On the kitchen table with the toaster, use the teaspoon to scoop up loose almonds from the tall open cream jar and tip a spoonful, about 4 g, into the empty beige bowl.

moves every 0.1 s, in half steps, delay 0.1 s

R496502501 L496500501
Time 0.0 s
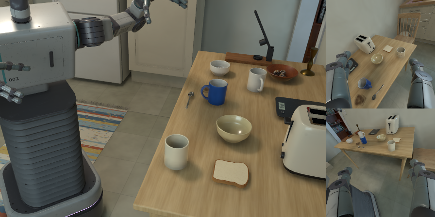C532 R398613460587545521517514402126t500425646i512574647m488574647e301670447 L504582541552545428415532459126t500575645i512426647m488426647e463622651

R497508499e499492486 L497506499e496492501
R497526497e475494473 L499524496e481494505
R496544495503500501500e466506462 L498540494503500501500e473510502
R498556494e473516459 L498552494e475528497
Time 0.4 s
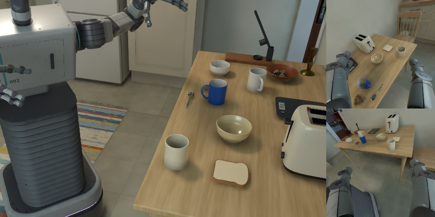C532 R398619460586546522517514402126t500425646i512574647m488574647e294671444 L504587541552546428415532459126t500575645i512426647m488426647e458622652

R499556496e481524462 L499554498e479542491
R496550501e493526464 L499546503e489546487
R495542504e504526460 L495538504e500546483
R494538502e507524458 L495536504e505548481
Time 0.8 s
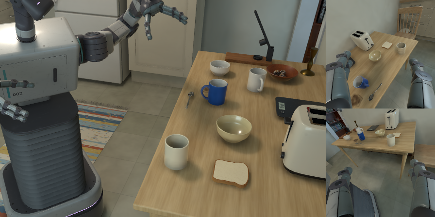C532 R399630459586546522517515403126t500425646i512574647m488574647e288677437 L505598540552547428414532459126t500575645i512426647m488426647e453634650

R493536503499500498500e509522456 L493536505e507552480
R491524505e516516449 L492524507497500499500e515550477
R491504505e516496459 L493504509e518528485
R493496505499500498500e511488479 L495494508
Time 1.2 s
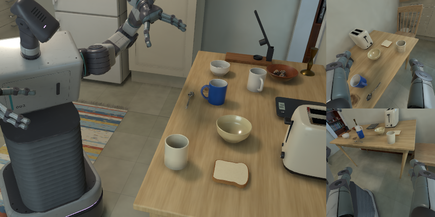C532 R398635460586546521516515402126t500425646i512574647m488574647e288680429 L504603541552546428415532459126t500575645i512426647m488426647e453645646

L494494507499500498500
hold
hold
hold
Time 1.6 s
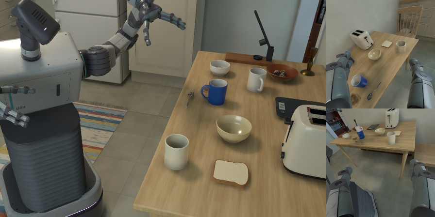C532 R398634461587545521516514402126t500425646i512574647m488574647e287679429 L504602542552545428415533459126t500575645i512426647m488426647e453645647

hold
hold
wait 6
R504504500499500498500 L497506503504500499500t500498500i500502500m500502500e517496495
R516508502499500496500 L500514506508502499500t500492500i500508500m500508500e527500492
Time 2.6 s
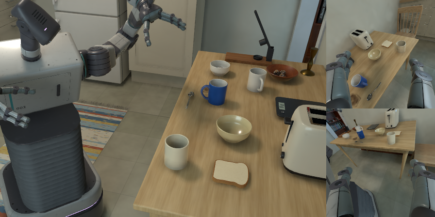C532 R399634460587545521517514402126t500425646i512574647m488574647e287680429 L504603542552546428415533459126t500575646i512427647m488427647e454645646

R531514503498502494500 L507528506516504498500t500488500i500512500m500512500e532502490
R546520502498504494500 L515542505525502497500t500489500i500511500m500511500e529494491
R558526499497506493500 L519556505530502495500t500492500i500511500m500511500
R568526497496506491500 L520562507534504493500t500494500i500511500m500511500
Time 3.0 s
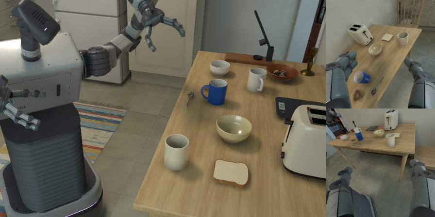C532 R409638460589542518515511402126t500425646i512574647m488574647e293681428 L507612543552556435415541467103t500561646i512441647m488441647e457646645

R575530499496506491500 L521566509536504494500t500495500i500511500m500511500
R579532499496506491500 L520566507538504494500t500494500i500511500m500511500
R583534498496508489500 L522568507538504494500t500493500i500511496m500511496
R581534499496508489500 L522566507536504494500t500492499i500511491m500511491
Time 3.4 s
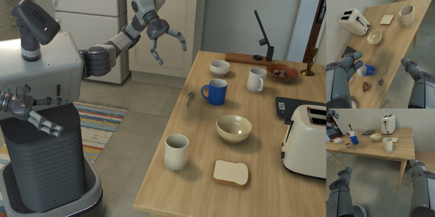C532 R427644460592536513511508401126t500425646i512574647m488574647e305685427 L513627545553569451416552483081t500554646i512455646m488455646e455642646

R581534499496506491500 L521566509536504494500t500491499i500512485m500512485
R581532499496506491500 L521564509536504494500t500491496i500511488m500511488
R583532498496508489500 L522566507536506494500t500491493i500511493m500511493
R581532499496508491500 L521564505533506498500t500491489i500511497m500511497e535466486
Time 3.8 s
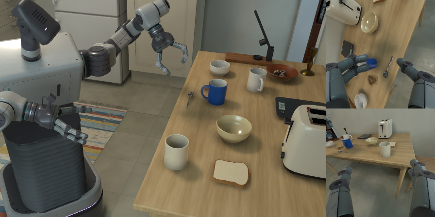C532 R443650460595530509508505400126t500425646i512574647m488574647e314689428 L518640546554577467418557499057t500544643i512469632m488469632e455638646

R579534499497506493500 L520560507530504505500t500488487i500506499m500506499e545468483
R581534499497506493500 L520560507527504513500t500490491i500505500m500505500
R578532497497504493500 L520554507519504522500t500492496i500504500m500504500
R575530499498504494500 L520552507515504528500t500494499
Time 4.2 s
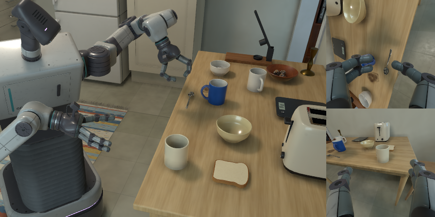C532 R463658459597525504504502400126t500425646i512574647m488574647e330694432 L523655548545588484413548515034t500529629i512478631m488478631e462630643

R573530500499504496500e568512525 L519550505514504531500t500495500e557468469
R575530499499502496500e568510527 L519550505513504534500t500493500i500501500m500501500
R573530500499502496500e565504524 L520550507514504535500t500496499i500502499m500502499
R566528500499502496500 L520548507513504534500t500499500i500501500m500501500
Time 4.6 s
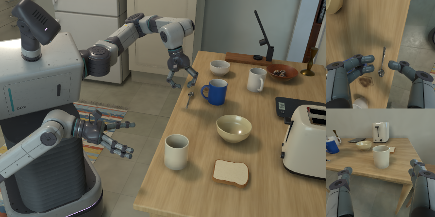C532 R480664459597523502502500400126t500425646i512574647m488574647e341696437 L527666550522597492405523521024t500522629i512480630m488480630e470626638

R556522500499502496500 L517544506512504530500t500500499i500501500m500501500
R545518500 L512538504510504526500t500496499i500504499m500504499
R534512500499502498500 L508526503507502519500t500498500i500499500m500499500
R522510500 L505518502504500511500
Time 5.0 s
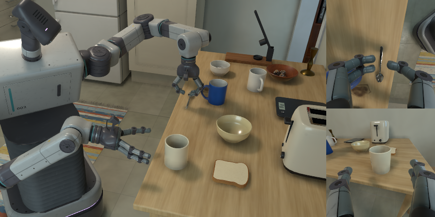C532 R491668458598521501501500400126t500425646i512574647m488574647e348696439 L531674551502600499403502525020t500520629i512483630m488483630e479625633

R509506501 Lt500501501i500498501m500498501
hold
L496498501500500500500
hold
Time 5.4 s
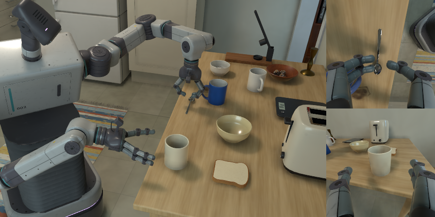C532 R493669458598521500500500400126t500425646i512574647m488574647e350696440 L531675551500600500403500524023t500521629i512480631m488480631e480625632

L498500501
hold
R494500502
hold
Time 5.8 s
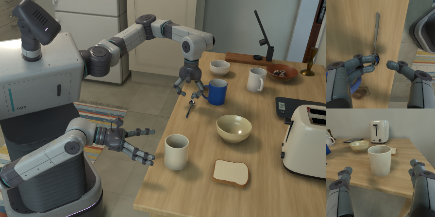C532 R493669458598521500500500400126t500425646i512574647m488574647e350696440 L531675551500600500403500524023t500521630i512480631m488480631e480625632

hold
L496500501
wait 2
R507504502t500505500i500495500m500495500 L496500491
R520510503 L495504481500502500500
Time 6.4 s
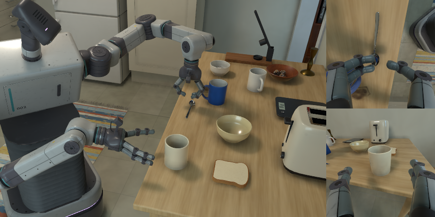C532 R493669459598521500500500400126t500426646i512572647m488572647e350696440 L531675550500600500403500524023t500521630i512480631m488480631e480625632

R539520502t500504500i500496500m500496500 L495512465
R552526501t500504500i500496500m500496500 L494516451
R556524502i500496500m500496500 L494516440499502498500
R555520502t500503500i500496500m500496500 L494518440
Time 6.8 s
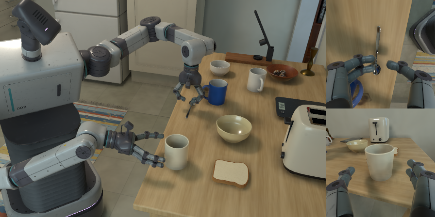C532 R504674459598521500501500400116t500433646i512566647m488566647e357694443 L530678540500600500403500526023t500521630i512480631m488480631e488627626

R548512503t500503500i500496500m500496500 L494520451
R544510502i500496500m500496500 L494524462498502501500
R531506503t500503499i500497499m500497499 L496524478
R518504502t500503499i500497499m500497499 L496522491
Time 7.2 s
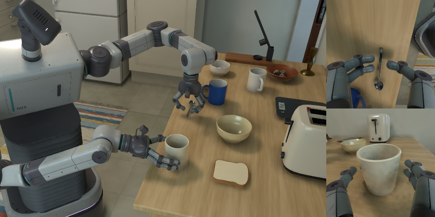C532 R514676459598521500500500400107t500436646i512561647m488561647e365691445 L530683532499600500404499527023t500521630i512480631m488480631e494629621

R507502502t500503500i500496500m500496500 L495516498
Rt500504500i500495500m500495500 L496510501
Rt500504500i500495500m500495500
Rt500504500i500495500m500495500
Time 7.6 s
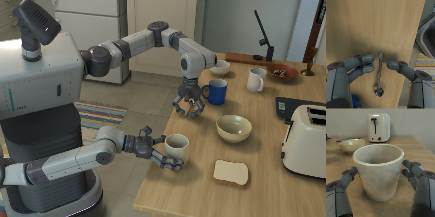C532 R515676458598521500500500400097t500441645i512555647m488555647e366690445 L529686531500600500404500527023t500521630i512480631m488480631e494629621

Rt500503500i500495500m500495500
Rt500503500i500495500m500495500
Rt500504500i500495500m500495500
Rt500504500i500495500m500495500 L498500501
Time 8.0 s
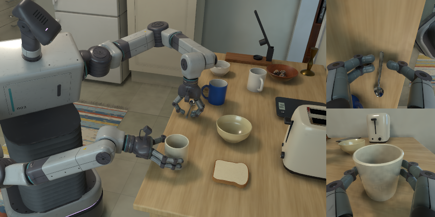C532 R515676458598521500500500400089t500444645i512550646m488550646e366690445 L529686531500600500404500527023t500521630i512480631m488480631e494629621

Rt500504500i500495500m500495500 L498502501
Rt500504500i500495500m500495500 L498504501
Rt500504500i500495500m500495500 L496504501
Rt500504500i500495500m500495500 L496504501
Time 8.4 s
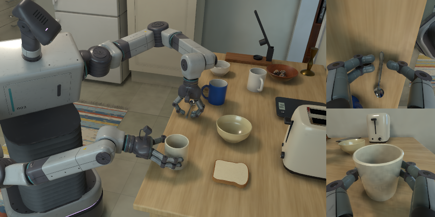C532 R515676458598521500500500400078t500450645i512544646m488545646e366690445 L530686531500600500404500527023t500521630i512480631m488480631e494629621

Rt500505500i500495500m500499500 L496504501
Rt500505500i500499500 L498504501
Rt500507500i500495500m500494500
Rt500516499i500487499m500486499
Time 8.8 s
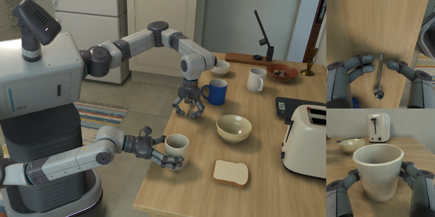C532 R515676458598521500500500400074t500452645i512543646m488544646e366690445 L530687531500600500404500527023t500521630i512480631m488480631e494629621

Rt500525497i500480497m500479497
Ri500480497m500479497
Rt500526496i500479497m500478497 Lt500495500i500505500m500505500
Rm500478497 Lt500494500
Rt500526496 Li500505500m500505500
Lt500497500i500505500m500505500
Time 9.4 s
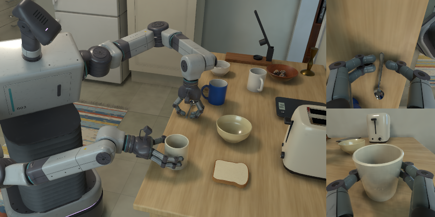C532 R515676458598521500500500400071t500454645i512541646m488542646e366690445 L530687531500600500404500527014t500516630i512484631m488484631e494629621

Lt500498500i500505500m500505500
Lt500497500i500505500m500505500
Lt500496500i500505500m500505500
Lt500496500i500505500m500505500
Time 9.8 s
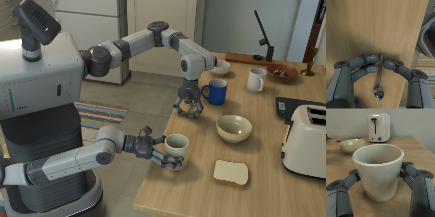C532 R515676458598521500500500400071t500454645i512541646m488542646e366690445 L530687531500600500404500527007t500514630i512489631m488489631e494629621

Lt500501500i500505500m500503500
L496502501t500499498i500501498m500501498
Lt500497497i500502498m500501498
L496504501i500501498
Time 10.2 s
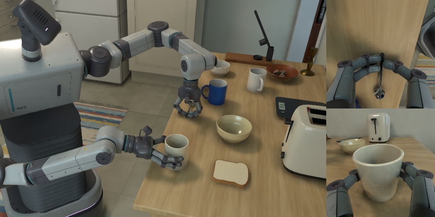C532 R515676458598521500500500400071t500454645i512541646m488542646e366690445 L529687531500600500404500527003t500513630i512492631m488492630e493629621

Lt500496498i500503499m500502500
L498504501
hold
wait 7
L498498501
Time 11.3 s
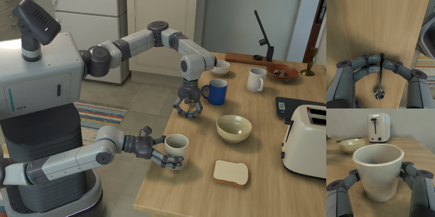C532 R515676458598521500500500400071t500454645i512541646m488542646e366690446 L529688531500600500404500527003t500512629i512492631m488492630e494629621

L498494501
L498486501
L496476501
L496472500
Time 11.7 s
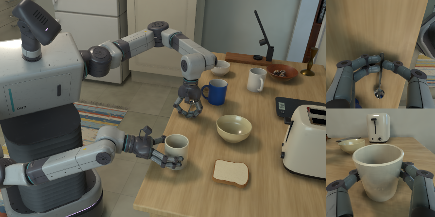C532 R515676458598521500500500400071t500454645i512541646m488542646e366690445 L530686531500600500404500527002t500512629i512492631m488492631e494629621

L496476501t500496498i500504497m500504498
L498480501
L498486501
hold
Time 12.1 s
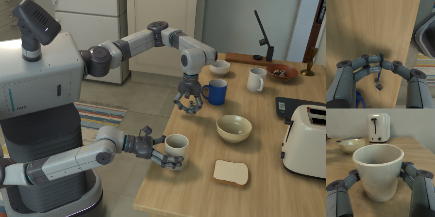C532 R515676458598521500500500400071t500454645i512541646m488542646e366690445 L530681531500600500404500527000t500510629i512492631m488495629e494629620

hold
hold
L498504501t500497499i500505497
L498508501
L496516501
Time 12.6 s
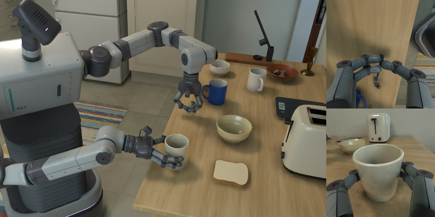C532 R515676458598521500500500400071t500454645i512541646m488542646e366690445 L530681531500600500404500527000t500510629i512492631m488495629e494629620

L496520501501500497500
L496520501m500500501
L498516501
L498512501t500496497i500502500m500501500
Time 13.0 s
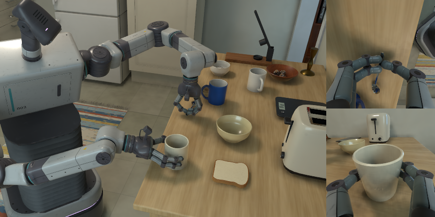C532 R515676458598521500500500400071t500454645i512541646m488542646e366690445 L529685531501600500404500527000t500509629i512496628m488496629e494628620

L498506501t500497499m500502499
L496502501
Li500501500m500502500
Li500502500
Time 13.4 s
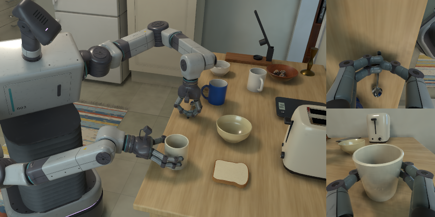C532 R515676458598521500500500400071t500454645i512541646m488542646e366690445 L530686531501600500404500527000t500507628i512497629m488496629e494628621

L496500501t500498499
L496498501t500501500i500499500m500499500
L498494501t500507501i500492501m500492501
L500490500t500512501i500489500m500489500
L502490499t500512501i500486501m500486501
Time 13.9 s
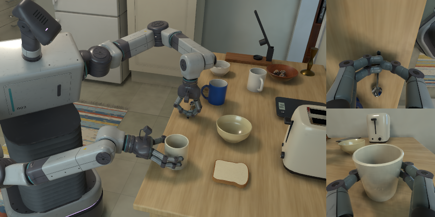C532 R515676458598521500500500400071t500454645i512541646m488542646e366690445 L529686531501600500404500527000t500509628i512495629m488495630e494628621

L504490499
L504492499
hold
hold
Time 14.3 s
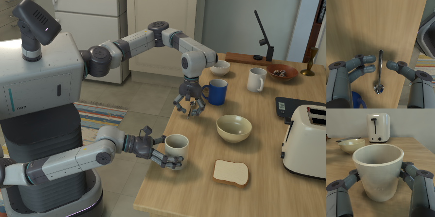C532 R515676458598521500500500400071t500454645i512541646m488542646e366690445 L531684531501600500404500527021t500520629i512482630m488482631e494629620

L498500501
hold
L498502501
L496504501
L496506501
L496508501
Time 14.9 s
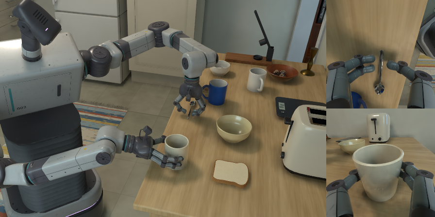C532 R515676458598521500500500400071t500454645i512541646m488542646e366690445 L531685531501600500404500527022t500521629i512481630m488481631e494629620

L498508501
L498506501
L498504501
hold
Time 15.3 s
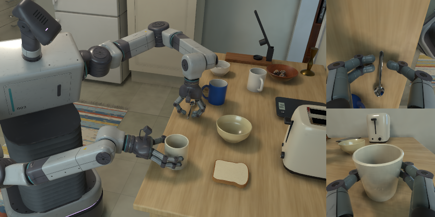C532 R515676458598521500500500400071t500454645i512541646m488542646e366690445 L531686531501600500404500527022t500521629i512481630m488481631e494628620

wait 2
L496500501
L496502501
L498504501
L498504501
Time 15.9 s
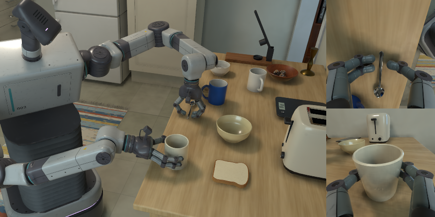C532 R515676458598521500500500400071t500454645i512541646m488542646e366690445 L531687531501600500404500527022t500521629i512481630m488481631e494628620

L498504501
L496504501
L496504501
hold
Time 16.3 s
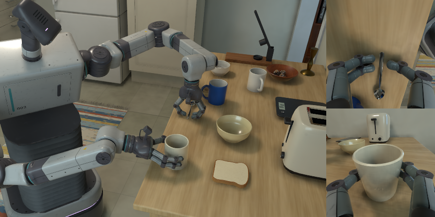C532 R515676458598521500500500400071t500454645i512541646m488542646e366690445 L531688531501600500404501527022t500521629i512481630m488481631e494628620

hold
Lt500495500i500504500m500504500
Lt500494500i500505500m500505500
hold
L498504501t500497500i500505500m500505500
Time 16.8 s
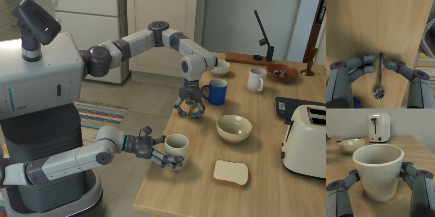C532 R515676458598521500500500400071t500454645i512541646m488542646e366690446 L531688531501600500404501527014t500516629i512485630m488484630e494628620

Lt500498501i500504501m500505501
Lt500498501i500504501
Lt500497500i500504500m500505500
Lt500496500i500505500m500505500
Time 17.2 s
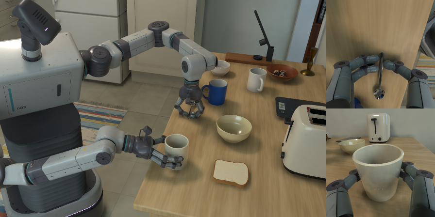C532 R515676458598521500500500400071t500454645i512541646m488542646e366690445 L531688531501600500404501527005t500513629i512490630m488490630e494628620

Lt500496500i500505500m500505500
Lt500501500i500499500m500500501
Lt500499499i500501499m500501499
L496504501t500498498i500502498m500502498
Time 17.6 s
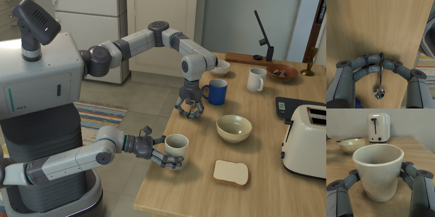C532 R515676458598521500500500400071t500454645i512541646m488542646e366690445 L531688531501600500404501527003t500512629i512491630m488492630e494628620

hold
Lt500497499
hold
hold
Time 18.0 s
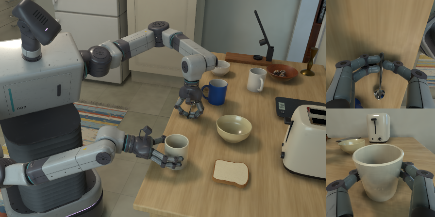C532 R515676458598521500500500400071t500454645i512541646m488542646e366690445 L531688531501600500404501527003t500512629i512491630m488492630e494628620

L496504501
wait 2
L496498501
L496494501
L498486501
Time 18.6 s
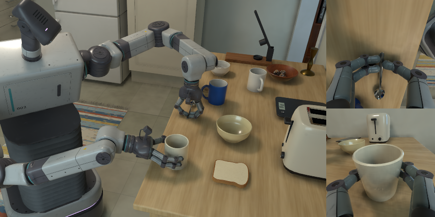C532 R515676458598521500500500400071t500454645i512541646m488542646e366690445 L531687531501600500404500527003t500512629i512491630m488492630e494628620

L499478503
L496474501
L496474501
L498480501
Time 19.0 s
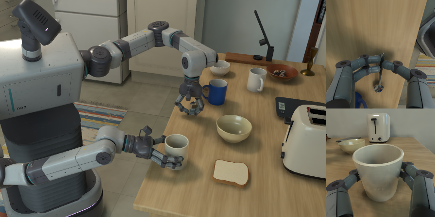C532 R515676458598521500500500400071t500454645i512540646m488542646e366690445 L531682531501600500404501527002t500511629i512492629m488492630e494628620

L498486501
hold
hold
hold
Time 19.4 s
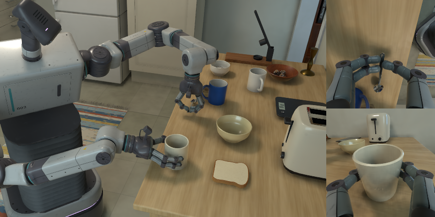C532 R515676458598521500500500400071t500454645i512540646m488542646e366690445 L531681531501600500404501527002t500511629i512492629m488492630e494628620

R496492501 L497492499
R494484502 L498482494
R495470504502500499500 L497470482499496503500
R492460507504500500500 L498460467499490503500
R491456514511498500500 L498456445498486501500
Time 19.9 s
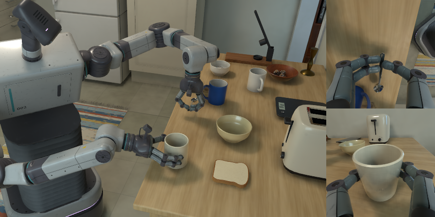C532 R515674458598521500500500400071t500454645i512540646m488542646e366689445 L531677529500600500403500526002t500511629i512492629m488492630e496629618

R486458518518496502500 L497450426498482501500
R483466524525494503500 L498450417497480503500
R479472530532494505500 L497452411497480503500
R479476534536494505500 L496452407494480502500t500497498i500502501m500502500
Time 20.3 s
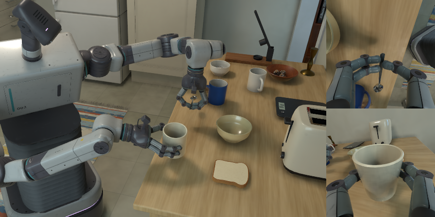C532 R513665463597522507503516401071t500454645i512540646m488542646e367688445 L531666512497600498401498512002t500511629i512492629m488492630e510641596

R477474535538494504500 L493452406492482501500e535524386
R477476535538494504500 L489452406491484499500e525502394
R479478534536494503500 L487452406489486500500e517492401
R480484531536492505500 L486454403487486501500e511484408
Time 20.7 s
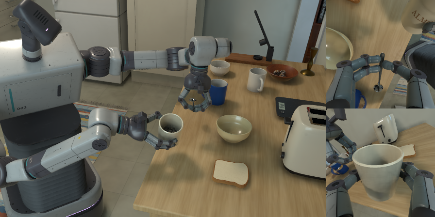C532 R509660470596523517506542410071t500454645i512541646m488542646e368691448 L530655491497600492400497499002t500511629i512492631m488492631e516642575

R482488526536492505500 L488454408487486499500e504472423
R482490526538494504500 L486452404487486499500e500464423
R482492526537494503500 L487452406486486501500e496466422
R483494524536494505500 L485454407486486501500e492474419
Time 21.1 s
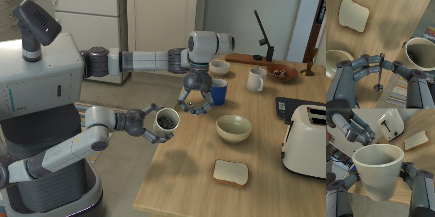C532 R505658476594520528508565425071t500454645i512541646m488542646e368695452 L529645471497598483401495489002t500511629i512492631m488492631e516634559

R485494521536494505500 L487456411487486499500
R485496521536494505500 L483464417487488499500
R485496521536494503500 L475470426487488501500
R484492525537492503500 L463482439487490501500
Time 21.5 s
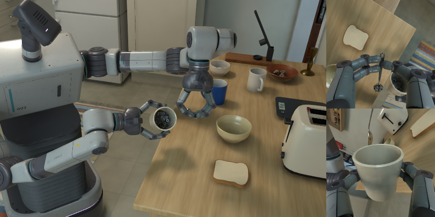C532 R503657479592516536508582443071t500454645i512541646m488543646e367698456 L527638453499597475402494481002t500511629i512492631m488492631e514630548

R483494524536492505500 L454498454489490500500
R486496520532494505500e504500509 L449514473492492501500
R489498517527496504500e504498505 L448526488492494501500
R492498512520498503500 L456526502
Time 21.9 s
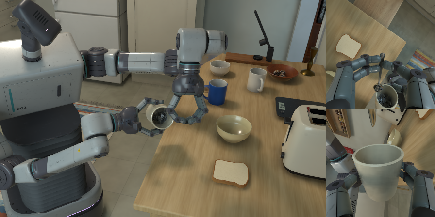C532 R500656484590508544508594466071t500454645i512541647m488543646e366702460 L518637443500595468404491474002t500511629i512492631m488492631e512630542

R492498507513498501500 L465524509496498501500t500496498i500502499m500503498
R493496505 L476514509496500501500
L486508508
L491504505
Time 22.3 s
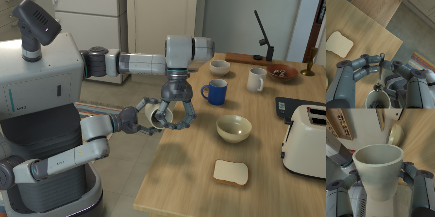C532 R500656486589505545507597477071t500454645i512541647m488543646e366703461 L511641443500593464404490473002t500511630i512492631m488492631e514634545

L495502504500500500500
hold
hold
hold
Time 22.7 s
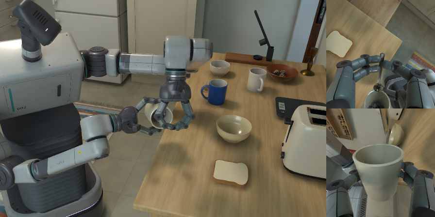C532 R500656486589505546507597476071t500454645i512541647m488543646e366703461 L511642444500593464404490473002t500511630i512492631m488492631e514634546

hold
hold
L494498502
hold
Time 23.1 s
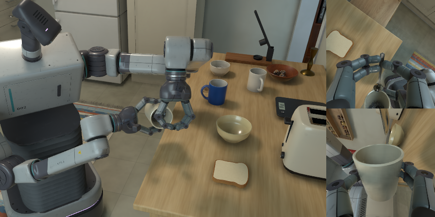C532 R500656486589505546507597476071t500454645i512541647m488543646e366703461 L511642444500593464404490473002t500511630i512492631m488492631e514634546

hold
hold
L494502507501496491500
L491508516502492484500
L489512526499494487500
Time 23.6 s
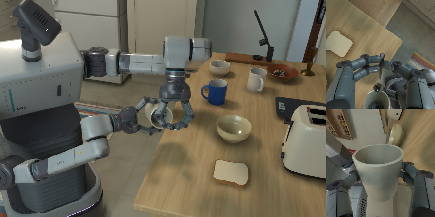C532 R500656486589505546507597476071t500454645i512541647m488543646e366703461 L511642445502593464404492472002t500511630i512492631m488492631e514634547

L486516531497498493500
L488518535497500497500
L488516535496500500500
L486516536
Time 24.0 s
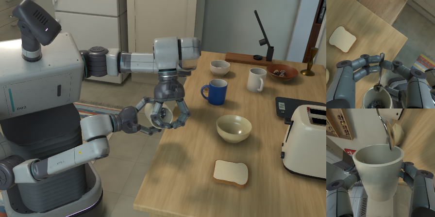C532 R500656486589505546507597476071t500454645i512541647m488543646e366703461 L509646451510592463405498469002t500511630i512492631m488492631e516636556

L485514534
R496498501503500501500 L486516529
L489514526
L492510523503500501500
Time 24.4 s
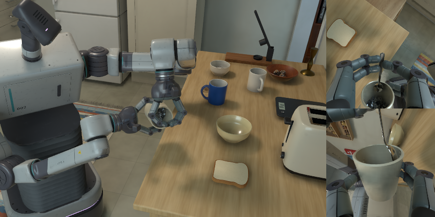C532 R500656486589505546506597477071t500454645i512541647m488543646e366703461 L507649457510592462405497469002t500511630i512492631m488492631e516638562

R496498500503500501500 L494508517507500502500
R496498500507500502500 L492510512510500503500
R496498501511500502500 L493514509512500504500
R496498501514500503500 L494516507517500504500
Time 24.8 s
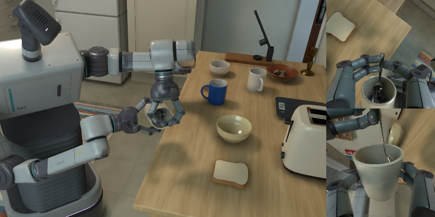C532 R499656486589505546506598479071t500454645i512541647m488543646e366703461 L506651461509593465405497469002t500511630i512492631m488492631e516638564

R496496501514500503500 L495514504517500504500
R496496501512500504500 L496512501514500503500
R496498501510500503500 L496508501512500504500
R496498501507500502500 L496506500510500503500
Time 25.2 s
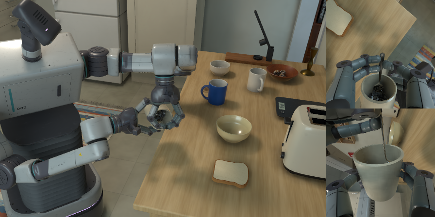C532 R500656486589502546503599490071t500454645i512541647m488543646e366704463 L506655462505597477405498469002t500511630i512492631m488492631e516638559

R496498501507500502500 L496506500506500500500
hold
hold
hold
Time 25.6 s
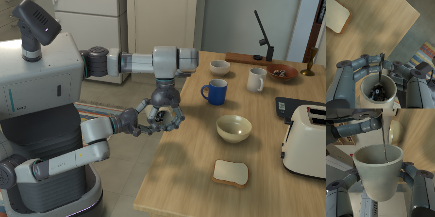C532 R500656486589501546502600494071t500454645i512541647m488543646e366705464 L505656462505598481405499469002t500511630i512492630m488492631e516638557

hold
hold
hold
hold
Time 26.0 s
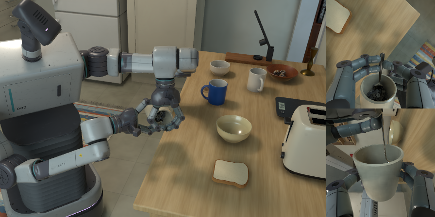C532 R500656486589501546502600494071t500454645i512541647m488543646e366705464 L505656462505598481405499469002t500511630i512492630m488492631e516638557

hold
hold
hold
L498500501501500502500
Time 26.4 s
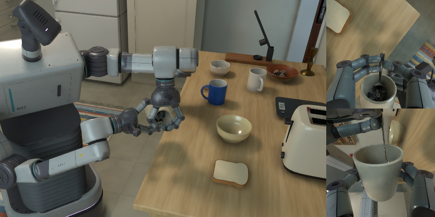C532 R500656486589501546502600494071t500454645i512541647m488543646e366705464 L505656462505598481405499469002t500511630i512492630m488492631e516638557

L498500501503500503500
L497502499506502504500
L496504500510502503500e498494484
L496504500514500503500
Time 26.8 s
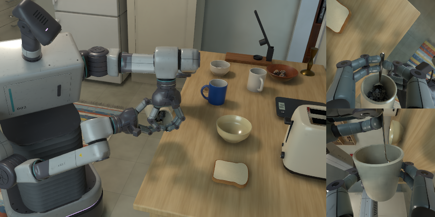C532 R500656486589501546502600494071t500454645i512541647m488543646e366705464 L506656462503599483405497469002t500511630i512492630m488492631e516638556

L496502500517500504500
L497504497517500504500e495492472
L499502496514500503500
L499498496514500503500e494488472
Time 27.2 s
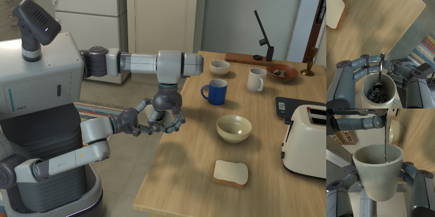C532 R500656486589501546502600494071t500454645i512541647m488543646e366705464 L506658462499600496405498469002t500511630i512492630m488492631e515634550

L499500492514500503500
R496498501503500501500e509488490 L499500486512500504500e491488465
Re508488482 L501502480511500502500e490488463
R497498499500500500500 L504496477507500502500e489488461
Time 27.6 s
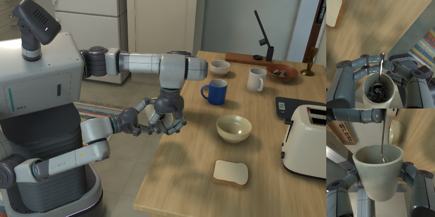C532 R499656487589501546502600494071t500454645i512541647m488543646e365704463 L506658460497600505405498469002t500511630i512492630m488492631e514632546

R496496501497500499500e510488492 L504492473e488484464
R494496502496500500500 L505488470e487478466
R494498500495500498500 L504488466e484476465
R496498500 L505488468e483478468
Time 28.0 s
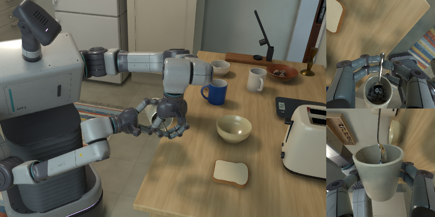C532 R499656486589502546502600492071t500454645i512541647m488543646e365703460 L508656454496600508405499469002t500511630i512492630m488492631e511625538

R498498501497500499500 L504488473497500499500e485482467
L502492482e489490476
L499498492
hold
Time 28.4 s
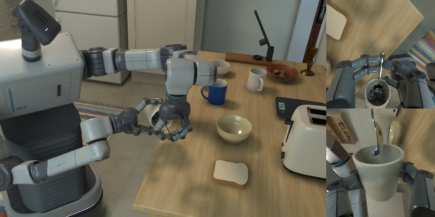C532 R500656486589502546503600490071t500454645i512541647m488543646e365702460 L510654448496600507405499469002t500511630i512492630m488492631e508621535

hold
hold
hold
Lt500496497i500501500
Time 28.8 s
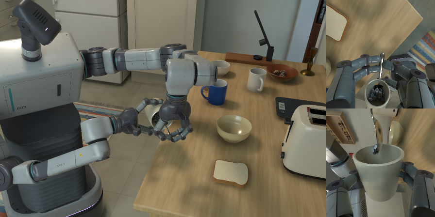C532 R500656486589502546503600490071t500454645i512541647m488543646e365703460 L510654448496600507405499469002t500511630i512492630m488492631e509621535

R494496502
hold
hold
hold
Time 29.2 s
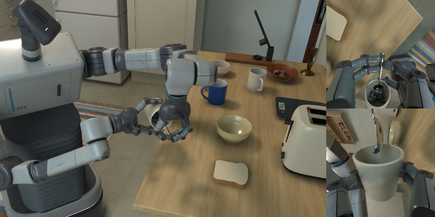C532 R499656486589502546503600490071t500454645i512541647m488543646e365703460 L510654448496600507405499469002t500511630i512492631m488492631e509621535

R496496501497500499500 L493496505497500497500
R496496501496500500500 L491494510492502495500
R496496501495500498500 L489492517486502492500
R496498501493500498500 L489490521483500494500
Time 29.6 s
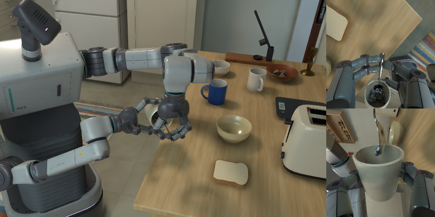C532 R499656486589503546504599488071t500454645i512541647m488543646e365702459 L509653450500600501405500470002t500511630i512492631m488492631e510621540

R496500501493500498500 L491486521478500493500
R496498500495500498500 L493482516474500493500
L493476516469500493500
R496496501496500500500 L491472516469500493500
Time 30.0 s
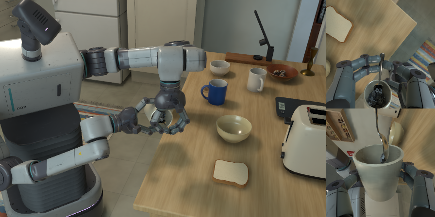C532 R499656486589503546505599484071t500454645i512541647m488543646e365702459 L508651452504599486405500469002t500511630i512492631m488492631e513622548

R496496501496500500500 L492474518469500491500
R496498501497500499500 L491478516469500491500
R496500500497502499500 L492482514474500495500
L494486511483500496500
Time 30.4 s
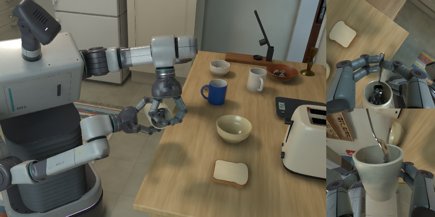C532 R499656486589504546505598481071t500454645i512541647m488543646e364701458 L507645456511592461405498470002t500511630i512492631m488492631e515626564

R496498501497500499500 L494492507490500497500
R496498501
hold
hold
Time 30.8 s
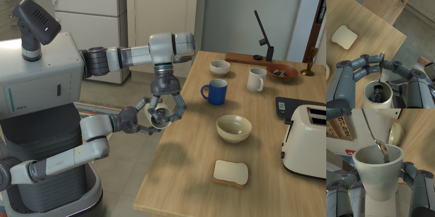C532 R499656486589504546506598480071t500454645i512541647m488543646e364701458 L507644456512590457405498470002t500511630i512492631m488492631e515626567

hold
hold
hold
hold
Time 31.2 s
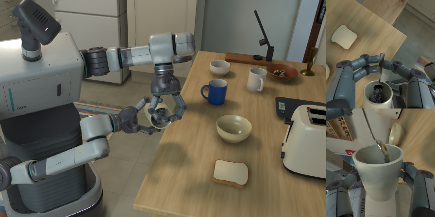C532 R499656486589504546506598480071t500454645i512541647m488543646e364701458 L507644456512590458405498470002t500511630i512492631m488492631e515626567

hold
L495496504497502497500
L496492506492502497500
L495488508486500497500
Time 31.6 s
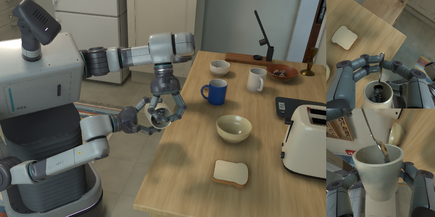C532 R499656486589504546506598480071t500454645i512541647m488543646e364701458 L507643457513588455404499470002t500511630i512492631m488492631e515627568

L494488511483500496500
L494490511485500495500
L493492509488500496500
hold
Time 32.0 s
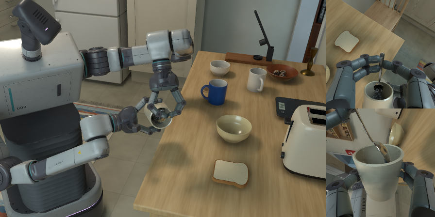C532 R499656486589504546506598480071t500454645i512541647m488543646e364701458 L506641458515583446405498470002t500511630i512492631m488492631e515629575

L496498501
hold
hold
L495496504497500499500
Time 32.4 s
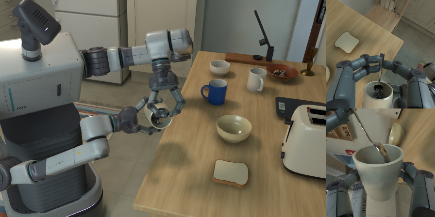C532 R499656486589504546506598480071t500454645i512541647m488543646e364701458 L507641458516582445404498470002t500511630i512492631m488492631e515629575

L494494507493500498500
L493492509490500497500
L493492509488500496500
L494492507489500498500
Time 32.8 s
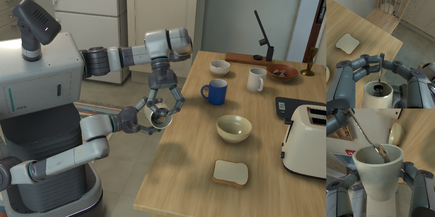C532 R499656486589504546506598480071t500454645i512541647m488543646e364701458 L506639460517578440404498471002t500511630i512492631m488492631e514630579

L496492506491500499500
L495496504
hold
hold
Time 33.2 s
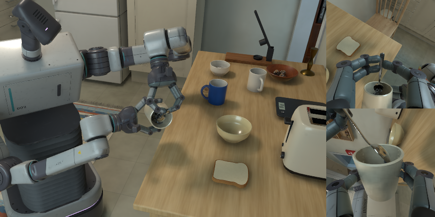C532 R499656486589504546506598480071t500454645i512541647m488543646e364701458 L506639460517576437404497471002t500511630i512492631m488492631e514631582

L496498501499500498500
L495496504497500497500
L495496504495500498500
L494496507495500498500
L493496505495500498500
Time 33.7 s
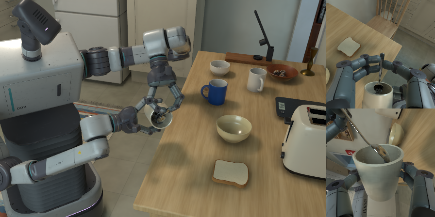C532 R499656486589504546506598480071t500454645i512541647m488543646e364701458 L506638461519574435404498471002t500511630i512492631m488492631e513631583

L495496504
L496498501497500499500
hold
hold
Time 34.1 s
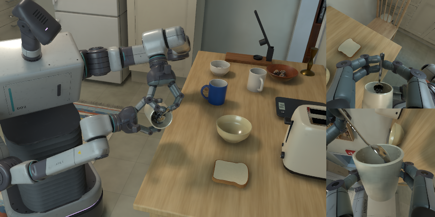C532 R499656486589504546506598480071t500454645i512541647m488543646e364701458 L506638461519572433404498470002t500511630i512492631m488492631e513632585

L494498502498500501500m500504497
L495496504496500501500
L495494504493500498500
L495492504492500497500
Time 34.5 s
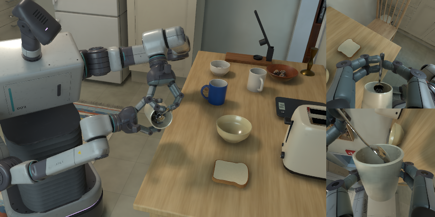C532 R499656486589504546506598480071t500454645i512541647m488543646e364701458 L506637462519571432405497470002t500511630i512492631m488492631e513632586

L494494507495500498500
L493496505496500500500
hold
hold
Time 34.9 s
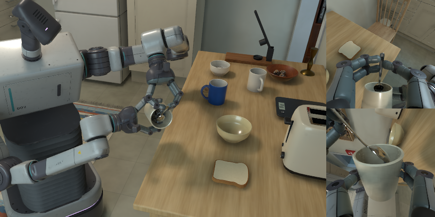C532 R499656486589504546506598480071t500454645i512541647m488543646e364701458 L505636462520567429404497470002t500511630i512492631m488492631e512633588

hold
hold
R496498501502500499500 L497500499502500499500
L500504494503500501500
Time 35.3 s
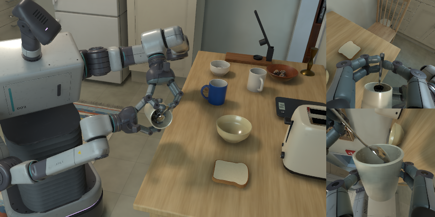C532 R499656486589504546506598480071t500454645i512541647m488543646e364701458 L505636462520567429405498470002t500511630i512492631m488492631e512633588

R496498501503500501500 L500508489504500500500
R496498501503500501500 L498508490506500500500
R496496501503500501500 L497508493504500500500
L497508497
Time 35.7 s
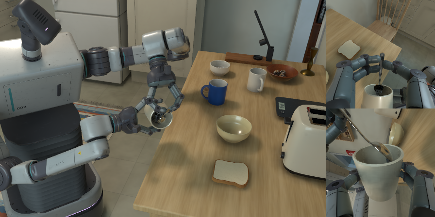C532 R499656486589504546505598482071t500454645i512541647m488543646e364701458 L506638460520570431405498470002t500511630i512492631m488492631e513632585

R496498501503500501500 L496506501497500499500
L495504504495500498500
R496498501502500499500 L495500504493500498500
L494498507491500499500
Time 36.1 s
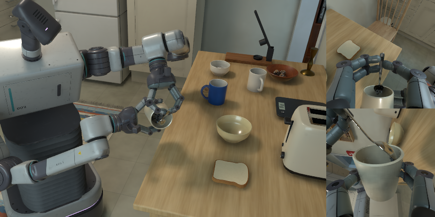C532 R499656486589504546505598483071t500454645i512541647m488543646e364702458 L506639461520568429405498470002t500511630i512492631m488492631e513633587

L493494509490500497500
L493494509490500497500
L494494507493502498500
L496496506495502498500
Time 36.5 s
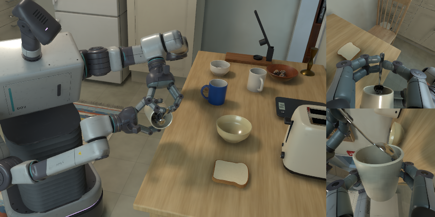C532 R499656486589503546505598483071t500454645i512541647m488543646e364702458 L506639462521563425405497470002t500511630i512492631m488492631e512634591

L495498504497500499500
hold
hold
L496498500
hold
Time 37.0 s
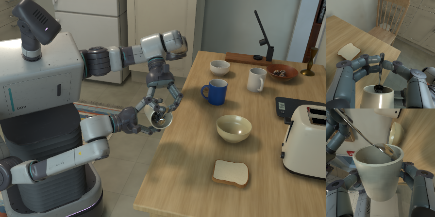C532 R499656486589503546505598483071t500454645i512541647m488543646e364702458 L506638462521562424404497471002t500511630i512492631m488492631e511635593

L494498502497500499500
hold
L493496505495500498500
L493496505493500498500
L494496507493500498500
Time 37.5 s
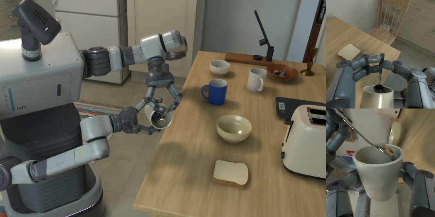C532 R499656486589503546505598483071t500454645i512541647m488543646e364702458 L505638463522560423404497471002t500511630i512492631m488492631e511635594

hold
hold
hold
hold
Ri500478496 L497498503
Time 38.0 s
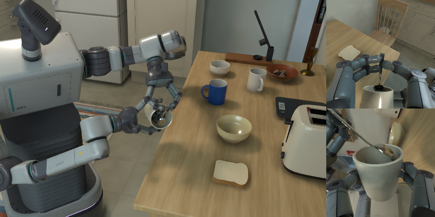C532 R499656486589503546505598483071t500454645i512541647m488543646e364702458 L505637463522557421404497471002t500511630i512492631m488492631e510636596

L499498503
L501500502500502500500
L501502497503502501500
L500504496507500502500
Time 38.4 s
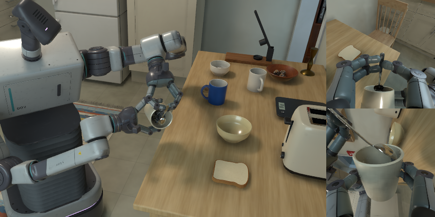C532 R499656486589503546505598483071t500454645i512541646m488543646e364702458 L506638464522558421404497471002t500511630i512492631m488492631e510636596

L501506487517500504500
L500510478524500506500
L501514476529500508500e520480434
L502514478529500508500
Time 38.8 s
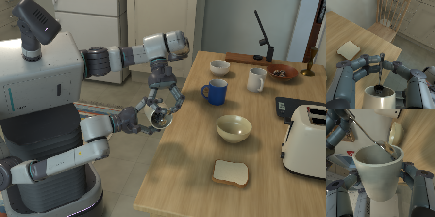C532 R499656486589503546505598483071t500454645i512541646m488543646e364702458 L507640460519568430404497471002t500511630i512492631m488492631e512634589

L502508482528500506500
L499508486526500505500
L498504488519500505500
L497502493514500503500
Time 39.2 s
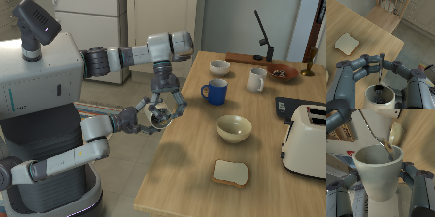C532 R499656486589503546505598483071t500454645i512541646m488543646e365702458 L508643457515583446404498471002t500511630i512492631m488492631e515629574

L497500497
hold
hold
L495494504493500498500
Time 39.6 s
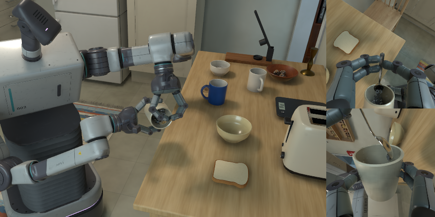C532 R499656486589503546505598483071t500454645i512541646m488543646e365702458 L508643456514585449404498471002t500511630i512492631m488492631e515628572

R496498500498500501500 L495490508486498497500
R496498501497500499500 L491486516478498493500
R496496501496500500500 L489484521471500492500
R496498501496500500500 L488484524469500493500
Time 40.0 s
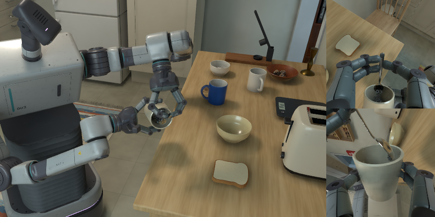C532 R499656486589504546505598482071t500454645i512541646m488543646e365701458 L507641458518577439405498470002t500511630i512492631m488492631e514630577

R496498501495500498500 L488486524471500492500
R496500501 L488490520476502492500
L489490517478502493500
L491492516481500495500
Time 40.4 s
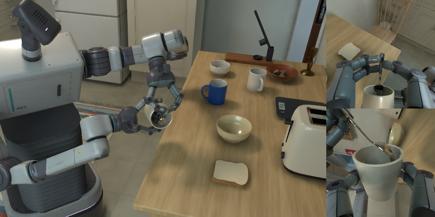C532 R499656486589505546506598479071t500454645i512541646m488543646e365701457 L506637463522560423404497471002t500511630i512492631m488492631e511635593

L491492514486500497500
L492494512488500496500
L492494512488500496500
L494494511489500498500
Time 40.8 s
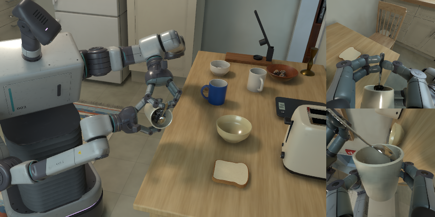C532 R499656486589505546506598479071t500454645i512541646m488543646e365701457 L505636465524552418404497471002t500511630i512492631m488492631e508637600

L494494507493502498500
L495498504
hold
hold
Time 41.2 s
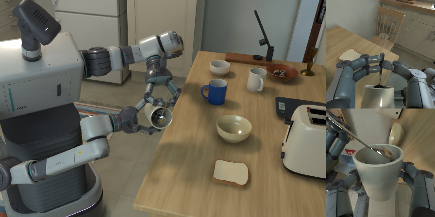C532 R499656486589505546506598479071t500454645i512541646m488543646e365701457 L505635466523549416404497472002t500511630i512492631m488492631e507637602

L496498500
hold
hold
hold
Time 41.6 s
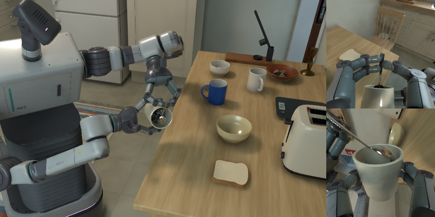C532 R499656486589505546506598479071t500454645i512541646m488543646e365701457 L505635466523549416404497472002t500511630i512492631m488492631e507637602

hold
L494498502497498499500
hold
R496498501497500499500 L495498504496500500500
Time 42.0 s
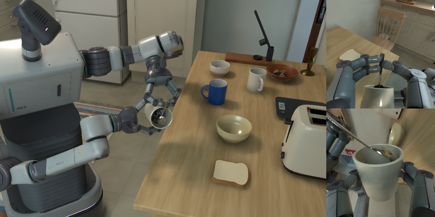C532 R499656486589505546506598479071t500454645i512541646m488543646e365701457 L505635466524548416404497471002t500511630i512492631m488492631e507638603

L494496507493500498500
R496498501497500499500 L493496509492500497500
R496496501497500499500 L492496507490500497500
R496496500497500499500 L492496507490500497500
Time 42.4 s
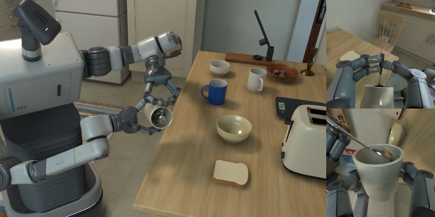C532 R499656486589505546507597477071t500454645i512541646m488543646e365701457 L504635467525544413404497471002t500511630i512492631m488492631e506638605

L494496507492500497500
R496498501498500501500 L494498507495500498500
hold
hold
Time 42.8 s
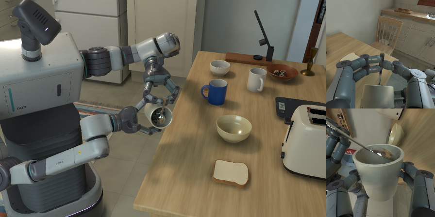C532 R499656486589506546507597475071t500454645i512541646m488543646e365701457 L504634469526539411404497471002t500511630i512492631m488492631e504639609

hold
hold
L496498500
hold
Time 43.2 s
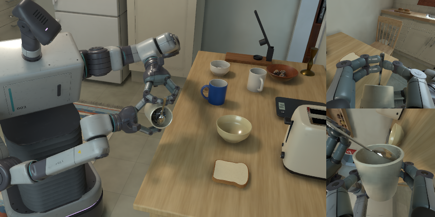C532 R499656486589506546507597475071t500454645i512541646m488543646e365700457 L504634469526539411404497471002t500511630i512492631m488492631e503639609

hold
hold
L498502494507502502500
L499504486515502505500
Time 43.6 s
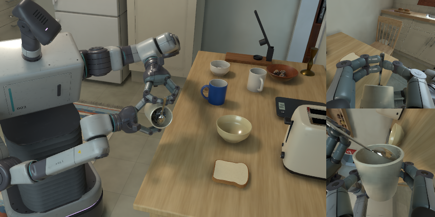C532 R499656486589506546507597475071t500454645i512541646m488543646e365700457 L504634469526539412404497471002t500511630i512492631m488492631e504639609

R496498500502500499500 L501508476524502508500
R496498500504500500500 L504512471533500508500
R496498501 L505516468538500509500
R496498501503500501500 L503516469536500510500
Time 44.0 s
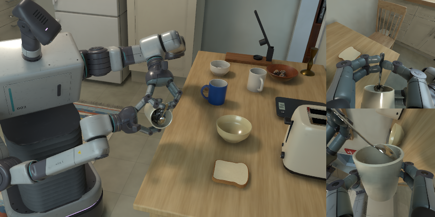C532 R499656486589505546506597477071t500454645i512541646m488543646e365701457 L505637463522557421404497471002t500511630i512492631m488492631e509636598

R496498501503500501500 L504516471537500511500e523474411
R496498501 L504516471539500511500
R496498501502500499500 L502514471538500509500
R496496501502500499500 L502516471538500509500
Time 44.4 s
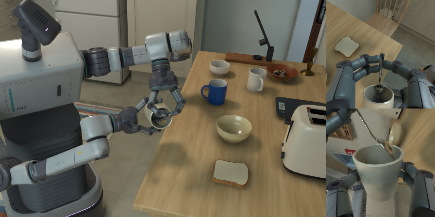C532 R499656486589505546506597478071t500454645i512541646m488543646e365701457 L507641457516579440404497471002t500511630i512492631m488492631e514631580

R496498501503500501500 L502516473536500510500
L502516473536500510500
R496498501497500499500 L506514466536500510500
L509510456535498508500
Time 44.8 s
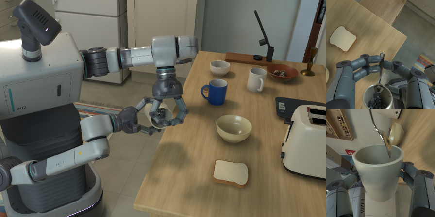C532 R499656486589505546506598479071t500454645i512541646m488543646e365701457 L509645451508594467404498471002t500511629i512492631m488492631e514624557

R496498500495500498500 L510508453533498507500
R494498502493500498500 L509504456531500507500
R494498502490500497500 L505500464529500508500
R496496501485500495500 L502494471524500506500
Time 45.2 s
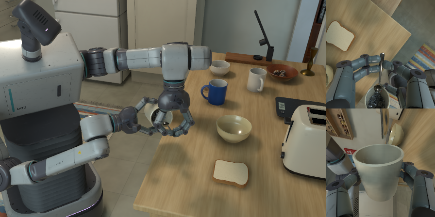C532 R499656486589506546507596474071t500454645i512541646m488543646e365701456 L511647442502599490405499470002t500511629i512492631m488492631e509620537

R496498501478502493500 L499486487513500501500
R497496503471502492500 L496478501
R496498501467500492500 L494474511
R496496501467500492500 L492474514500500500500
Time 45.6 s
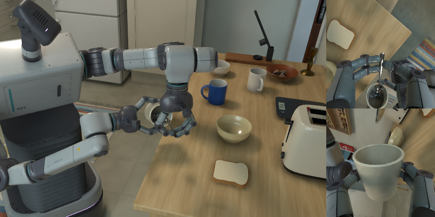C532 R499656486589509544512590458071t500454645i512541646m488543646e364699454 L511644441501600496405500470002t500511629i512492631m488492631e506618532

R496498501467500492500 L493474516e496492495
R496496501467500492500 L491476516e497494499
R494496502471500492500 L491478516e498494501
R494500502478500493500 L492484514e498496501
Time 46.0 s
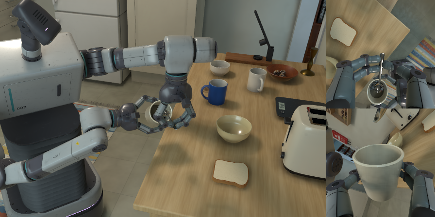C532 R499656486590514541518574436071t500454645i512541646m488543646e364694449 L510638444501600496405500470002t500511629i512492631m488492631e506614534

R496500500493500498500 L496492506497500499500e499498498
R496496500509500501500 L497502497493500498500e503504501
R496496501521500505500 L498510494490500497500
R497500503531500509500 L499514492488500496500
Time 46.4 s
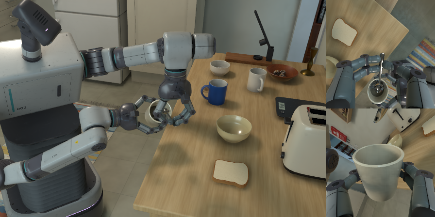C532 R499656486590513541517576438071t500454645i512541646m488543646e364695449 L510638444502600492405500470002t500511629i512492631m488492631e507613537

R498498501534500510500e515512533 L499514492485500495500
R496496501533500508500 L497516497485500495500
R494496502533500508500 L496516501484500498500
R496500501533500508500 L494518502486500497500
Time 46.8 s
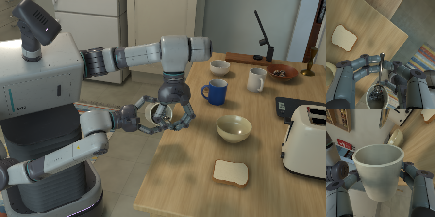C532 R499656486589509544512589456071t500454645i512541646m488543646e365698453 L511641442505598483405500470002t500511629i512492631m488492631e508615540

R498498501526500507500 L495514504488500496500
R496496501519500505500 L495508504490500497500
L495502504
L494502502
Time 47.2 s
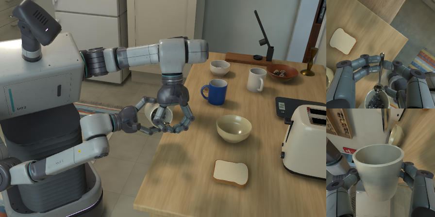C532 R499656486589506545507596473071t500454645i512541646m488543646e365701456 L511643443507596475405499470002t500511629i512492631m488492631e511618546

hold
R496500501502500499500
hold
R496498501500500500500
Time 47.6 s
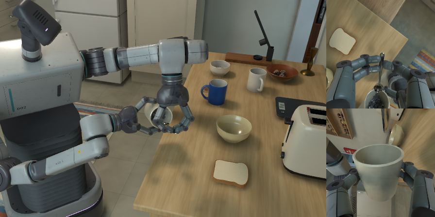C532 R499656486589505545508596474071t500454645i512541646m488543646e364701457 L511644443507596475405499470002t500511629i512492631m488492631e511618546

hold
hold
hold
hold
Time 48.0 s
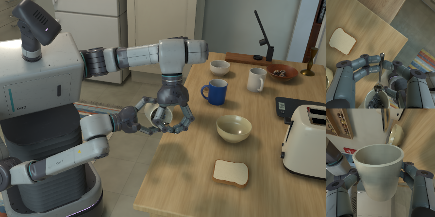C532 R499656486589506545507596474071t500454645i512541646m488543646e365701457 L511644443507596475405499470002t500511629i512492631m488492631e511618546

hold
hold
hold
hold
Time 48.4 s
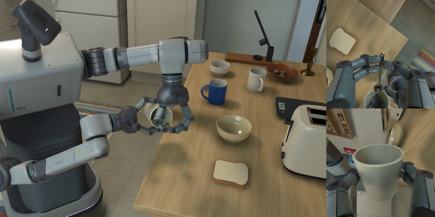C532 R499656486589506545508596473071t500454645i512541646m488543646e365701457 L511644443507596475405499470002t500511629i512492631m488492631e511618546

hold
hold
hold
hold
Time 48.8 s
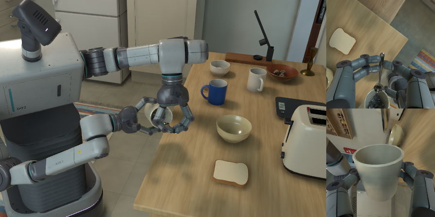C532 R499656486589506545507596473071t500454645i512541646m488543646e365701457 L511644443507596475405499470002t500511629i512492631m488492631e511618546

hold
hold
R496498501484500493500
R496498501467498483500
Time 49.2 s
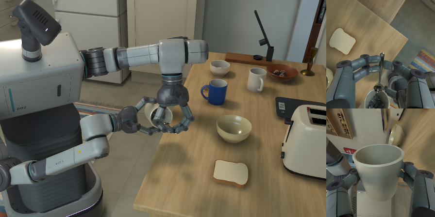C532 R499656486589506545508596472071t500454645i512541646m488543646e365701457 L511644443507596475405499470002t500511629i512492631m488492631e511618546

R496496500449496473500
R496496500436496467500
R496498501425496463500
R496498501422496460500e511488496
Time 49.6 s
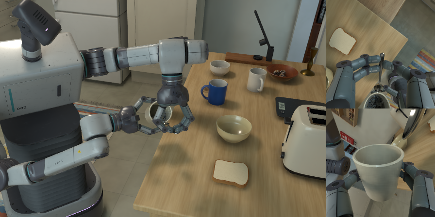C532 R499656486589506545527573437071t500454645i512541646m488543646e364699454 L511644443507596475405499470002t500511629i512492631m488492631e511618546

R496498501423494461500
R496498501423494461500
R496498501430496463500
R496498500441496469500
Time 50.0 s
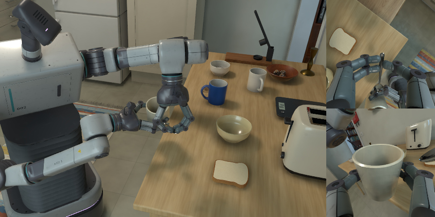C532 R499656486589506546544518412071t500454645i512541646m488543646e363697450 L511644443507596475405499470002t500511629i512492631m488492631e511618546

R494498502455496477500
R496496501470498484500
R496496501492500497500
R496496501514502508500
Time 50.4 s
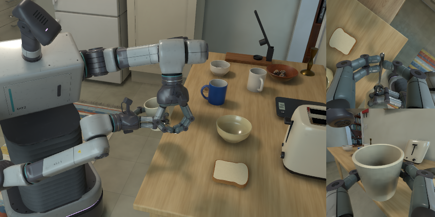C532 R499656486589506546546486412070t500454645i512540646m488542647e363696448 L511644443507596475405499470002t500511629i512492631m488492631e511618546

R496498501535502519500
R496498501553504526500e518508523
R496498501566504532500
R495498504574504536500
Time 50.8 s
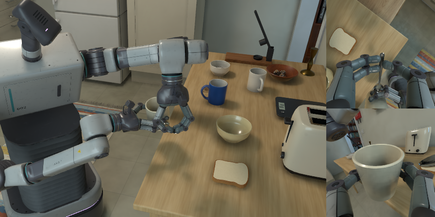C532 R499656486589505546543527414070t500454645i512540646m488542647e363697451 L511644443507597475405499470002t500511629i512492631m488492631e511618546

R496498501575506539500
R496496501578506540500
R496496501575504539500
R496498501570504535500
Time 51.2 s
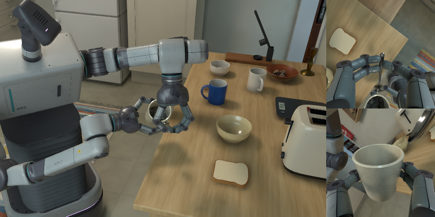C532 R499656486589506545527574438070t500454645i512541646m488543646e364699453 L511644443507596475405499470002t500511629i512492631m488492631e511618546

R496498500558504529500e516504526
R496500501545504523500
R497498503527502513500
R496496501
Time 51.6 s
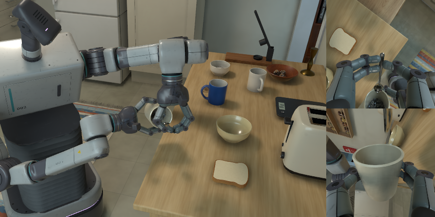C532 R499656486589506545508596472070t500454645i512541646m488543646e364700456 L511644443507596475405499470002t500511629i512492631m488492631e511618546

hold
hold
hold
hold
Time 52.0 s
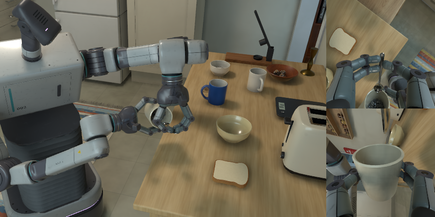C532 R499656486589506545508596473070t500454645i512541646m488543646e364701456 L511644443507597475405499470002t500511629i512492631m488492631e511618546

hold
hold
hold
hold
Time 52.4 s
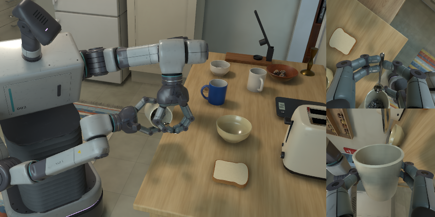C532 R499656486589506545508596473070t500454645i512541646m488543646e364701456 L511644443507596475405499470002t500511629i512492631m488492631e511618546

R496498501503500501500 L495502508496502501500
L492504518491502504500
R497498503503500501500 L491508531486502501500
R496496501504500500500 L489508539484500498500
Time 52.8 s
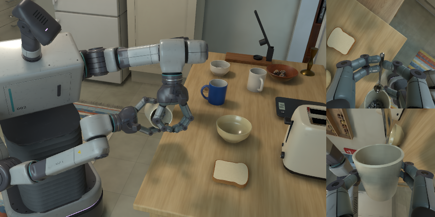C532 R499656486589506546507596475070t500454645i512541646m488543646e365701456 L510645446506595469404496471002t500511629i512492631m488492631e513621553

R496498501504500500500 L488510541486500497500
L486510536489500498500
L487512533493500498500
L488514530
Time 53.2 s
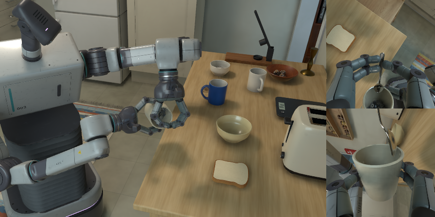C532 R499656486589505546507597476070t500454645i512541646m488543646e365701457 L508647453508592461404496471002t500511629i512492631m488492631e515625564

R496496501503500501500 L489514528
L489512526503500501500
R496498500504500500500 L489512521505500502500
R496498500505500502500 L492512518507500502500
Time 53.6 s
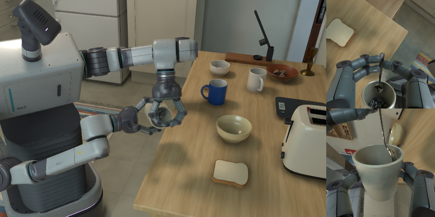C532 R499656486589505546506597478070t500454645i512541646m488543646e365701457 L507650458507592461404496471002t500511629i512492631m488493631e515626568

R496498501508500503500 L494512513510500503500
R496496501510500503500 L495512508512500504500
R496498501511500502500 L493514505514500503500
R496498500511500502500 L494512500514500503500
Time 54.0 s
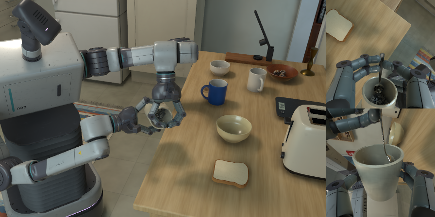C532 R499656486589503546504599485070t500454645i512541646m488543646e365702458 L506653461505595470404496471002t500511629i512492631m488493631e515627567

R496498501510500503500 L496510500511500502500
R496498501507500502500 L496508501507500502500
L496504501504500500500
hold
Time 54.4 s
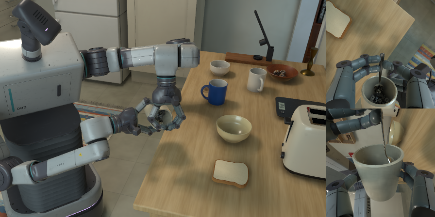C532 R499656486589502546503599490070t500454645i512541646m488543646e365702459 L506655461504597475405496471002t500511629i512492631m488492631e515626565

hold
hold
hold
hold
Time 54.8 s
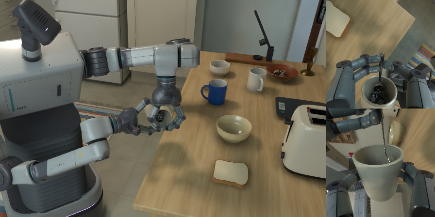C532 R499656486589502546503599490070t500454645i512541646m488543646e364702459 L506655461504597476404496471002t500511629i512492631m488492631e515626564

hold
hold
hold
hold
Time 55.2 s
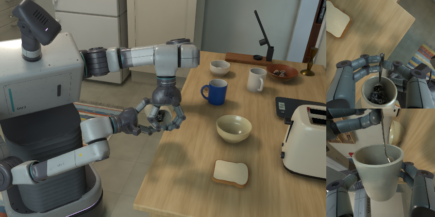C532 R499656486589502546503599490070t500454645i512541646m488543646e364702459 L506655461504597476404496471002t500511629i512492631m488492631e515626564

hold
R496496501503500501500 L496500501501500502500
R496496501505500502500 L496502501503502503500
R496498501507502502500 L498506501507502502500
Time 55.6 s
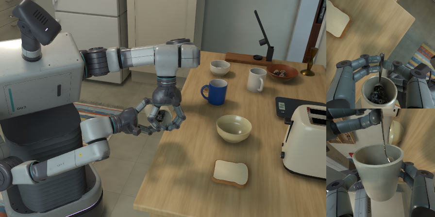C532 R499656486588502547503600491070t500454645i512541646m488543646e364702459 L506655461503597476404496471002t500511629i512492631m488493631e515626564

R496498501507502502500 L498508501507500502500
R496498501507500502500 L496506501507500502500
R496498501505500502500 L496504501
L496502500503500501500
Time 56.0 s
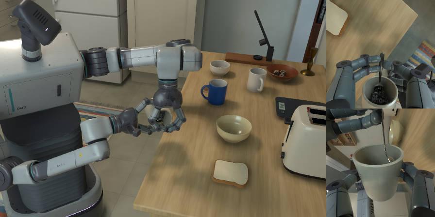C532 R499656486589501546501600496070t500454645i512541646m488543646e364703460 L506656461501598481404496471002t500511629i512492631m488493631e515626562

R496496501502500499500
R496496501 L496498501
hold
hold
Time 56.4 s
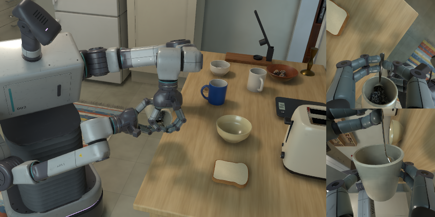C532 R499656486589500546501600497070t500454645i512541646m488543646e364703460 L506656461501598482404496471002t500511629i512492631m488493631e515626561

hold
hold
hold
hold
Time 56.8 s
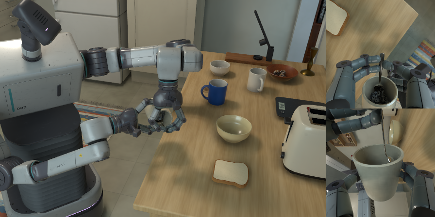C532 R499656486589500546501600497070t500454645i512541646m488543646e364703460 L506656461501598482404496471002t500511629i512492631m488493631e515626561

hold
hold
L496500501502500499500
L496502501
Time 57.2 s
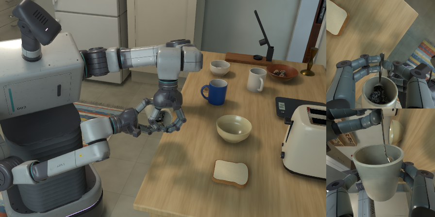C532 R499656486589500546501600497070t500454645i512541646m488543646e364703460 L506656461501598482404496471002t500511629i512492631m488493631e515626561

L499502503504500500500
L499504503506500500500e499500487
L497504503504500500500e499500487
L497502503504500500500e500504489
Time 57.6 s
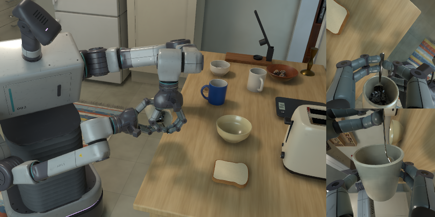C532 R499656486589500546501600497070t500454645i512541646m488543646e364703460 L507657461501599486404497471002t500511629i512492631m488493631e515625560

Le500504489
hold
hold
hold
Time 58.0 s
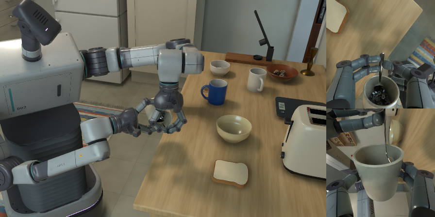C532 R499656486589500546501600497070t500454645i512541646m488543646e364703460 L507657462501599487404497471002t500511629i512492631m488493631e514625560

hold
hold
hold
hold
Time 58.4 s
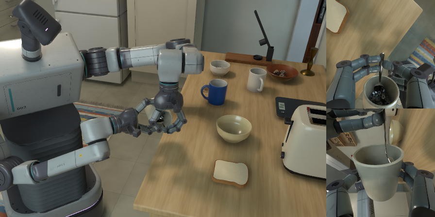C532 R499656486589500546501600497070t500454645i512541646m488543646e364703460 L507657462501599487404497471002t500511629i512492631m488493631e514625560

hold
hold
hold
L496500501501500502500
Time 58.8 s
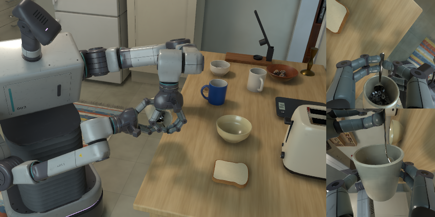C532 R499656486589500546501600497070t500454645i512541646m488543646e364703460 L507657462501599487404497471002t500511629i512492631m488493631e514625560

R496498500503500501500
L494502500503500501500
R496498501504500500500 L492504501504500500500
R496498501504500500500 L492504501504500500500
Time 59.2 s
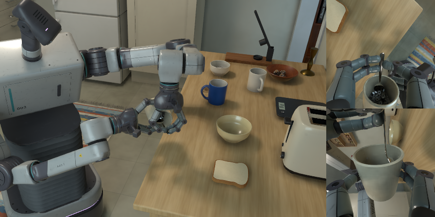C532 R499656486589500546501600498070t500454645i512541646m488543646e364703460 L506658462500599488405496470002t500511629i512492631m488492631e514625559

R496498501503500501500 L494502500503500501500
hold
hold
hold
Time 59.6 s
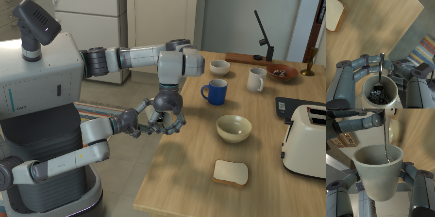C532 R499656486589500546500600500070t500454645i512541646m488543646e364704461 L506658462499600490405496470002t500511629i512492631m488492631e514625558

hold
hold
hold
hold
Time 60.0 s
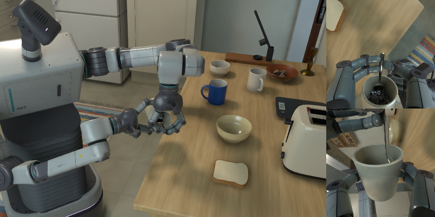C532 R499656486589500546500600500070t500454645i512541646m488543646e364703461 L506658462499600490405496470002t500511629i512492631m488492631e514625558

hold
hold
L497498503
L498500505502500499500
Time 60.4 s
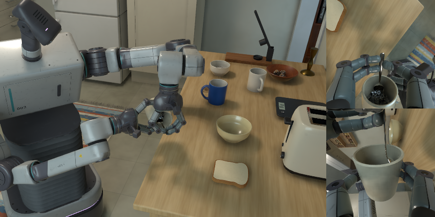C532 R499656486589500546500600500070t500454645i512541646m488543646e364703461 L506658462499600490405496470002t500511629i512492631m488492631e514625558

L498500505i500502500m500503498
L496500506504500500500
L496502506507500502500
L497502503507500502500
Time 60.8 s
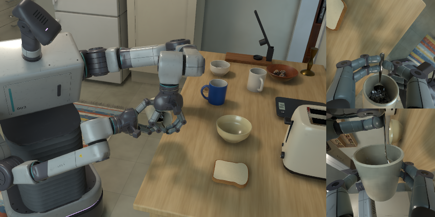C532 R499656486589500546500600500070t500454645i512541646m488543646e364703461 L506658463499600493405497470002t500511629i512492631m488492631e514625558

L496504501507500502500
L496502501505500502500
hold
hold
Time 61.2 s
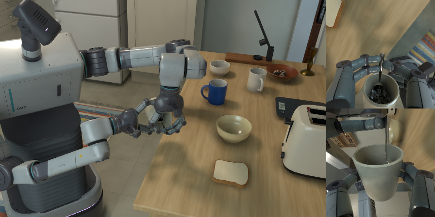C532 R499656486589500546500600500070t500454645i512541646m488543646e364704461 L506659463497600497405496470002t500511629i512492631m488492631e514624556

hold
hold
hold
hold
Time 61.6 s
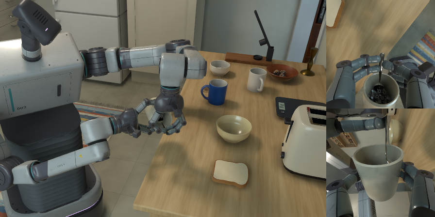C532 R499656486589500546500600500070t500454645i512541646m488543646e364703461 L506659463497600497405496470002t500511629i512492631m488492631e514624556

hold
hold
hold
L496500500504500499500
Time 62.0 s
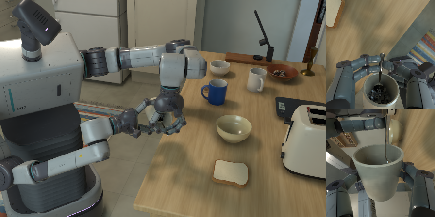C532 R499656486589500546500600500070t500454645i512541646m488543646e364703461 L506659463497600497405496470002t500511629i512492631m488492631e514624556

L496500500506500500500
L495502498507500502500
L497502499508500503500
L497502499507500502500
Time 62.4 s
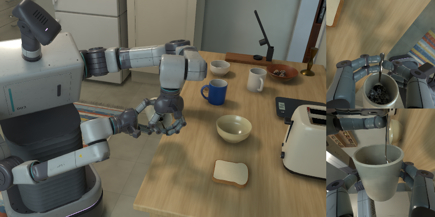C532 R499656486589500546500600500070t500454645i512541646m488543646e364703461 L506660463496600502405497470002t500511629i512492631m488492631e514624553

L496500500504500500500
L496500500503500501500
hold
hold
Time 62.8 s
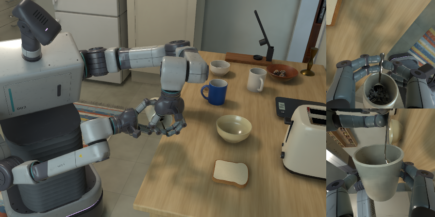C532 R499656486589500546500600500070t500454645i512541646m488543646e364703461 L506660462495600504405497470002t500511629i512492631m488492631e513624552

hold
L496498501
hold
hold
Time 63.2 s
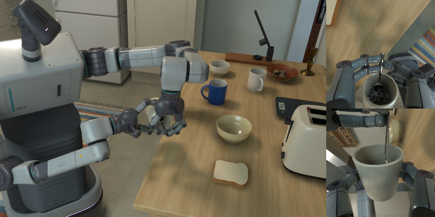C532 R499656486589500546500600500070t500454645i512541646m488543646e364703461 L506660462495600504405497470002t500511629i512492631m488492631e513624552

hold
hold
hold
L494500502
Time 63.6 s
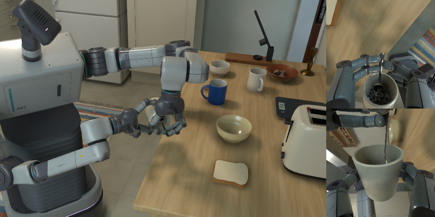C532 R499656486589500546500600500070t500454645i512541646m488543646e364703461 L506660462496600504405497470002t500511629i512492631m488492631e513624552

L495498504
L494498507
L494498507
hold
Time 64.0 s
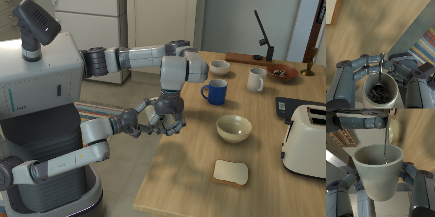C532 R499656486589500546500600500070t500454645i512541646m488543646e364703461 L506660463496600504405497470002t500511629i512492631m488492631e514624552

L495498504
hold
hold
hold
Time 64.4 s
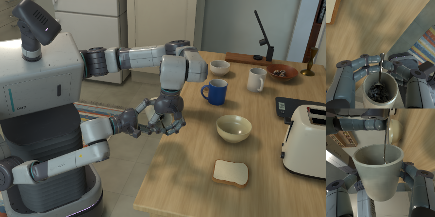C532 R499656486589500546500600500070t500454645i512541646m488543646e364703461 L506659464496600504405497470002t500511629i512492631m488492631e514624553

L496500501
hold
hold
hold
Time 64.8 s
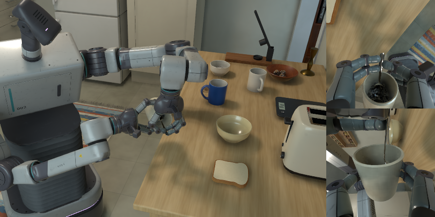C532 R499656486589500546500600500070t500454645i512541646m488543646e364703461 L506660464496600504405497470002t500511629i512492631m488492631e514624553

hold
hold
hold
L496494500497500499500
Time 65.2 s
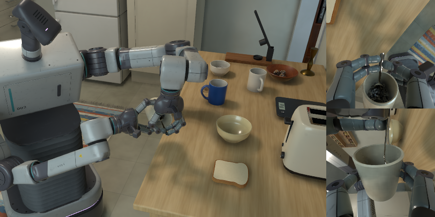C532 R499656486589500546500600500070t500454645i512541646m488543646e364703461 L506660464495600504405497470002t500511629i512492631m488492631e514624553

L497488497495500498500
L498480494490500495500
L497476493485500495500
R496498501497500499500 L498468490478500493500
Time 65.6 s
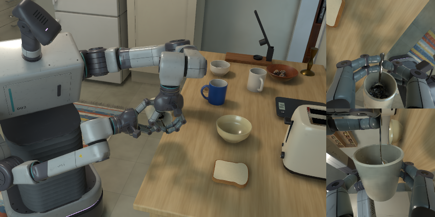C532 R499656486589500546500600500070t500454645i512541646m488543646e364703461 L506657462498600499405497470002t500511629i512492631m488492631e514623554

R496498501493500498500 L500464489474500493500
R496496501493500498500 L498464490471500492500
R496496501493500498500 L496468491469500491500
R496498501490500497500 L498468494469500491500
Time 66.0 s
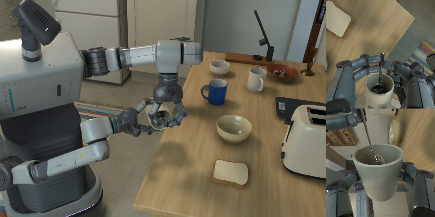C532 R499656486589501546501600496070t500454645i512541646m488543646e364703460 L506649459503598479404497471002t500511629i512492631m488492631e514623559

R496498501490500497500 L497470497469500493500
R496498501492500497500 L497474499474500493500
R496498501495500498500 L496482500481500495500
L496490500
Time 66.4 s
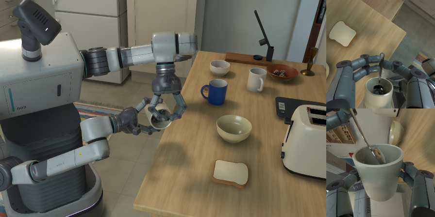C532 R499656486589502546504599489070t500454645i512541646m488543646e364702459 L507643458509590458404496471002t500511629i512492631m488492631e515625569

hold
L496500501
hold
hold
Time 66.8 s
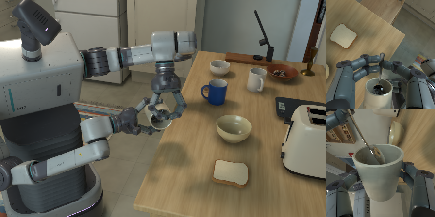C532 R499656486589502546503599489070t500454645i512541646m488543646e364702459 L507643458509590457404496471002t500511629i512492631m488492631e515626569

hold
hold
hold
R496498501498500501500 L496496501495500498500
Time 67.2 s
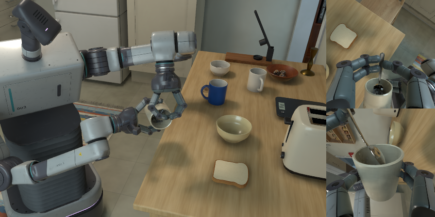C532 R499656486589502546504599489070t500454645i512541646m488543646e364702459 L507643458509590457404496471002t500511629i512492631m488492631e515626569

R496498501496500500500 L496492501488502496500
R496498501495500498500 L495488504481502495500
R496498501495500498500 L494484507478500493500
R496498500496500500500 L494486507481500495500
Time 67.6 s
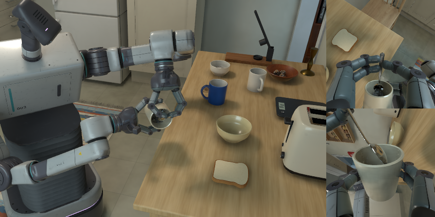C532 R500656486589503546504599485070t500454645i512541646m488543646e364702458 L507641459512584446404496472002t500511629i512492631m488492631e514628575

R496498500496500500500 L495490504486500497500
L496494501491500499500
hold
hold
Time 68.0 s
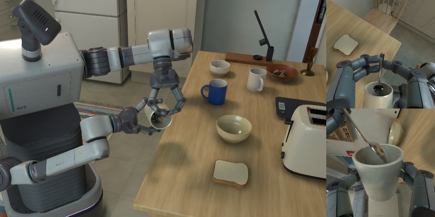C532 R499656486589504546505598483070t500454645i512541646m488543646e364701457 L507639459513579441404496473002t500511629i512492631m488492631e514629579

hold
L495498504497500499500
L494494507492500497500
R496498501499500498500 L495492508488500496500
R496496501497500499500 L494490511485500495500
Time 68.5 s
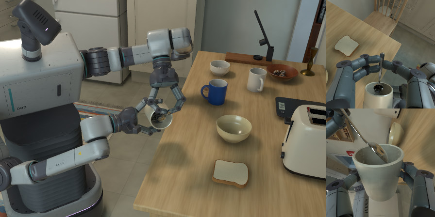C532 R499656486589504546505598483070t500454645i512541646m488543646e364701457 L506638460514577438404496473002t500511629i512492631m488492631e514629580

R496498501 L494492511488500496500
L492494507490500497500
L494496502
L496498501
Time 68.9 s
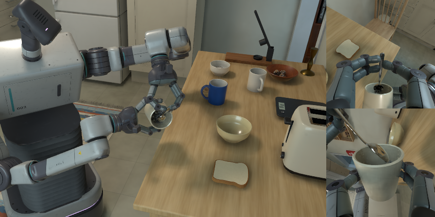C532 R499656486589504546505598482070t500454645i512541646m488543646e364701457 L506637461516571431404496473002t500511629i512492631m488492631e513631586

hold
hold
hold
hold
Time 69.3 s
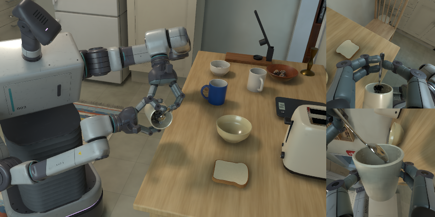C532 R499656486589504546505598482070t500454645i512541646m488543646e364701457 L506637461516571431404496473002t500511629i512492631m488492631e513632586

L498502494505500502500
L500508489515500505500e508488471
L501514480524500506500
L502516478529500508500
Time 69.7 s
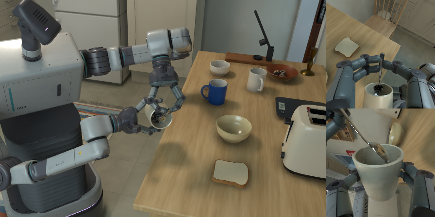C532 R499656486589504546505598482070t500454645i512541646m488543646e364701457 L507638460515576436404495473002t500511629i512492631m488492631e513630583

L501522476533500508500
L502522478533500508500
L501522480533500508500
L502522482533500508500
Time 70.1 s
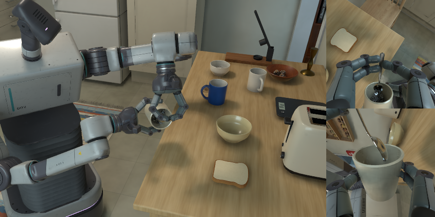C532 R500656486589504546505598482070t500454645i512541646m488543646e364701457 L508643455509590456404496472002t500511629i512492631m488492631e515625569

L501522480533500508500
R496498501497500499500 L501522480533500508500
L501522480533500508500
L502522482533500508500e483490423
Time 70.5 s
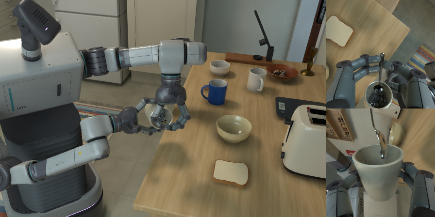C532 R500656486589504546505598481070t500454645i512541646m488543646e364701457 L509649451501599483404496471002t500511629i512492631m488492631e513621550

L501524485533500508500
L499520487531500507500
R494494502 L498518490526500507500
L498514494519500504500
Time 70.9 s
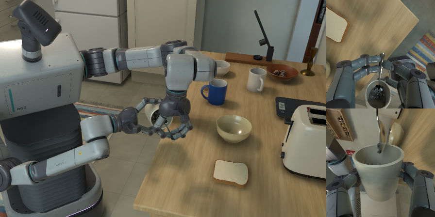C532 R500656486589504546505598481070t500454645i512541646m488543646e365701457 L510653448496600504405497470002t500511629i512492631m488492631e509619539

L497506499510500503500
hold
L494500502
hold
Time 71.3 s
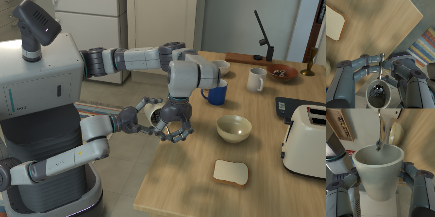C532 R499656486589504546505598481070t500454645i512541646m488543646e364701457 L510655448493599510405497470002t500511629i512492631m488492631e508619534

L496500501
hold
hold
L497498497
L498496490
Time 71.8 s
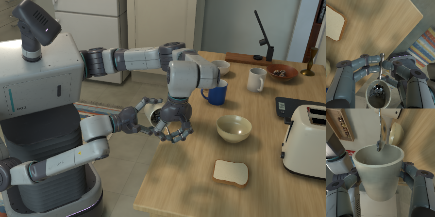C532 R499656486589504546505598481070t500454645i512541646m488543646e364701457 L510655448494599510405497470002t500511629i512492631m488492631e508619534

L500492483501500502500
L505492479499500503500
L512492476499502503500
L521492477499502503500
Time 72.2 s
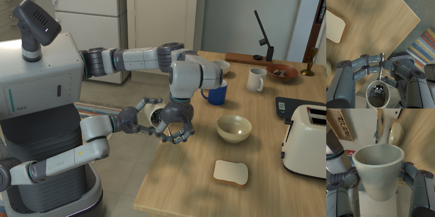C532 R499656486589504546505598481070t500454645i512541646m488543646e364701457 L511653444492599510405496470002t500511629i512492631m488492631e506619530

L530496482501504504500
R497498499497500499500 L542500492501506502500
R497498499493502498500 L550504502500510500500
R499498496489502498500 L556508512500514500500
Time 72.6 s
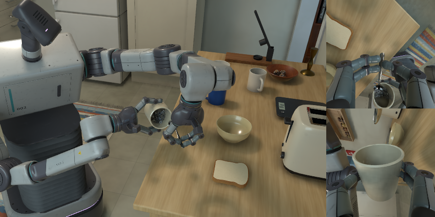C532 R499656486589504546506598480070t500454645i512541646m488543646e365701457 L518652440490599511404493473002t500511629i512492631m488492631e503618524

R502498493484502498500 L554510524502518499500
R504500488477504496500e517480493 L554512535502522499500
R505500485471506496500e517476489 L550512541500528500500
R506498483466506496500 L549512548500530500500
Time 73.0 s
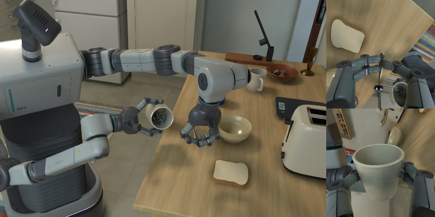C532 R501657484590509543507594466070t500454645i512541646m488543646e365698453 L532655445491599513401493488002t500511629i512492631m488492631e504619526

R506498483464506497500 L549514554499532498500
R506502483464506497500 L547514555499534498500
R505500485466506496500 L544514554500530500500
R506500483466506494500 L544516552500526500500
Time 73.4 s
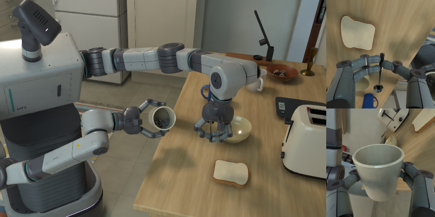C532 R503657480592516535508581442070t500454645i512541646m488543647e366693448 L544658456495599514401494512002t500511629i512492631m488492631e508620535

R506498483466506494500 L542520548498520501500
R506502483466506496500 L541522544498518501500
R505500485466506496500 L539522540496514501500
R506502483466506496500 L535520534496510501500
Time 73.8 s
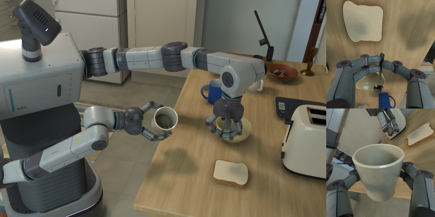C532 R505658476594521527508564423070t500454645i512541646m488543647e366688444 L554662465496599513404493527002t500511629i512492631m488492631e511622542

R507504480464506495500 L529518530496506501500
R509510479466506496500 L519514522497504499500
R511514474466506496500 L513510516497504499500
R513518472464506495500e513486501 L507506512
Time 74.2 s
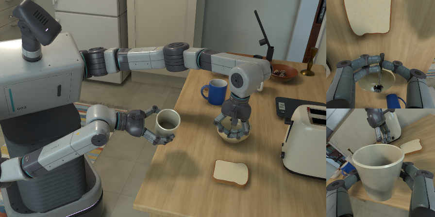C532 R508660471596523518506545411070t500454645i512541646m488542647e366685441 L560666470496599511405493531002t500511629i512492631m488492631e512624545

R514524469464506495500
R514526469466506496500
R514524469468506495500
R513526473469504497500
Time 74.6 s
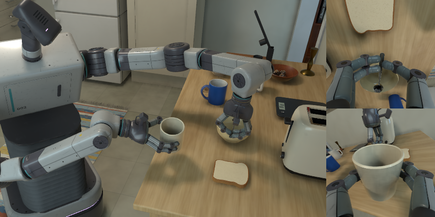C532 R512665463597522506503517401070t500454645i512541646m488542647e366682440 L562666471496599511406493532002t500511629i512492631m488492631e512624546

R509528479475504497500
R505530485481502496500
R502530493
R497524499496500500500
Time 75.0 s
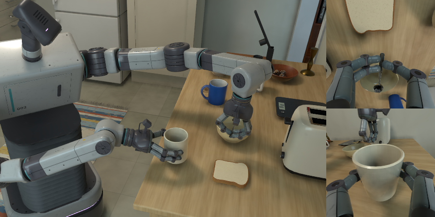C532 R515672458598521501501500400070t500454645i512540646m488542647e366683439 L562666471496599511406493532002t500511629i512492631m488492631e512624546

R497520503
R497512503
R495506504
R495502504
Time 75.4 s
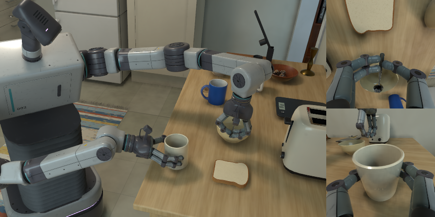C532 R515676458598521500501499400070t500454645i512540646m488542647e365684440 L562666471496599511406493532002t500511629i512492631m488492631e512624546

R495500504
hold
hold
hold
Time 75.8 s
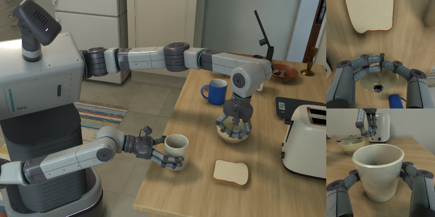C532 R515676458598521500500499400070t500454645i512540646m488542647e365684440 L562666471496599511406493532002t500511629i512492631m488492631e512624546

hold
R495502504t500513500i500489499m500489499 L495496504494500502500
Rt500501500i500499500m500499500 L497494503489498504500
R495502504t500499500i500501500m500501500 L501492504481494505500
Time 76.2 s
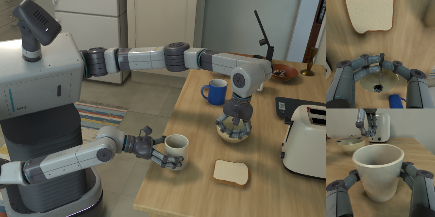C532 R515676458598521500501499400072t500453645i512541646m488543647e365684440 L562666471495600508406493533002t500511629i512492631m488492631e513625547

Rt500499500i500501500m500501500 L501490502472492506500
Rt500499500i500501500m500502500 L504488505469492508500
Rt500498500i500502500m500502500 L505486507468492510500
Rt500492500i500511500m500509500 L504486509466492511500
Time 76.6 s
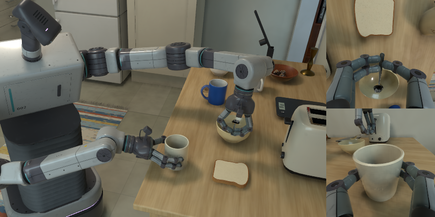C532 R515676458598521500501499400076t500451645i512543646m488545647e365684440 L563664471490599488404494529002t500511629i512492631m488492631e515628556

Rt500487500i500517500m500513500 L504486511465492509500
Rt500485500i500518500m500516500 L506488515465492509500
Rt500484500i500515500m500517500 L507488517466492511500
R488498502t500488501i500511501m500516500 L507488517467492509500
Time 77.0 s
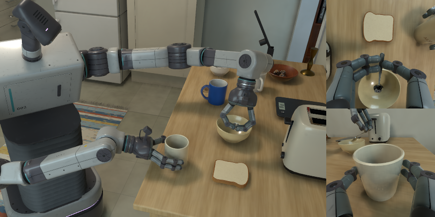C532 R515676458598521500501499400107t500436646i512561647m488560647e365684440 L565661473485592463403494524002t500511629i512492631m488492631e516633569

R479494502t500494501i500509500 L507488517466492507500
R465492503t500496500i500506500 L504486522466492507500
R452490504t500497499m500501500 L503484525466492507500
R439488504t500498499 L503484525464492506500
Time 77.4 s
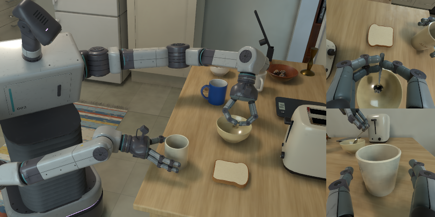C532 R510675458598521500501499400126t500426646i512573647m488574647e360686438 L567658476483579441402494520002t500511629i512492631m488492631e514638582

R435484504500502500500 L503484525463492504500
R431478505501502504500 L502486527465492503500
R433466511502504510500 L503486529465492505500
R437452516503506518500 L503490529465492505500
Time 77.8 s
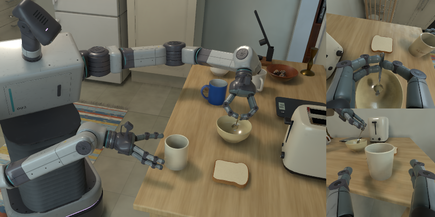C532 R498672458598522499499499400126t500425645i512574647m488574647e353689435 L569655480485563423401496516002t500511629i512492631m488492631e511640593

R439440519503508525500 L502492532465492503500
R440432523503510529500 L502494532465492503500
R441428525504512533500 L500496528469492503500
R442424527505514535500 L500500522475494503500
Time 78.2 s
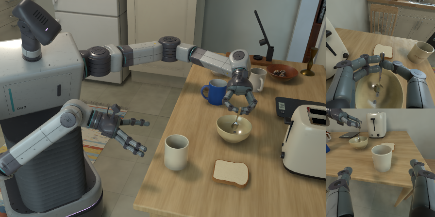C532 R484659463592540493492501400126t500425645i512574647m488574647e355678430 L570652487489538408401496510002t500511629i512492631m488492631e504640608

R444422526505514535500 L499500515484496502500
R451432523503512531500e560426506 L497500508492498501500
R457442521504510526500e554438511
R468460517503506518500
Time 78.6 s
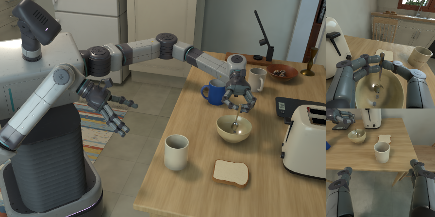C532 R473644467579560487483501402126t500425645i512574647m488574647e365662429 L570652489491529405400496508002t500511629i512492631m488492631e502639611

R480474510501504513500
R489486504
hold
L496498501
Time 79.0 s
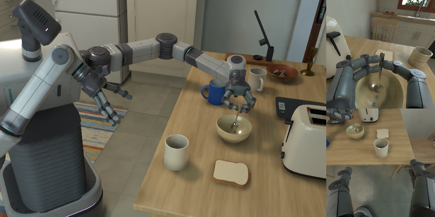C532 R469639469573566485480500402126t500425645i512574647m488574647e368658430 L570652489491529405400496508002t500511629i512492631m488492631e502639611

hold
hold
R496500501 Li500503498
R496502501
R498502501
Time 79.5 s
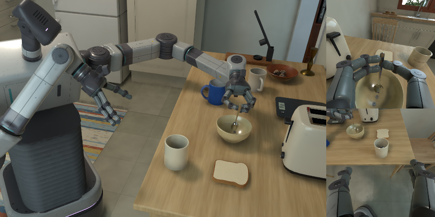C532 R469639469573566485480500402126t500425645i512574647m488574647e368658430 L570652489491529405400496508002t500511629i512492630m488492631e502639611

hold
hold
hold
L497492497504500500500
L496482491509500501500
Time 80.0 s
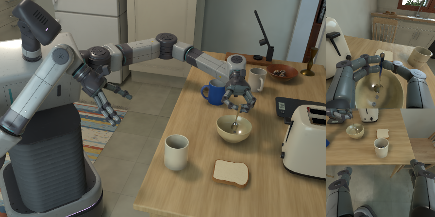C532 R469639469573566485480500402126t500425645i512574647m488574647e368658430 L570652489491529405400496508002t500511629i512492630m488492630e503639610

L495470483517500500500
L496462478525500499500
L495454476532500498500
L491452478536502499500
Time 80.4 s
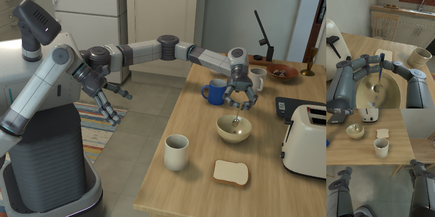C532 R469639469573566485480500402126t500425645i512574647m488574647e368658430 L570646485491542410400495507001t500511629i512492630m488493630e507640603

L483464494538502498500e533492425
L473482515539502496500e523484448
R496500501 L463498542538504494500
L454518559538506492500i500502500
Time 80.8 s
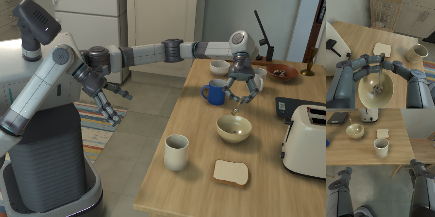C532 R469639469574566485480500402126t500425645i512574647m488574647e368658430 L567640486491565425400495508001t500511629i512492630m488493630e510638596

L448528572538508492500
L445530575538508492500
L447530572536508493500
L445532573538510492500
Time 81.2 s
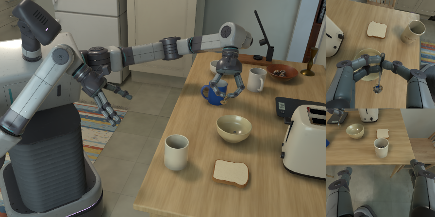C532 R469639469574566485480500402126t500425645i512574647m488574647e368658430 L556647501493584446401499511001t500511629i512493630m488493630e507638603

L445532575538510494500
L445534575538508494500
L445534573538508492500
L447538572536510493500
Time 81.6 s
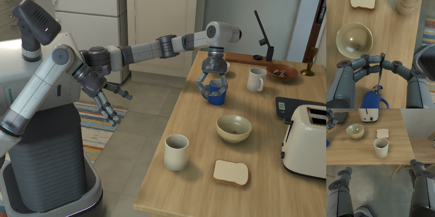C532 R469639469573566485480500402126t500425645i512574647m488574647e368658430 L546654518495595470401501517001t500511629i512493630m488493630e503639610

L451544566534508493500
L455552560532508494500e491506514
L461562549530506495500e492508512
L467570543526506496500e492504512
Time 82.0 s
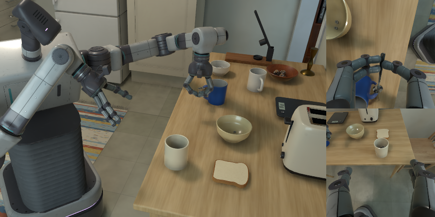C532 R469639469574566485480500402126t500425645i512574647m488574647e368658430 L537663530499600491402501522001t500511629i512493630m488493630e499640616

L471572537522504496500e493502509
L476564531517504495500
L481556522514504497500
L485546517511502500500
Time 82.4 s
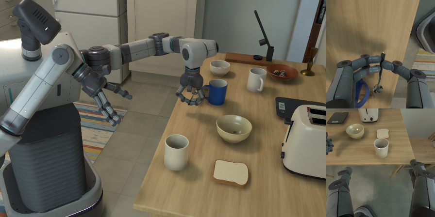C532 R469639469574566485480500402126t500425645i512574647m488574647e367658430 L531679539503600509403501526001t500511629i512493630m488493630e494641621

L492530507
L494520502
L496512501
L498506501
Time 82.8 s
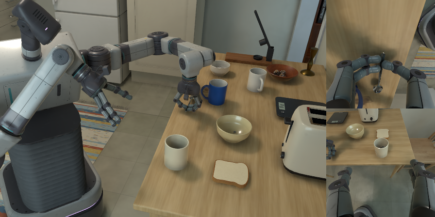C532 R469639469573566485480500402126t500425645i512574647m488574647e367658430 L530686541503599513404500526001t500511629i512493630m488493630e493641622

hold
hold
hold
Lt500498499i500501500m500501500
Lt500499500i500501500m500501500
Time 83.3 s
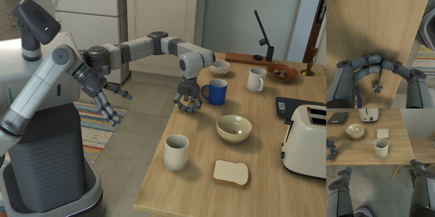C532 R469639469573566485480500402126t500425645i512574647m488574647e367658430 L530686541503599512404500526001t500511629i512493630m488493630e493641622

Lt500501500i500499500m500499500
Lt500502500i500498500m500498500
Lt500503499i500497500m500497499
Lt500503500i500496500m500496500
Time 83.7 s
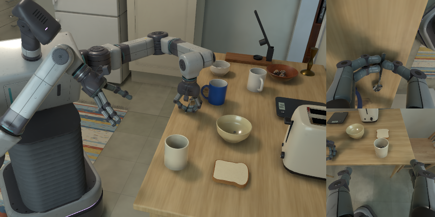C532 R469639469573566485480500402126t500425645i512574647m488574647e367658430 L530686541503599512404500526003t500512630i512492630m488492630e493641622

R496500501 Lt500508500i500490500m500490500
Lt500509500i500489500m500489500
Lt500507500m500491500
Lt500503500
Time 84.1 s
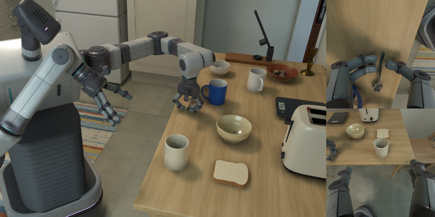C532 R469639469573566485480500402126t500425645i512574647m488574647e367658430 L530686541503599512404500526021t500521629i512482630m488482630e493641622

hold
hold
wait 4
L496492501t500505500i500494500m500495500
L496482501499500498500t500511501i500489500m500489500
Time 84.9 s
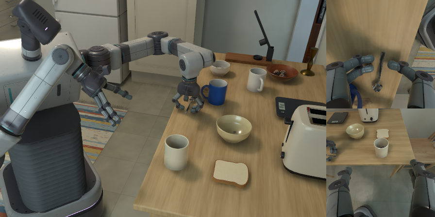C532 R469639469573566485480500402126t500425645i512574647m488574647e367658430 L530686541503599512404500526026t500522629i512479630m488479630e493641622

L494468500499502496500t500514506i500484508m500485508
L492458501497504493500t500515512i500482515m500483515
L488446502494506485500t500516514i500483514m500483514
L486440503492508479500t500517509i500483508m500483508
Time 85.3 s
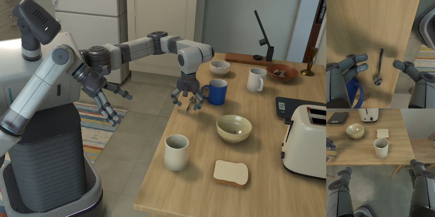C532 R469639469573566485480500402126t500425645i512574647m488574647e367658430 L529679541508599511404504528063t500540639i512459642m488459642e492640623

L483436505492512473500t500517504i500486502m500486502
L481438505490512469500t500514501i500488501m500488501e484490515
L481438505488514470500m500492500e475478523
L481436505488514468500i500496500e469474525
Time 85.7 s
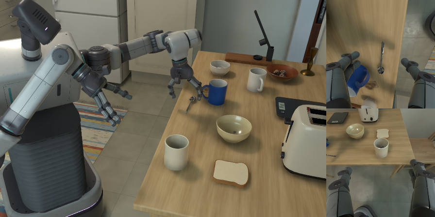C532 R469640469573566485480500402126t500425645i512574647m488574647e368658430 L527665542528596502410526535101t500560646i512442647m488442647e487639629

L481436505488514468500e471486524
L479438506488514468500e476498516
L483446507489512472500e482508514
L485454506491510476500
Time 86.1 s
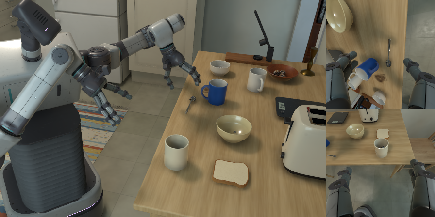C532 R469639469574566485480500402126t500425645i512574647m488574647e368658430 L524653542547588492421546540105t500562645i512439647m488440647e480638634

L488466502493508483500
L492478501496504489500
L494488500
hold
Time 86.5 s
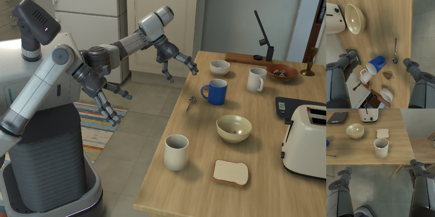C532 R469639469573566485480500402126t500425645i512574647m488574647e368658430 L522645543558580484431559542105t500562645i512439647m488440647e476640636

hold
hold
hold
hold
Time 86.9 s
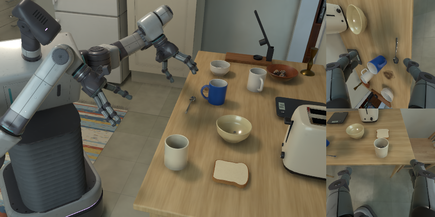C532 R469639469573566485480500402126t500425645i512574647m488574647e368658430 L522645543558580484430559542105t500562645i512439647m488440647e476640636

hold
hold
hold
hold
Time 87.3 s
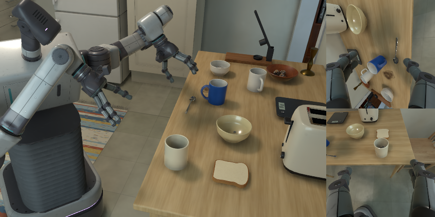C532 R469639469573566485480500402126t500425645i512574647m488574647e368658430 L522645543558580484430559542105t500562645i512439647m488440647e476640636

done
